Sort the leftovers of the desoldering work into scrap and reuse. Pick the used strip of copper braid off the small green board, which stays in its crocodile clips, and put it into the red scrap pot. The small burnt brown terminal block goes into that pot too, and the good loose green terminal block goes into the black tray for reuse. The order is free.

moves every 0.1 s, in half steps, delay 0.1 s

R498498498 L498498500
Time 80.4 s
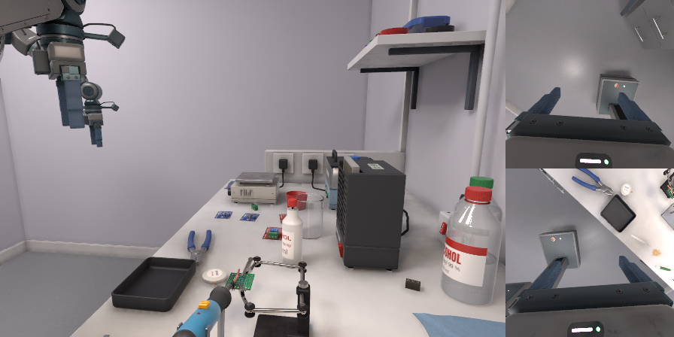C510 R419504392500600500558500419110e408487311 L338532576500600500558500419110e270419559

hold
R497498503503502503500
R494500509506504509500
R491500516509506514500e498494500
R491500524512510520500e493486497
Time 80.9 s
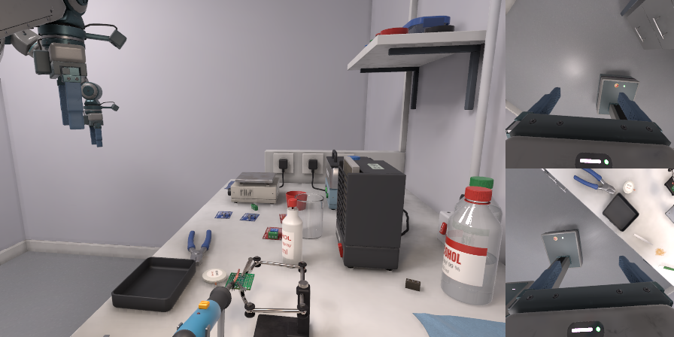C510 R419504394494600504556507417110e409488311 L338533576500600500558500419110e270420559

R489498533516516527500e493484497
R488496541520520535500e500492502
R490492549523526542500e503494503
R494488557525530548500e500494502
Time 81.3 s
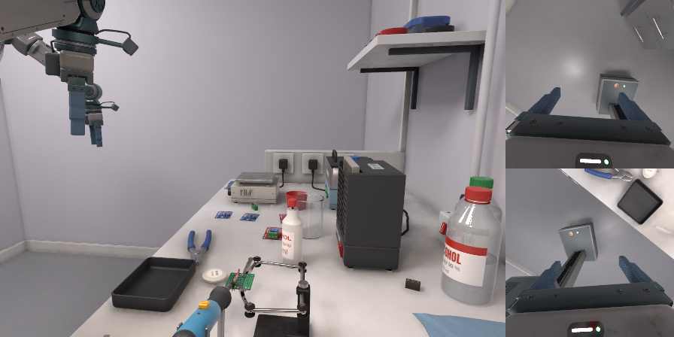C510 R417504402473595519540528413110e408485311 L338532576500600500558500419110e270419559

R499480564528538555500e507492505
R511470569529544559500e505492505 L498498498
R526462574528552566500
R545456578528560572500
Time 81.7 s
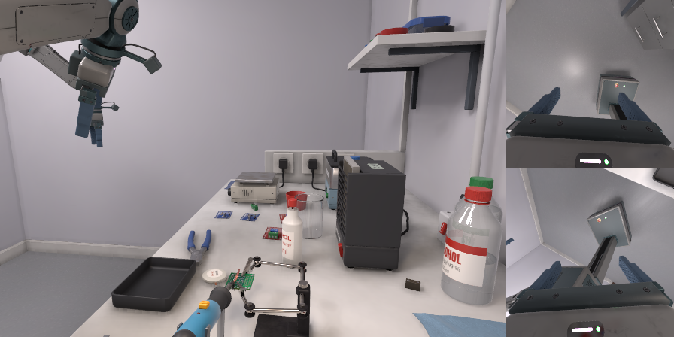C510 R420499414449573545499552414110e409483312 L338532576500600500558500419110e270420559

R572452579527568578500
R602452576526576582500
R635458567522582585500
R667468552521588590500
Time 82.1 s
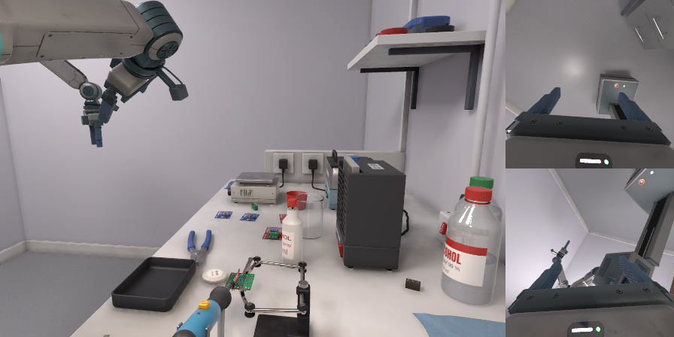C510 R436491427447541575443549434110e411480314 L338533576500600500558500419110e270420559

R697484534518594592500
R727508509516600595500
R751536477515604597500
R764550442519608600500
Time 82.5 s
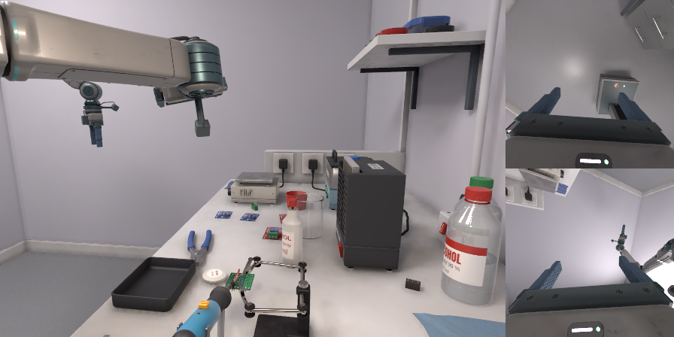C510 R475492430487511599401503486110e414479316 L338532576500600500558500419110e270420559

R748528415529608600500
R715490397543602597500
R682464384559594594500
R656464371573588593500
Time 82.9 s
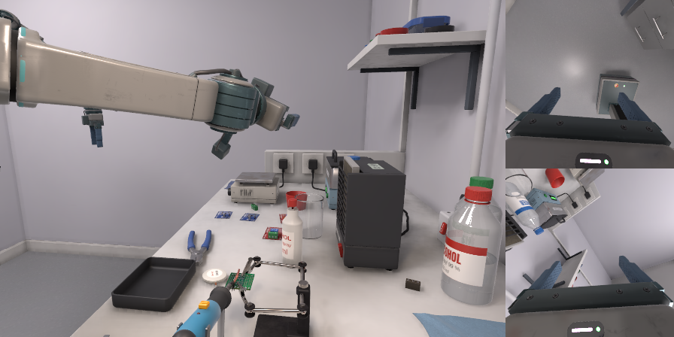C510 R517494413546498589427442537110e415485316 L338532576500600500558500419110e270420559

R636480361583582591500
R617502357588576588500
R596524357592572585500
R575544363595568580500e502570500
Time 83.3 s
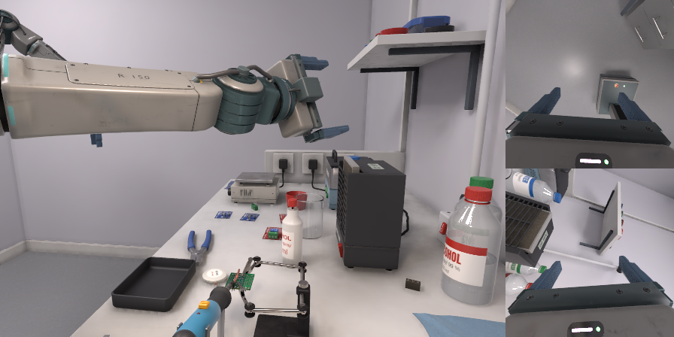C510 R540494387584498554489402514110e414495314 L338532576500600500558500419110e270420559

R553558374596564576500e504564507
R536568388593562570500
R517578406590558567500
R504584423585554562500
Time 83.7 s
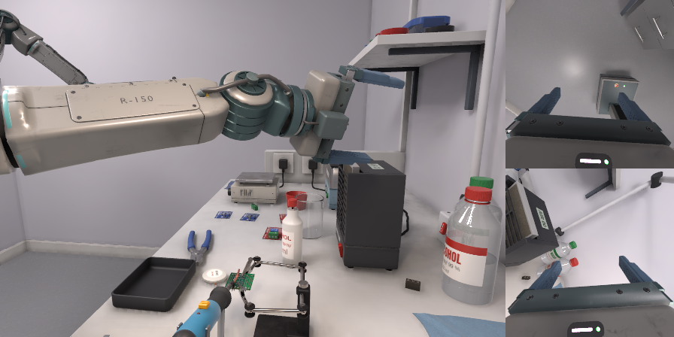C510 R549507366596519522528416454110e415506315 L338532576500600500558500419110e270420559

R491584440580552559500
R484582454573550554500
R477578470566546549500
R472572482557540545500
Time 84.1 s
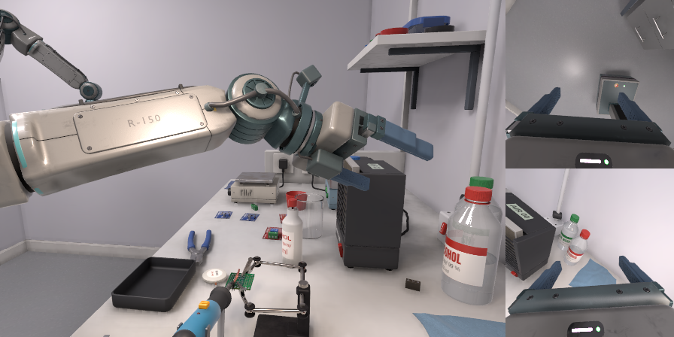C510 R547524356587548507528464411110e416513318 L338532576500600500558500419110e270420559

R469562490550536541500
R470552494542532536500
R471544500535528531500
R474534503528522527500
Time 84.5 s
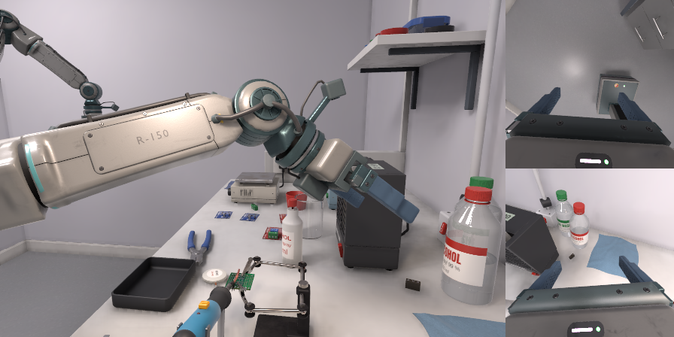C510 R542534356576565506514494401110e418518320 L338532576500600500558500419110e270420559

R478526505521516520500
R482516504515512513500
R488508501510508508500
R492502500
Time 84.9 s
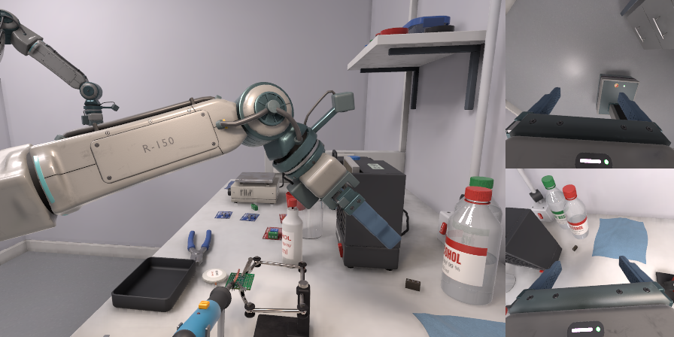C510 R540538356571570507506504400110e418520321 L338532576500600500558500419110e270420559

hold
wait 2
R496496501
R505504505500498500460
R522518516500496502460
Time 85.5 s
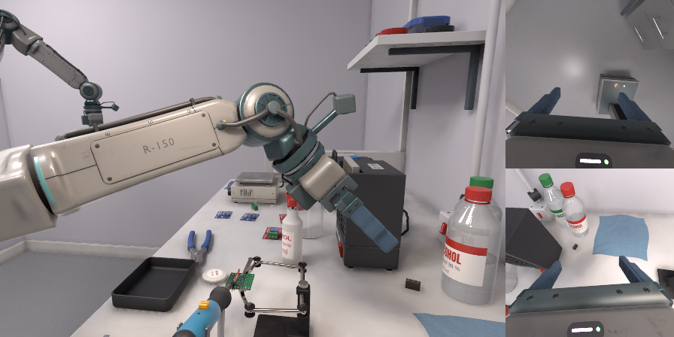C510 R540539356570571508507504400110e419521322 L338532576500600500558500419110e270420559

R547538529501494506460
R569556545502492508500
R583566556502490508460
R591570562502490508460
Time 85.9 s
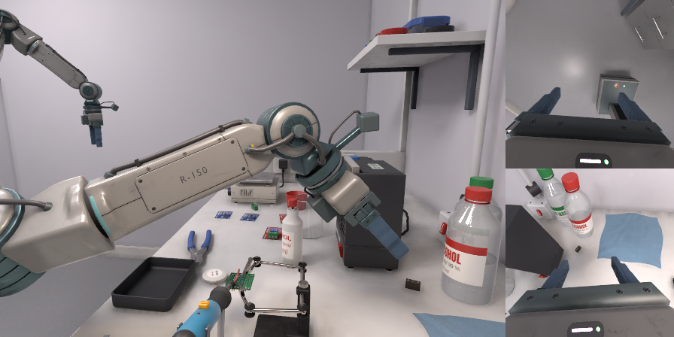C510 R551548362567574512511506401062e430535342 L338532575500600500558500419110e270420559

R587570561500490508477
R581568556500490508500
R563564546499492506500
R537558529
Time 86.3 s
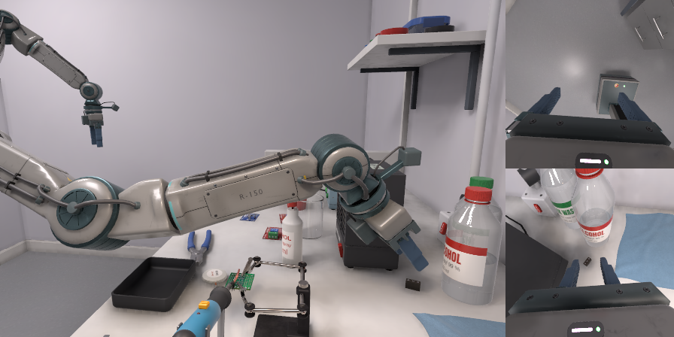C510 R567561373562577517518508402039e443531368 L338533576500600500558500419110e269420559

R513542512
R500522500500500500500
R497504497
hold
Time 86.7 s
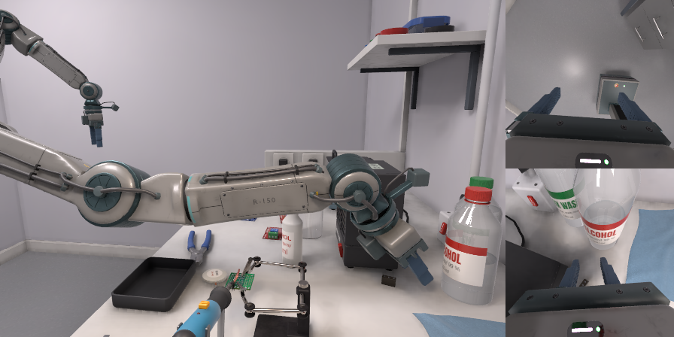C510 R569567375561577518518508402039e445529372 L338532575500600500558500419110e269420559

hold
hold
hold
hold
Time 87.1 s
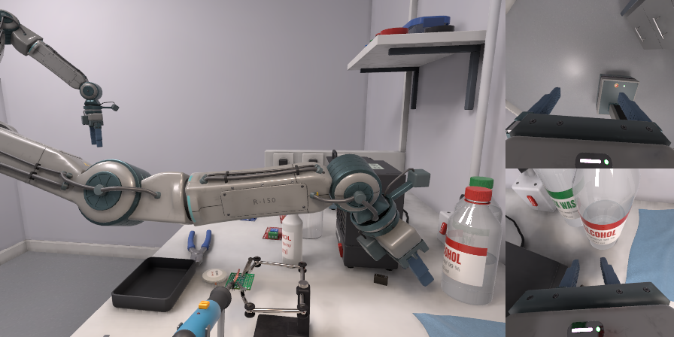C510 R569567375561577518518508402039e445529372 L338532576500600500558500419110e270420559

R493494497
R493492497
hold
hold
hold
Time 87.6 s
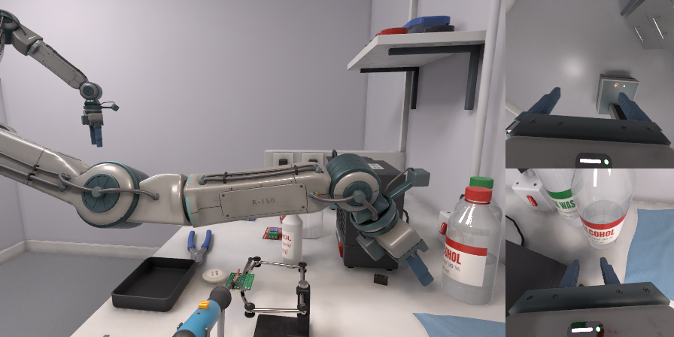C510 R569566374561577518518508402039e445530371 L338532576500600500558500419110e270420559

R492494502500492498497
R487494505498484498500
R479492507496472499500
R473494510496464499500
R471494510495458497500
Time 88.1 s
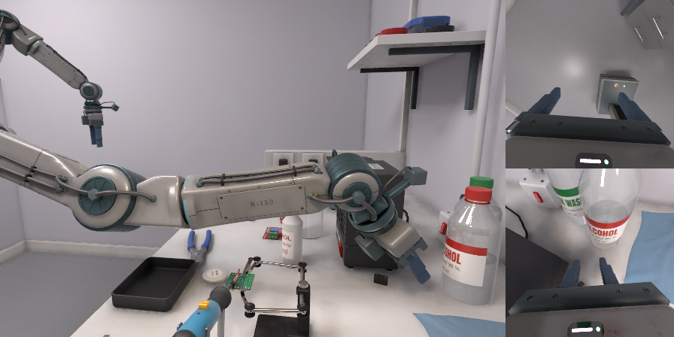C510 R566566375558577525532506406036e444531369 L338532576500600500558500419110e270420559

R470496513495456497500
R470498513495456497500
R468500515495456497500
R468502515498458498500
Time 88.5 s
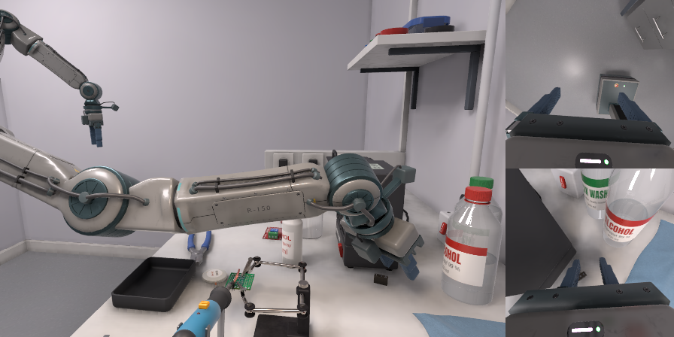C510 R561566378551577538557502418036e443531366 L338532576500600500558500419110e270420559

R470502513498460498500
R475500509498468498500
R481498508498476498500
R489498504498486498500
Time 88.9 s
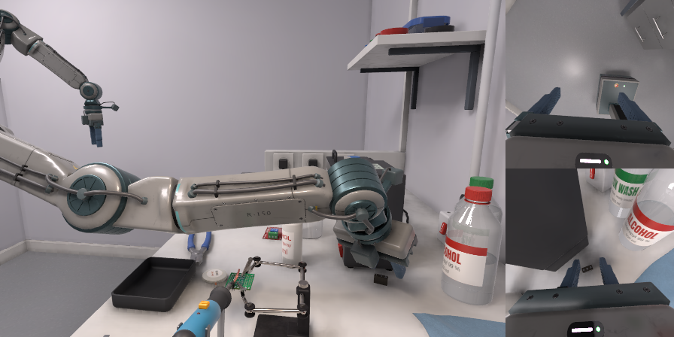C510 R557567379543577546572500431036e443529366 L338532576500600500558500419110e270420559

hold
hold
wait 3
R497496503
hold
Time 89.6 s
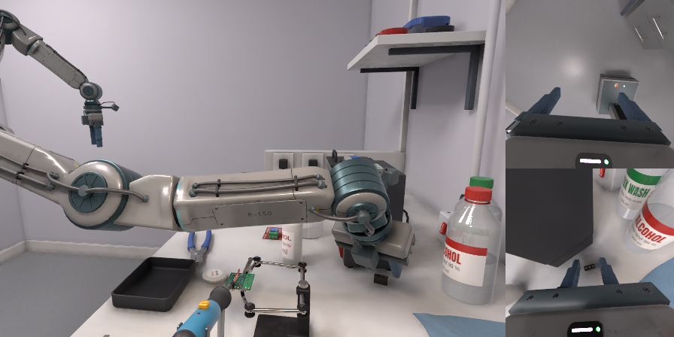C510 R557567380542578547575500434036e444528366 L338532576500600500558500419110e270420559

hold
hold
R496504501
R496512501
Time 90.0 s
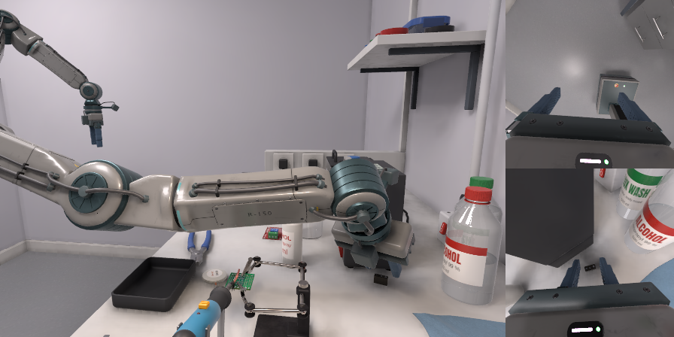C510 R557568380542578547575499434036e444529366 L338532576500600500558500419110e270420559

R494516501
R494514499
R496508499
hold
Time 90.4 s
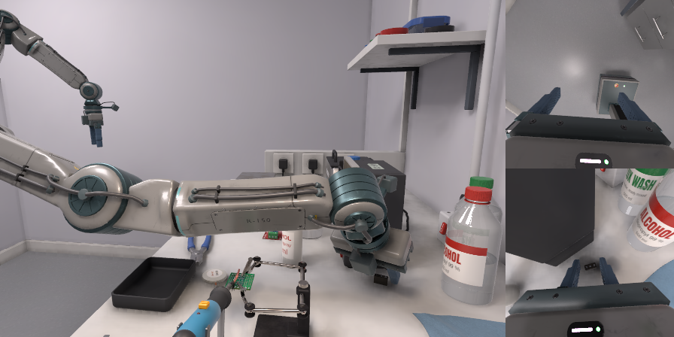C510 R556571380542578547575500434036e443530366 L338532576500600500558500419110e270420559

hold
R496496501500500500464
hold
hold
hold
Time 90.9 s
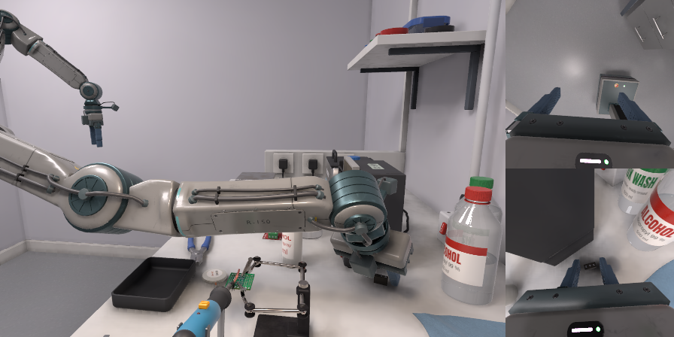C510 R556571380542578547575500434023e443530366 L338532576500600500558500419110e270420559

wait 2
R496492501
R498472498
R497448495500502500500
R484420493498504502500
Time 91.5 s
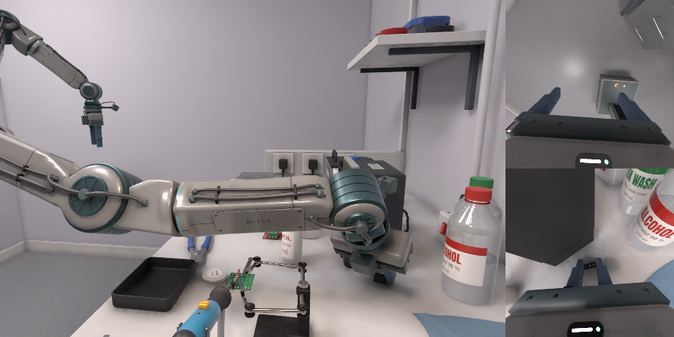C510 R556569380542578547575500434023e443529365 L338532576500600500558500419110e270420559

R462404496495508507500
R437402501492512510500
R418410507490516512500
R407416516491518514500
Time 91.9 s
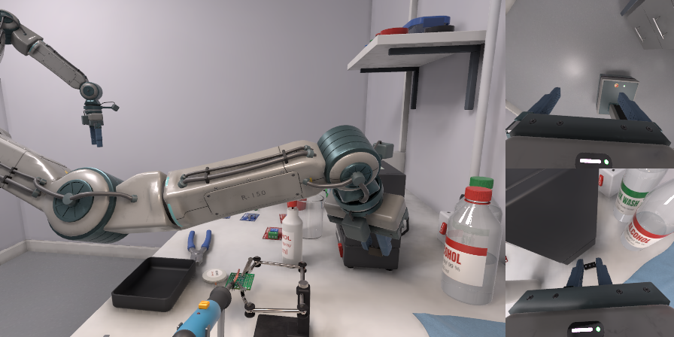C510 R547551379541582540570500428023e438533356 L338532576500600500558500419110e270420559

R407420524489520517500
R413424543489520517500
R425432563489518517500
R447444587493516514500
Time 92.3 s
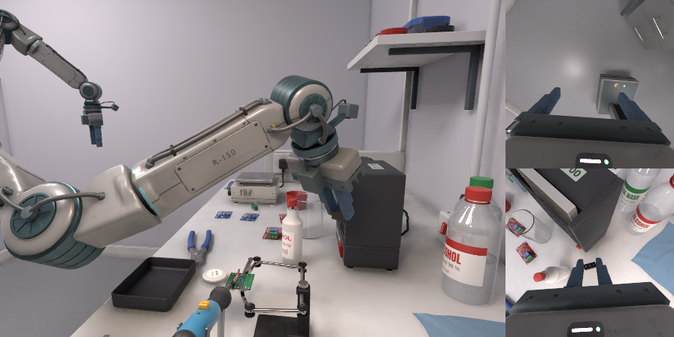C510 R532538386537588530560501420023e435534351 L338532575500600500558500419110e270420559

R469460605494512511500
R486476617494510509500
R495488622493510508500
R500500623495510507500
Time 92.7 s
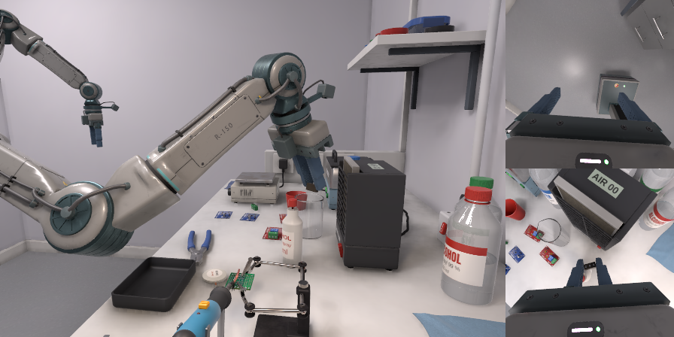C510 R529533406533591523554502416023e442537370 L338533576500600500558500419110e270419559

R500508623495508507500
R501514620495508507500
R501520618495508507500
R503526618495510507500
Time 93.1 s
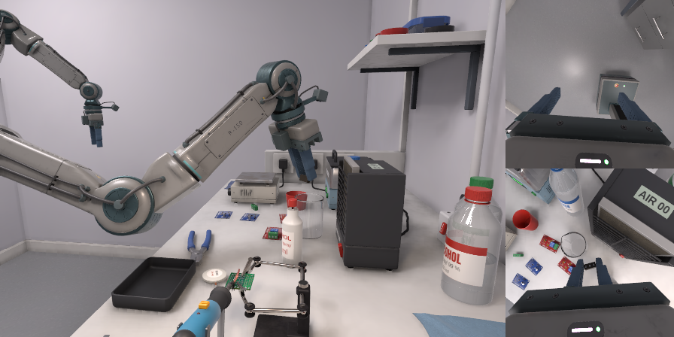C510 R529535425530593519550502413023e444538393 L338532576500600500558500419110e270420559

R503528618495510505500
R503530618495508505500
R502532616495506505500
R504534616497506503500
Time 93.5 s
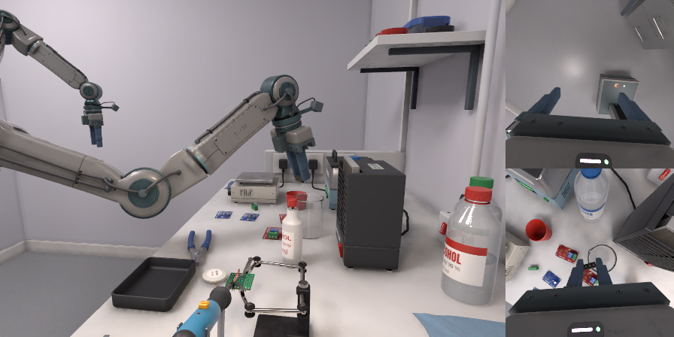C510 R530541447527595515545501411023e443536413 L338533576500600500558500419110e269420559

R506534615498504502500
R508536613
R508536613
R507538609
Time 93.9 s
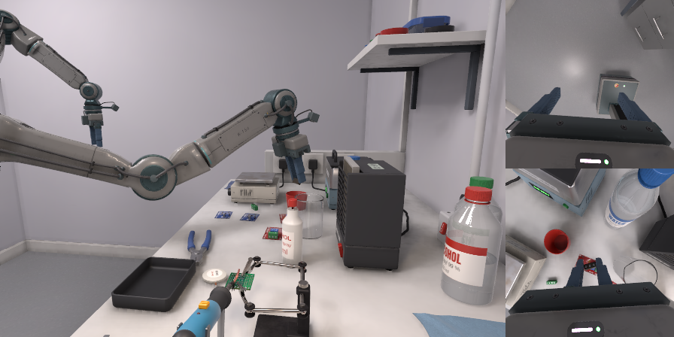C510 R532549471526596513543500410023e441530429 L338533576500600500558500419110e269420559

R508536603
R505528583
R502518559
R500508531
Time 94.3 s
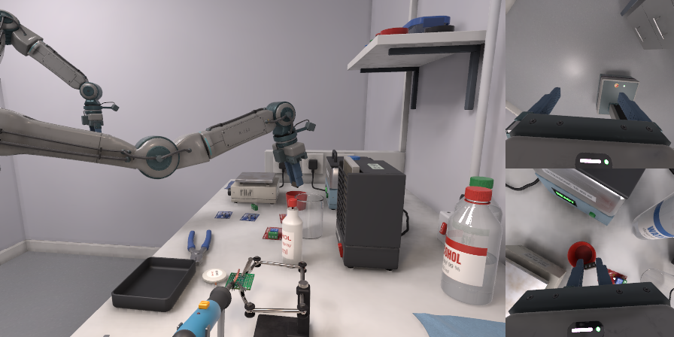C510 R533555486526596512543500410023e440520439 L338533576500600500558500419110e269420559

hold
hold
hold
hold
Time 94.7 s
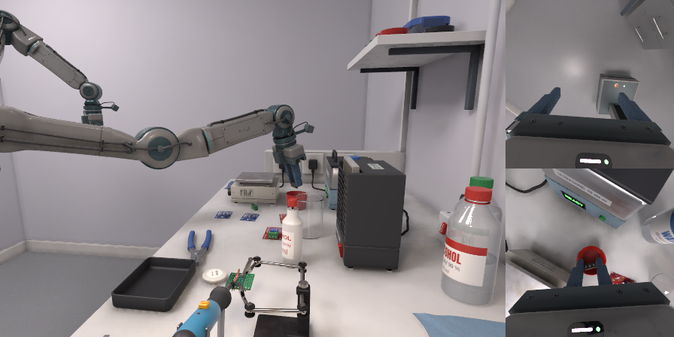C510 R533556489526596513543500410023e440519440 L338533576500600500558500419110e269420559

hold
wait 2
R499498494
hold
hold
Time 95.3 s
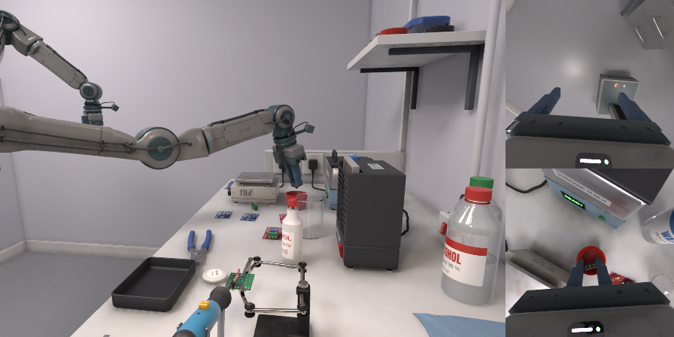C510 R534556489526596513543500410023e440519440 L338533576500600500558500419110e269420559

hold
R499516496
R499534496
R499548496
R499550496498500498500
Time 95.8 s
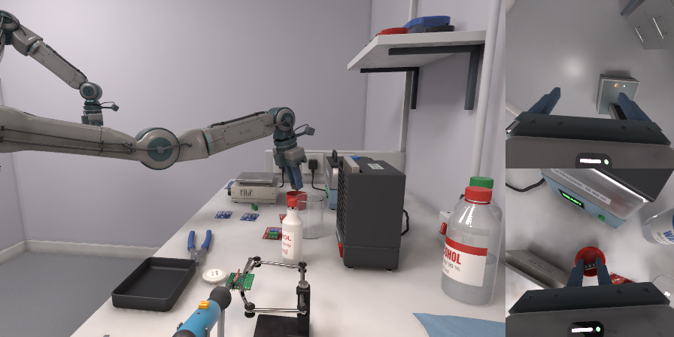C510 R534560488526596513543500410023e440520439 L337533576500600500558500419110e269420559

R499542496
R499532496500500498510
R497516497500500500505
hold
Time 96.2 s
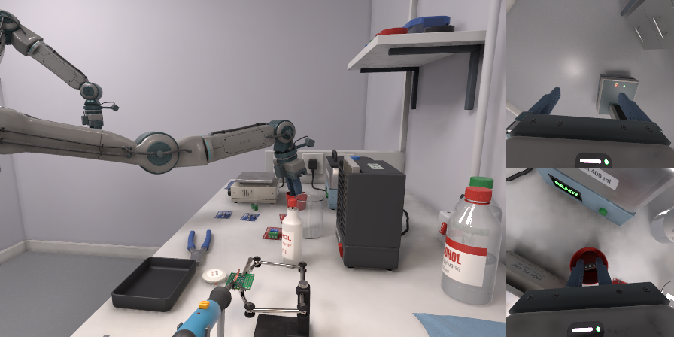C510 R534567488527596512543499410023e439522439 L338533576500600500558500419110e269420559

hold
R497496497502500500493
hold
hold
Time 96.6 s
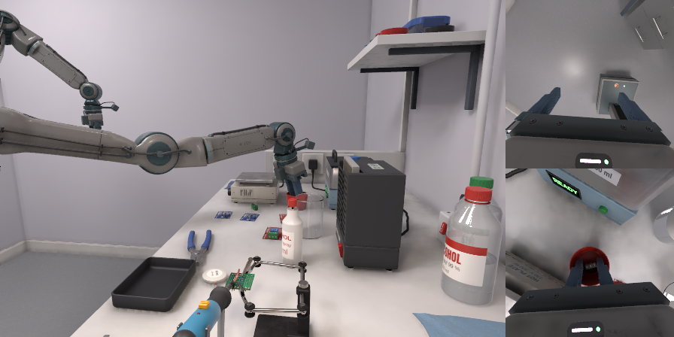C510 R534568488526596512543500410025e439522439 L337533576500600500558500419110e269420559

hold
hold
R498492498e501482504 L498492498e508494500
R498482498500500500503e501474504 L498482498e508484500
R496470499e501462504 L498470498e508472500
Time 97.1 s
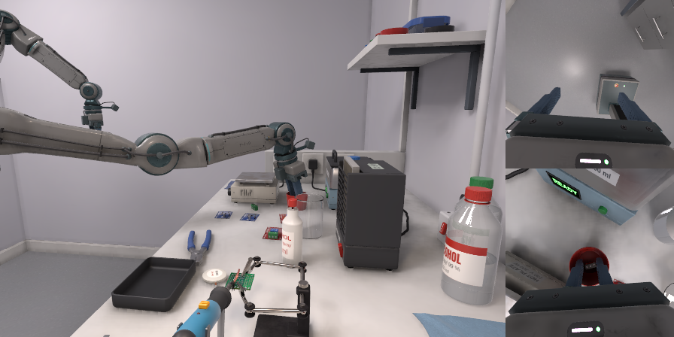C510 R535567488527596512543500410025e439521439 L338532576500600500558500419110e269419559

R495458497e500454502 L498460498e509462502
R495448497e500446502 L498450498e508452500
R497440497e502440502 L500440498e505446497
R497438497e502440502 L500436498e505446495
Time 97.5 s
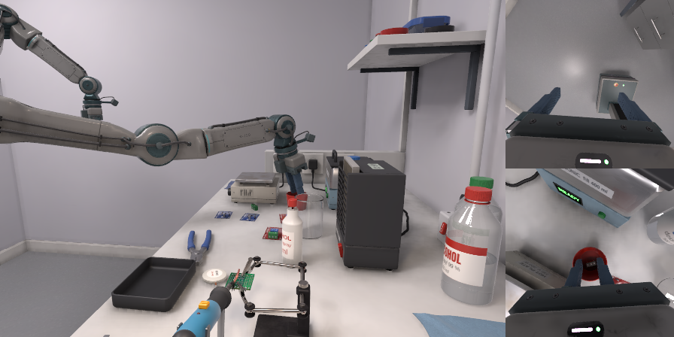C510 R534560488526596512543500410028e439513439 L337525576500600500558500419110e269411558

R497442497e502442502 L499442496e505448497
R497446497e500444502 L497446497e506450499
R497448497e500444502 L498450498e508450500
R497450497e500442502 L498450498e509452502
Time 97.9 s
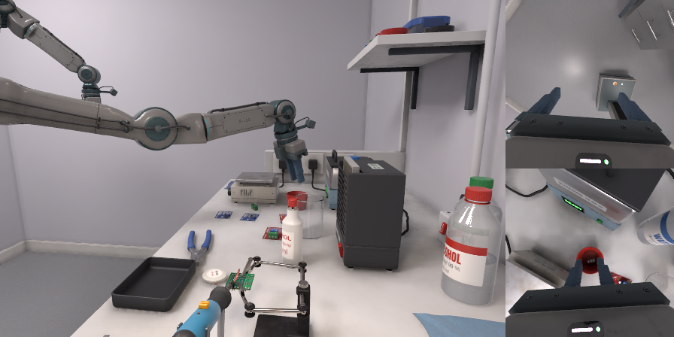C510 R534550488526596512543500410028e439504439 L337514576500600500558500419110e268402558

R495448497e500442502 L498450498e509450502
R495446497e500440502 L498448498e508448500
R495444497e500440502 L500446498e508448500
R497448497e501440504 L500448498e510448500
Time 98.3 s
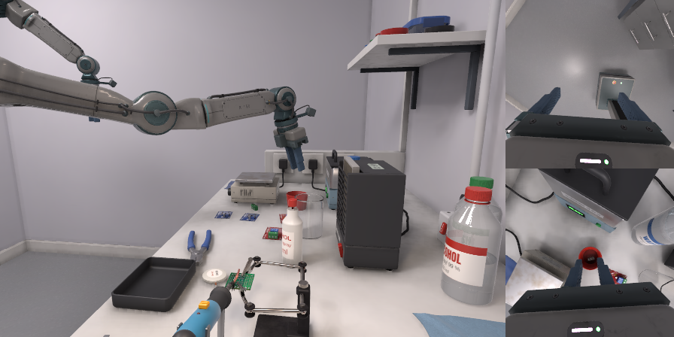C510 R534541488526596512543500410028e439495439 L337505576500600500558500419110e268392558

R497448497e501440504 L499448496e508450500
R497450497e500442502 L498450498e509450502
R497446497e500440502 L498446498e508448500
R495446497e500440502 L498446498e508448500
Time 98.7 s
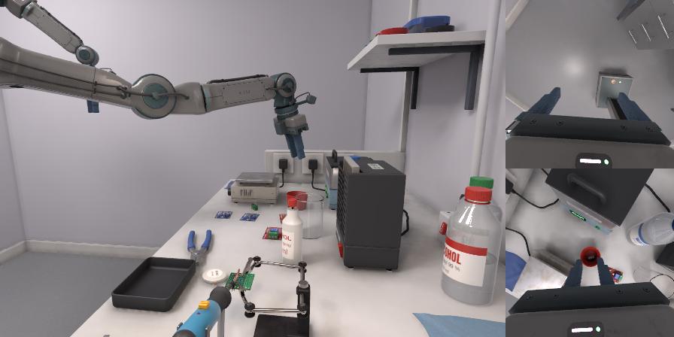C510 R534531488526596512543500410028e439486439 L338495576500600500558500419110e269383558

R495444497e501440504 L497446497e508448498
R495448497e501440504 L497448497e508450500
R497448497e501440504 L497448497e508450500
R497450497e501440504 L500450498e511450502
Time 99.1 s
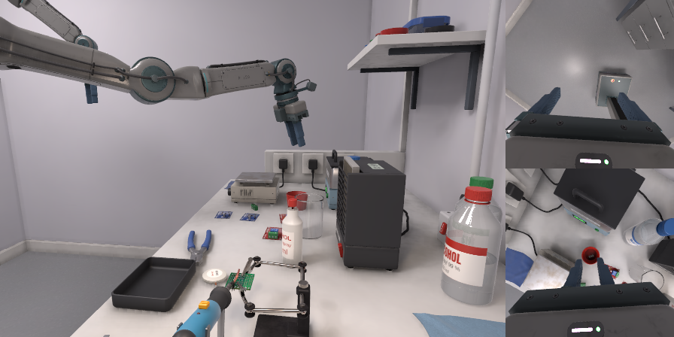C510 R534522488526596512543500410028e439477439 L337487576500600500558500419110e268374558

R497448497e501440504 L500450498e511450502
R495452497e500442502 L500452498e511450502
R495458497e500444502 L498458498e511454506
R495468497e500452502 L498468498e512464508
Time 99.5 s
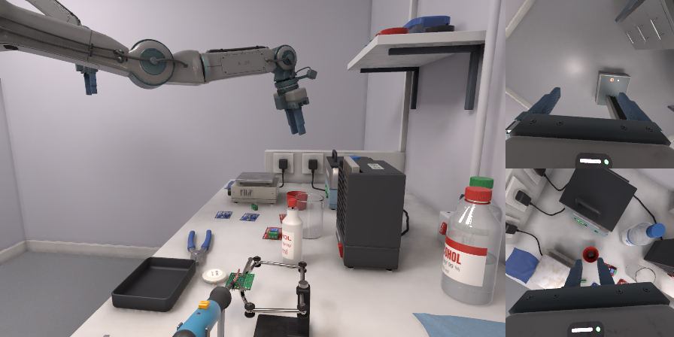C510 R534514488526596512543500410028e439468439 L338478576500600500558500419110e269365558

R497480497
hold
hold
hold
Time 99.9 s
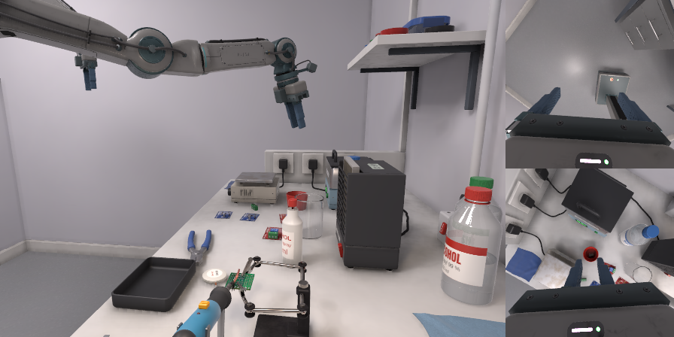C510 R534511488526596512543500410028e439465439 L338476576500600500558500419110e269363559

L497494497
hold
R495496497500500500520
R487508497
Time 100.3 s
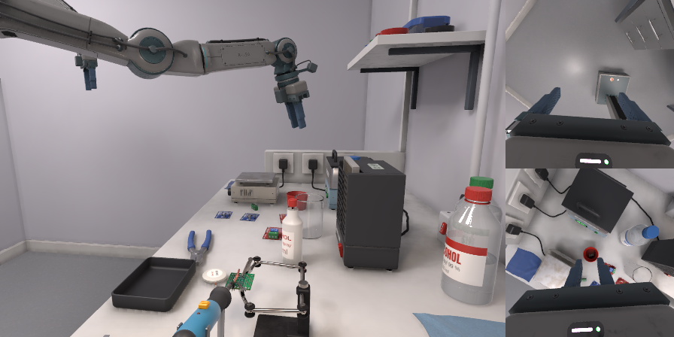C510 R535511488526596512543500410028e439465439 L337476576500600500558500419110e269363559

R472526496498500502500
R454554494
R439576493497500505500
R428594489497500507500
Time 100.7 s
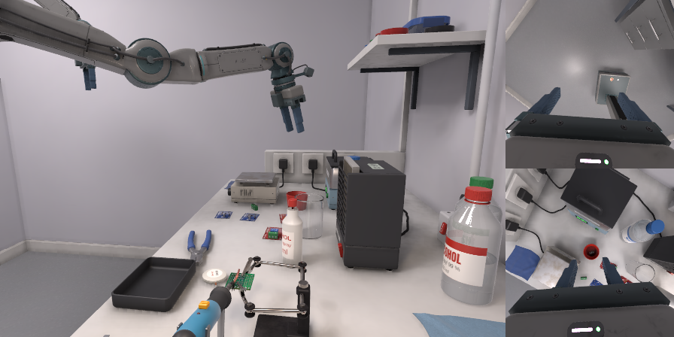C510 R528520488525596511543500410048e435479438 L338476576500600500558500419110e269363559

R424600490497500507500
R422602488497500507500
R420602490497500507500
R422602490497500507500
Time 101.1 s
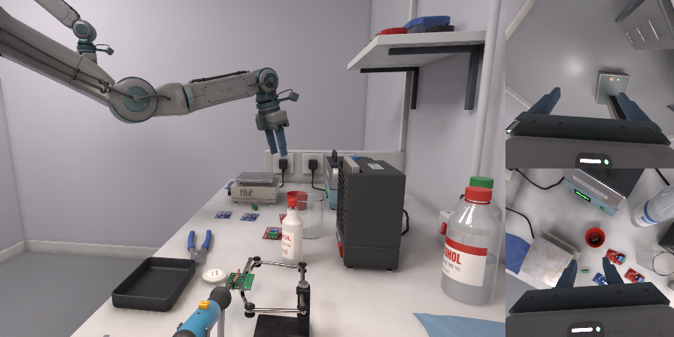C510 R514538486521597510543500410048e426498434 L337476576500600500558500419110e269363559

R423602492497500507500
R435602491497500507500
R450604494497500507500
R468594495
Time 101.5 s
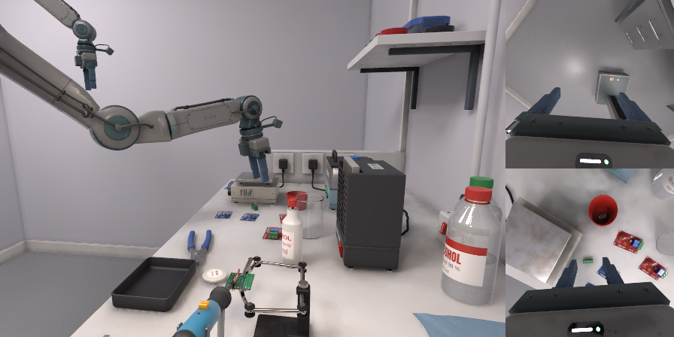C510 R503555485517598508543500410048e417509432 L337476576500600500558500419110e269363559

R485574495
R495544497
R500520498
hold
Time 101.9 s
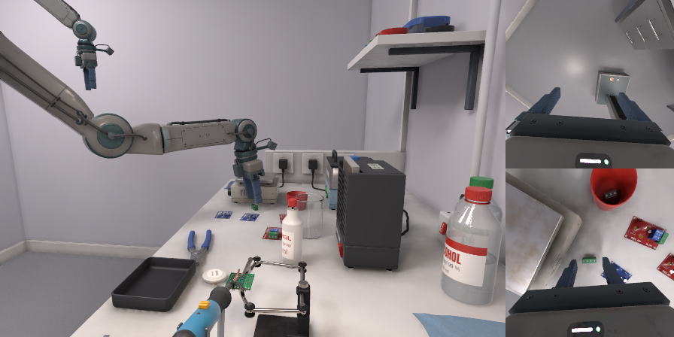C510 R500568485516598507543500410048e415511432 L338476576500600500558500419110e269363559

hold
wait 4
R500496498
hold
R500496498
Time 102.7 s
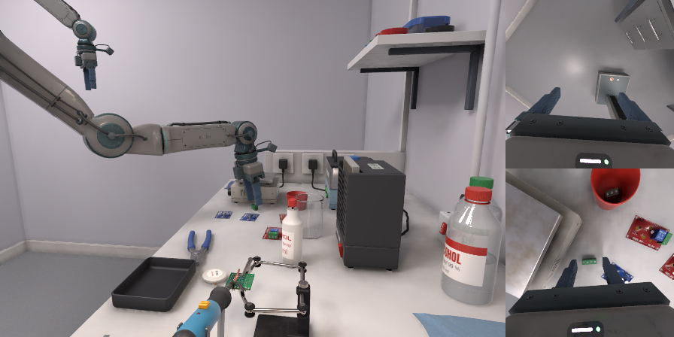C510 R501568485516598507543500410048e415510432 L337476576500600500558500419110e269363559

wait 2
R500506498
R498514498
R498518498
R496516499
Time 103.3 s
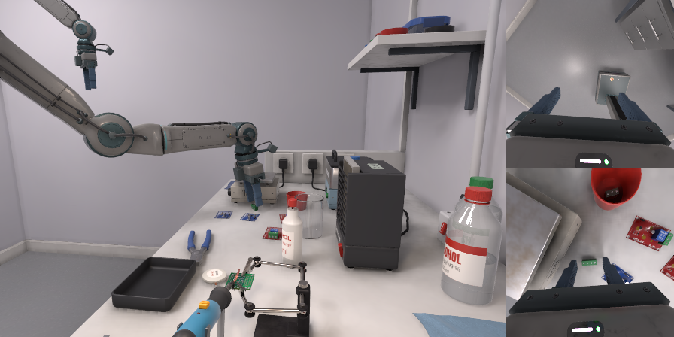C510 R501570485516598507543500410048e415510432 L337476576500600500558500419110e269363559

R498510498
hold
hold
R498498498500500500460
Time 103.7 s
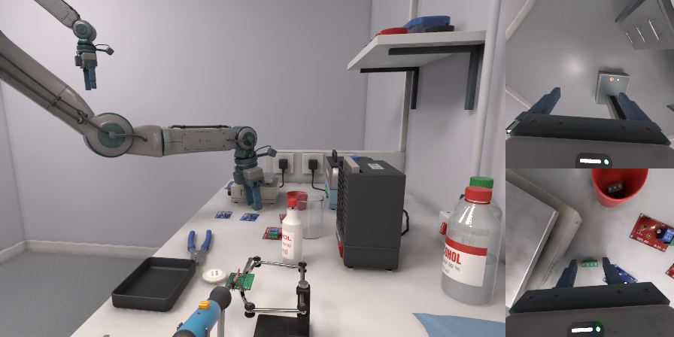C510 R500572485516598507543500410048e415510432 L337476576500600500558500419110e269363559

R498498498500500500460
R500498498500500500460
hold
R499496496500500500470
hold
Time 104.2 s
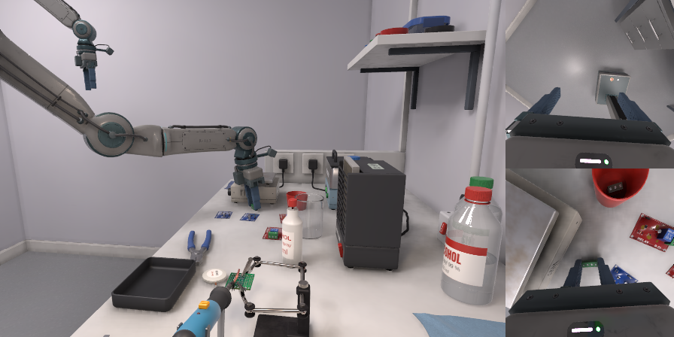C510 R500572485516598507543500410029e415510432 L337476576500600500558500419110e269363559

R497492497
R498472498
R496450493
R487438466500504500500
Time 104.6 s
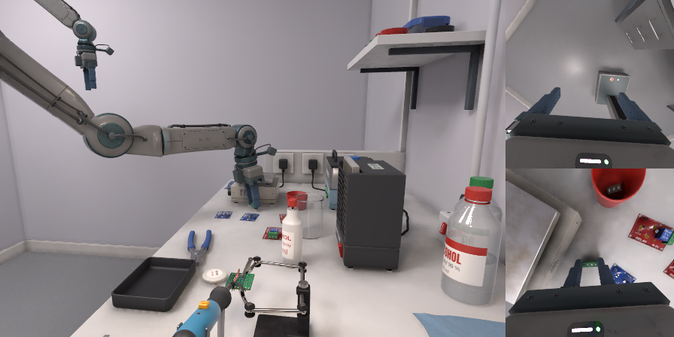C510 R500568485516598507543500410029e415511432 L338476576500600500558500419110e269363559

R473440430500508500500
R460458400500510500500
R453476383500510502500
R449490374500510502500
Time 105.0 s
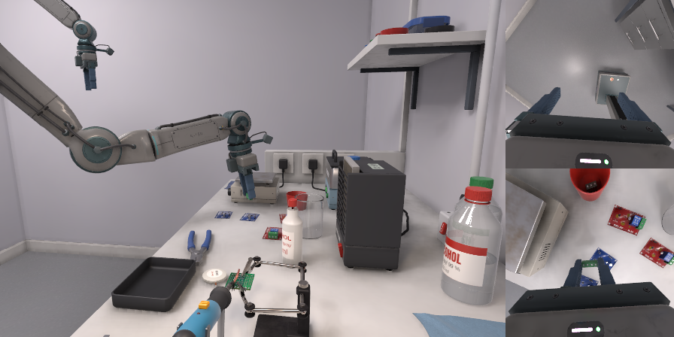C510 R493560468517598506537500407029e409521419 L337476576500600500558500419110e269363559

R448494372500510502500
R449496374500512500500
R449496376500512500500
R449496374498510500500
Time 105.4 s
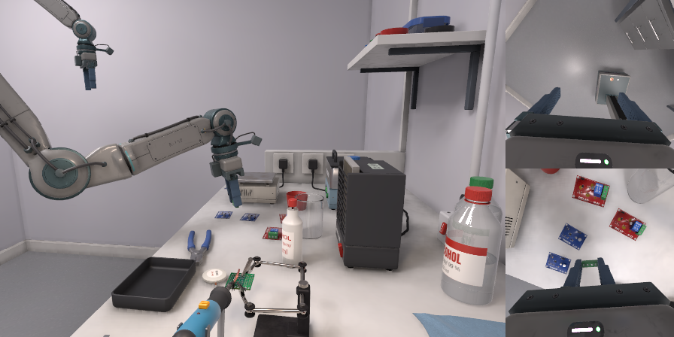C510 R485559448517598506532500405029e403528397 L338475576500600500558500419110e269363559

R449494374498510502500
R449494374500510502500
R449494376500510502500
R449494376500510500500
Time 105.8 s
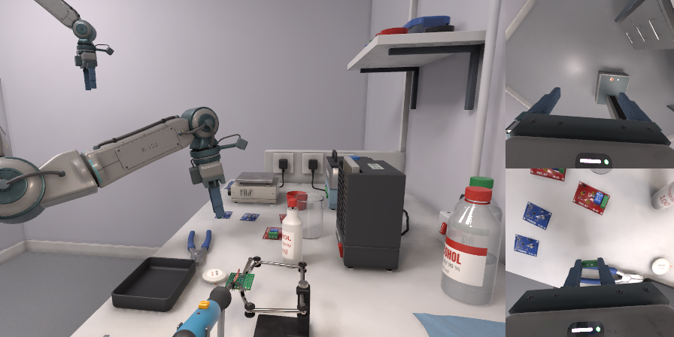C510 R475558423517598504525500403029e397528370 L337475576500600500558500419110e269363559

R449494376500512500500
R449494376500512500500
R449494378500510502500
R449494378500510502500
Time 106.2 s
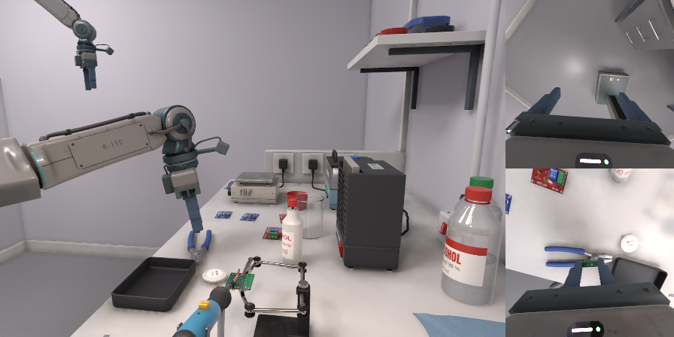C510 R466558400517598503518500402029e393514338 L338475576500600500558500419110e270363559

R448494378500510502500
R448506382500510500500
R453522395500510500500
R469542429
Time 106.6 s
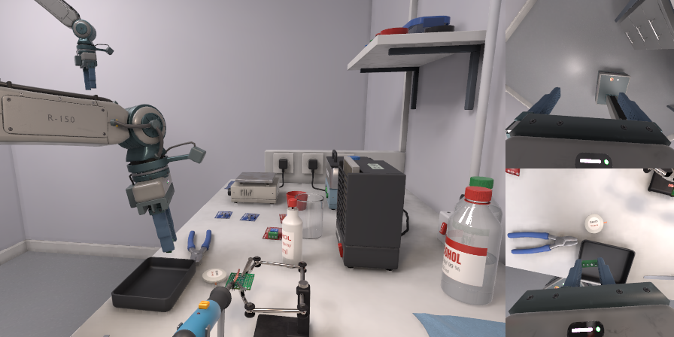C510 R458560381518598502512500401029e394482312 L338475575500600500558500419110e270363559

R485556466500504502500
R494556491
R498544498
R498522500
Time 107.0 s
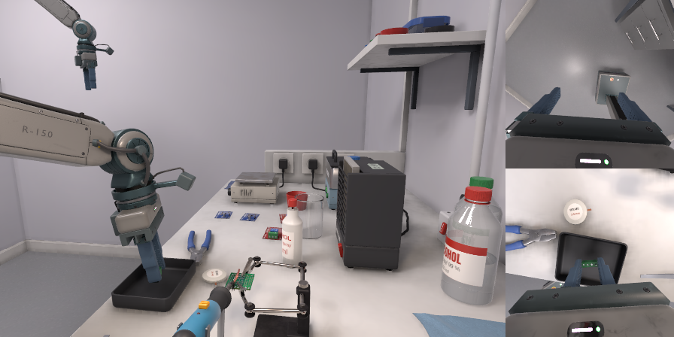C510 R457569377517599502510500401029e389487312 L338475576500600500558500419110e270363559

R498508500
hold
R498498498
hold
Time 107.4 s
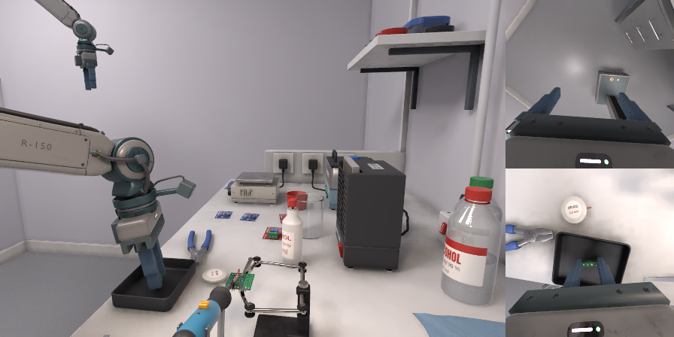C510 R457571377517599502510500401029e388489313 L338475576500600500558500419110e270363559

R498496498500500500517
R498496500
hold
hold
hold
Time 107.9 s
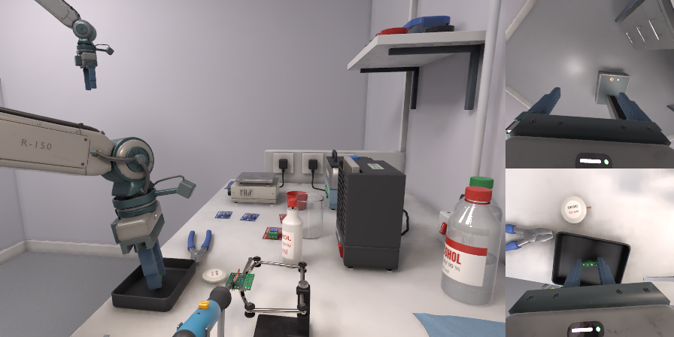C510 R457571377517599502510500401043e388489313 L338475576500600500558500419110e270363559

hold
R500494498500500500484
R502478498496502499500
R509460494492502500500
R522458487480504500500
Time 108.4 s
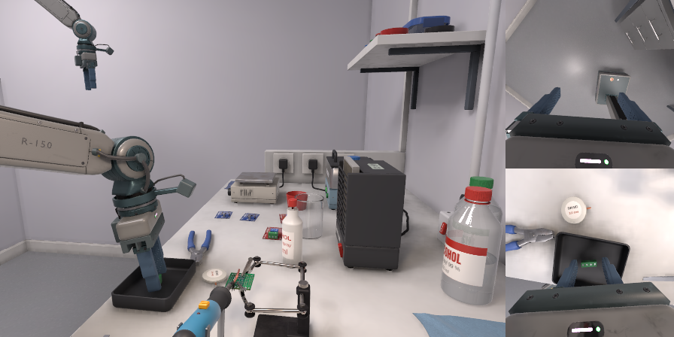C510 R457568377517599499510498400046e390487313 L338475576500600500558500419110e270363559

R537466480470504502500
R546474476460506504500
R550476475458508505500
R550476475456508503500
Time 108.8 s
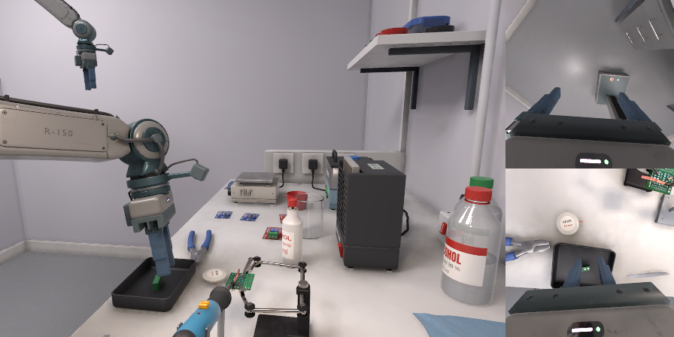C510 R465563373514597478507477403030e392499322 L338475576500600500558500419110e270363559

R549476473456508503500
R548474474456508503500
R548472475456506503500
R548472477457504499500
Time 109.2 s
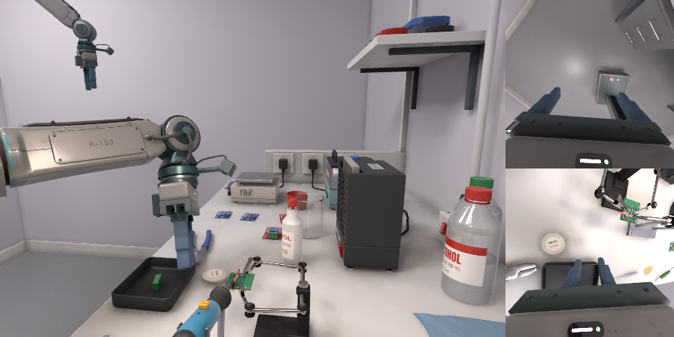C510 R473559369511589456503455411030e397513339 L338475576500600500558500419110e270363559

R550472477458500497500
R552472477458500495500
R552472477456500495500
R548472477455504499500
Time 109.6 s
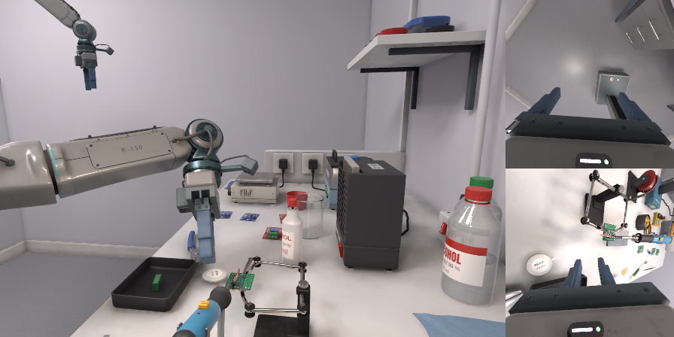C510 R484554364512572432501431427030e401520354 L338475576500600500558500419110e270363559

R542472479456508505500
R533476483465512507500
R522482487475512509500
R509490494485508507500
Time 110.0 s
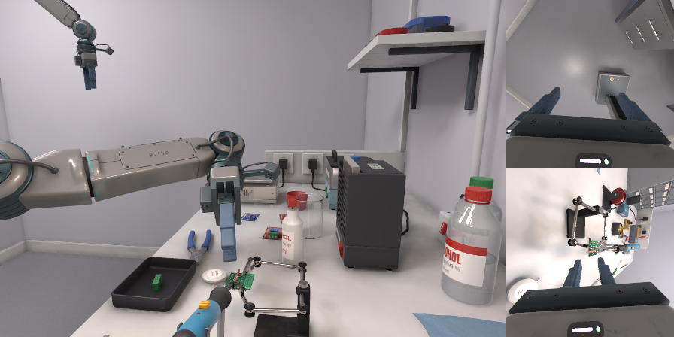C510 R491550361504555417500417444030e407521367 L338476576500600500558500419110e270363559

R501494496
R498496498498502500500
R498496498
hold
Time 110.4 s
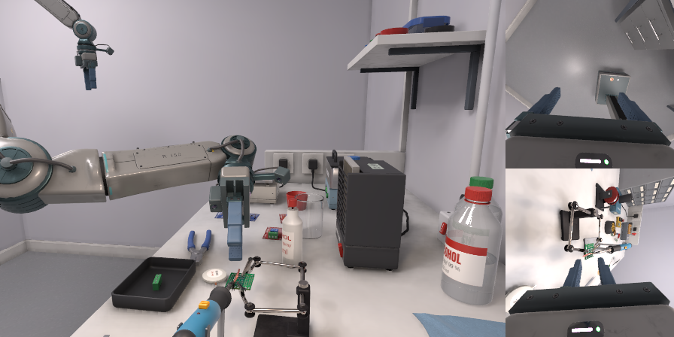C510 R492549361501553415501415447030e409521369 L337475576500600500558500419110e269363559

hold
hold
hold
R498500498
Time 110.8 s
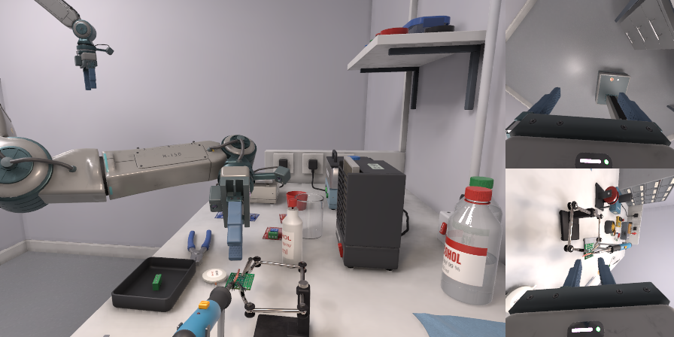C510 R492549361501553415501415447030e409521369 L338475576500600500558500419110e269363559

hold
hold
hold
R498506492
R500514482
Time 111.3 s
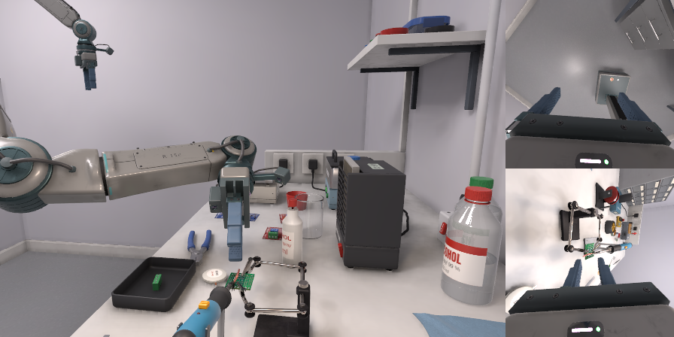C510 R492550361501553415500415447030e408521369 L338475576500600500558500419110e269363559

R499518476
R499518476 L498498498
R499512484
hold
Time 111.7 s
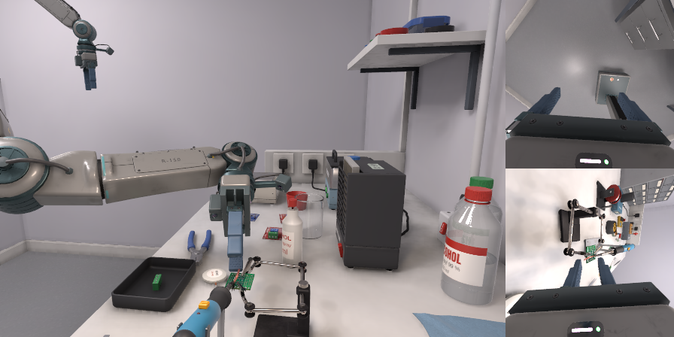C510 R492554356501553415501415447030e408521367 L338475576500600500558500419110e270363559

hold
hold
hold
hold
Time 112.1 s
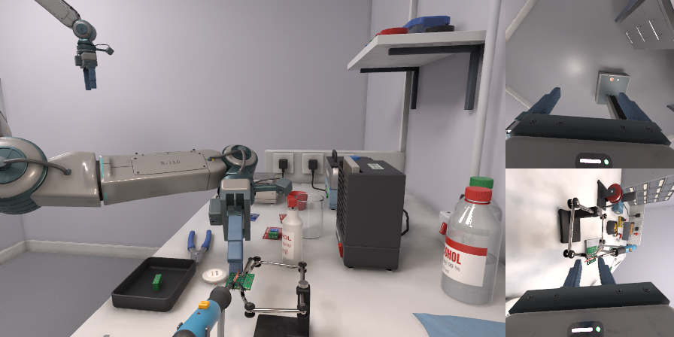C510 R492554356501553415501415447030e408521367 L338476576500600500558500419110e270363559

R498496498
hold
hold
R498496500
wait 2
R498496498500500500470
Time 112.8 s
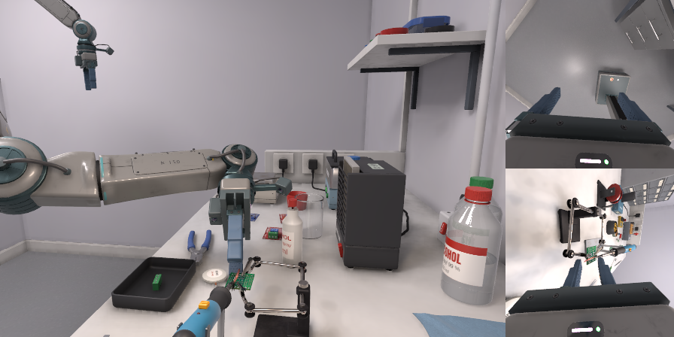C510 R492554356501553415501415447030e408521367 L338475576500600500558500419110e270363559

hold
R498498498
hold
hold
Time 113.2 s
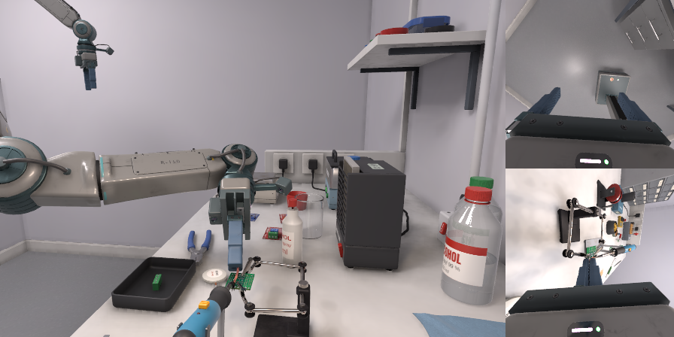C510 R492554356501553415501415447000e408521367 L338475576500600500558500419110e270363559

hold
R500494508
R503488524500496498500
R506474540503490493500
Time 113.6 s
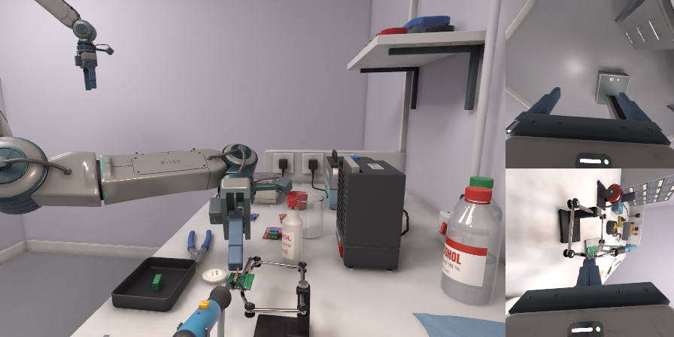C510 R492553359503553415501415447000e408521368 L338475576500600500558500419110e270363559

R508456549506484489500
R510454567516484486500
R513470598526486486500
R512488624537490490500
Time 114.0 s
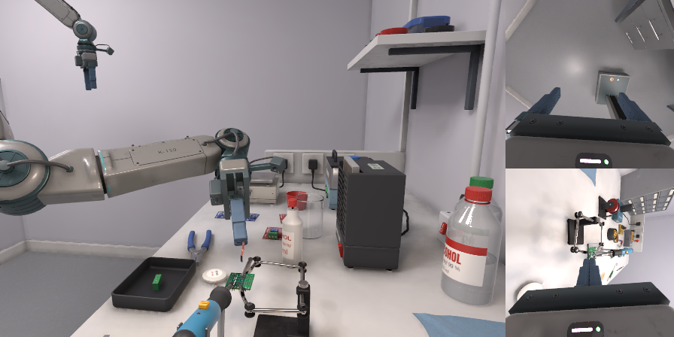C510 R494547370514559421500420440000e407522371 L338475576500600500558500419110e270363559

R513498638540492494500
R514500642540494496500
R514500642540496498500
R513498640540494496500
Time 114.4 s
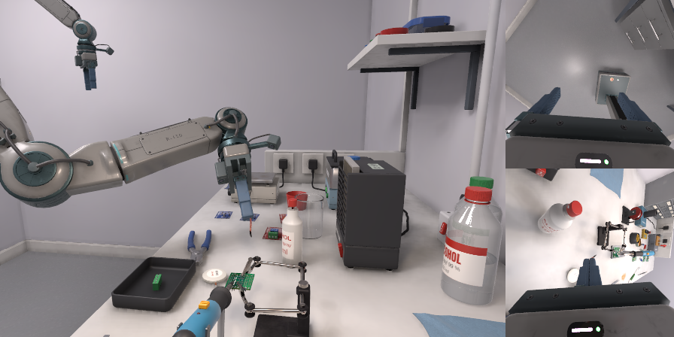C510 R497547396519576438500437422000e410523385 L338476576500600500558500419110e270363559

R513496640539492492500
R517496639539488490500
R526496640540486487500
R535496638540486487500
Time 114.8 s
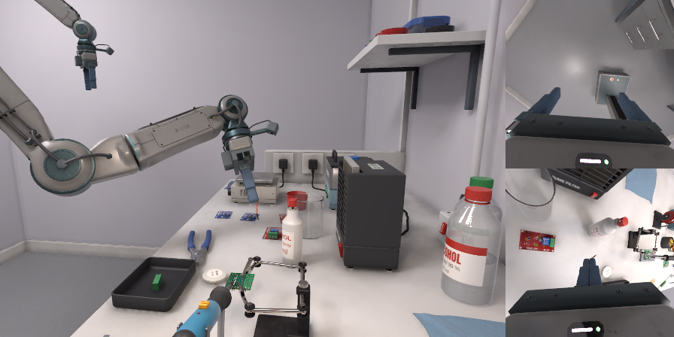C510 R502547425528589463503461408000e411523398 L337475576500600500558500419110e269363559

R545494636540486487500
R555494632540486487500
R562494628540486487500
R564492627540488487500
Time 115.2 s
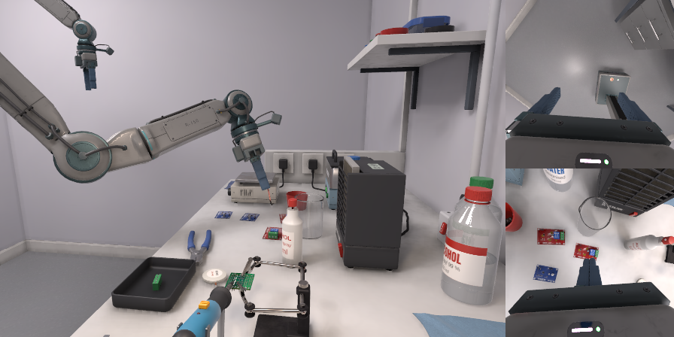C510 R510546446536592485508481402000e415519410 L338476576500600500558500419110e269363559

R566490627540488485500
R565490625540486485500
R565490625538486486500
R563492624538486488500
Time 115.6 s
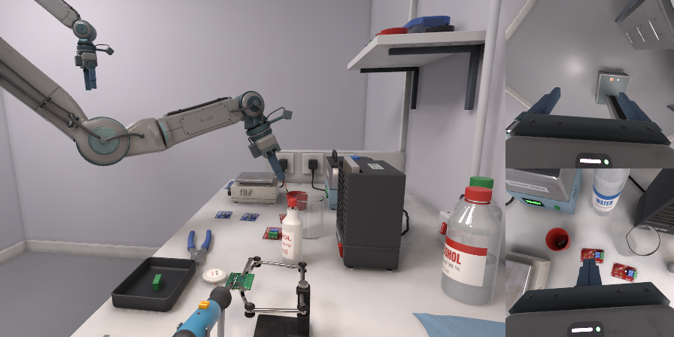C510 R524545473544589513517507402000e420511420 L338476576500600500558500419110e269363559

R560498618538488488500
R549512594532490489500
R528528555521492492500
R512532520511496496500
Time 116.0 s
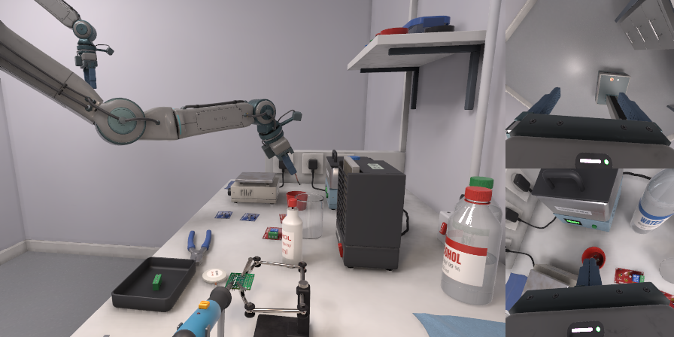C510 R532548489547582531523522405000e425502428 L338476576500600500558500419110e269363559

R502522500
hold
hold
hold
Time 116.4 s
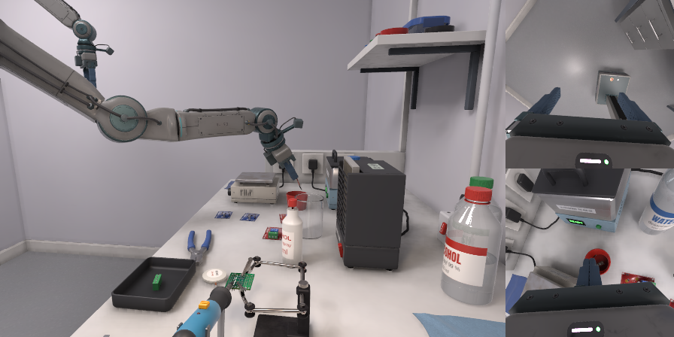C510 R532550488548582533524524406000e426502428 L337475576500600500558500419110e269363559

hold
hold
hold
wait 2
R497516497
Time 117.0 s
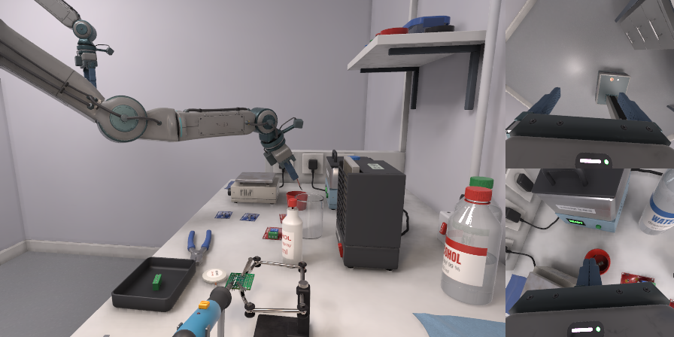C510 R532550488548582532524524406000e426502427 L338476576500600500558500419110e269363559

R497536497
R497554497
R497556497
R497546497
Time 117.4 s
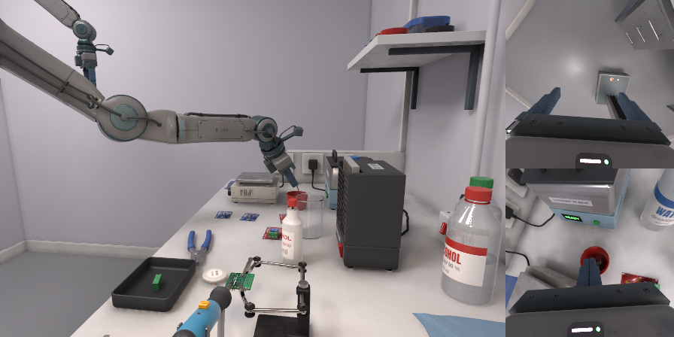C510 R532558488548582532524524406000e426501428 L338476576500600500558500419110e269363559

R497534497
R497518497
R495506497
hold
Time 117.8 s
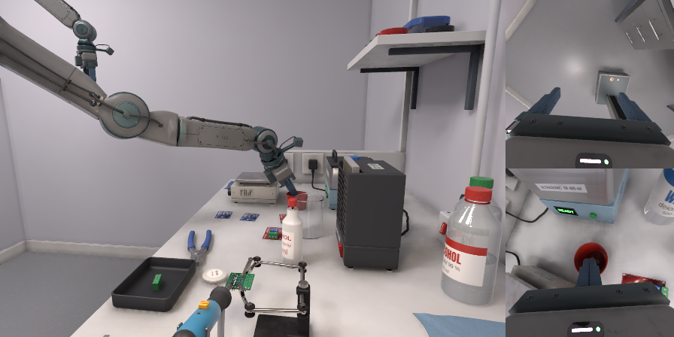C510 R532563488548582532524524406000e426500429 L338476576500600500558500419110e269363559

hold
hold
R498496498500500498512
hold
hold
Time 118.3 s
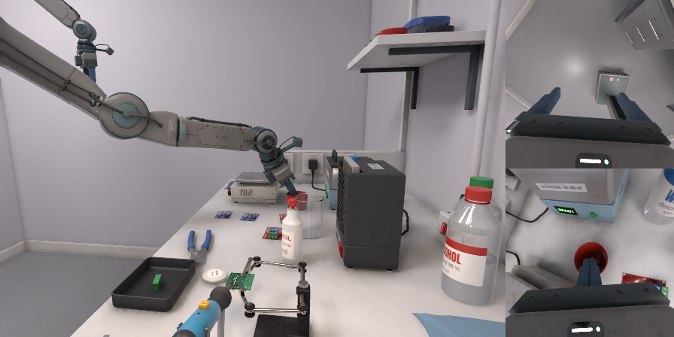C510 R532563488548581532524523406000e426500429 L338476576500600500558500419110e269363559

hold
R497494497
R497476497
R495454495500500500540
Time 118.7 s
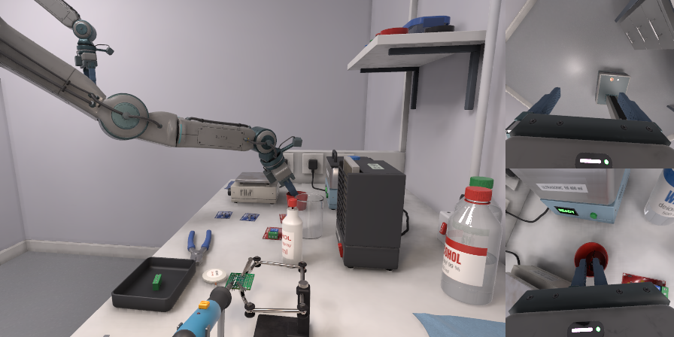C510 R532563488548581532524523406012e426501429 L338476576500600500558500419110e269363559

R486430493500500500540
R477416487500500500540
R474422485500500500540
R479440486500500500540
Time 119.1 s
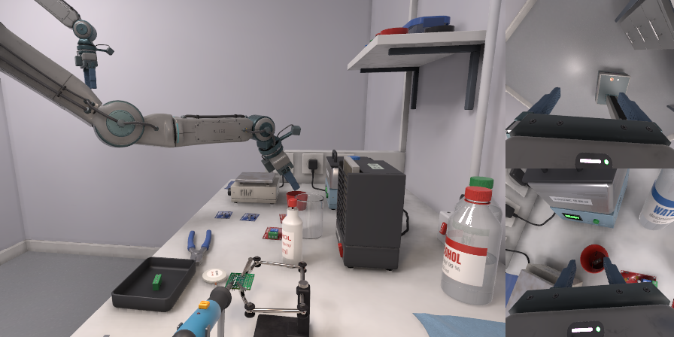C510 R529551487548581532524523406052e422507425 L338476576500600500558500419110e269363559

R488466492500500500540
R495486495500500500540
R498496498500500502526
hold
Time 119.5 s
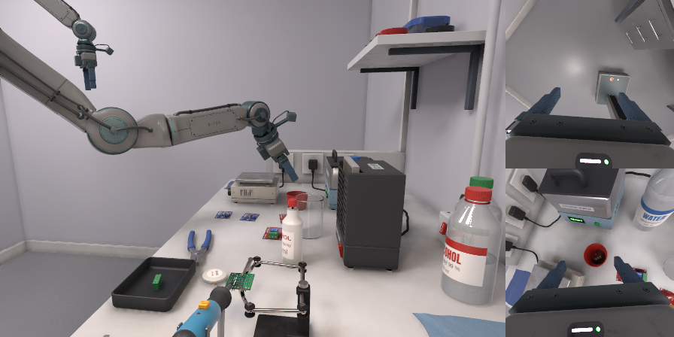C510 R527545486548581532524523406092e422508424 L337476576500600500558500419110e269363559

hold
hold
hold
hold
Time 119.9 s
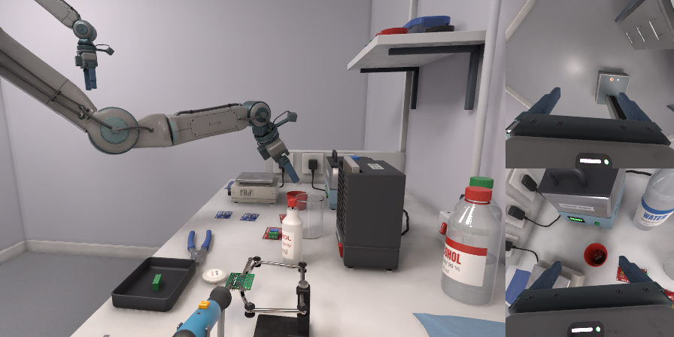C510 R527545486548582532524523406110e422508424 L338476576500600500558500419110e269363559

R500498498
hold
hold
hold
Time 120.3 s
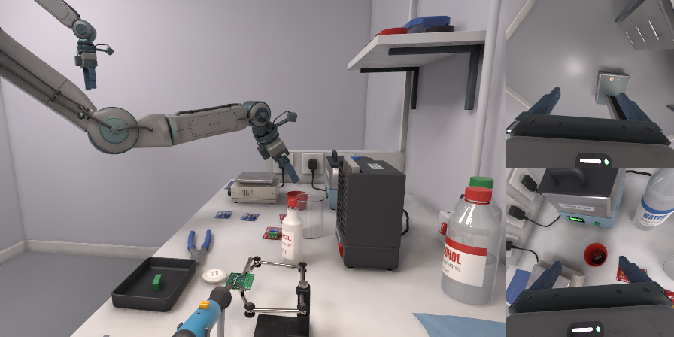C510 R527545486548582532524523406110e422508424 L338476576500600500558500419110e269363559

hold
hold
hold
hold
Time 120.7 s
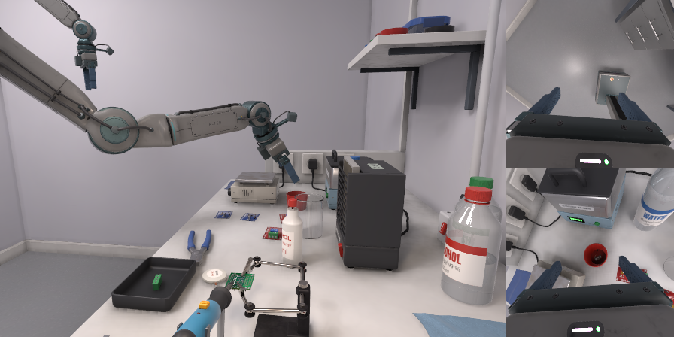C510 R527545486548582532524523406110e422508424 L338476576500600500558500419110e269363559

done
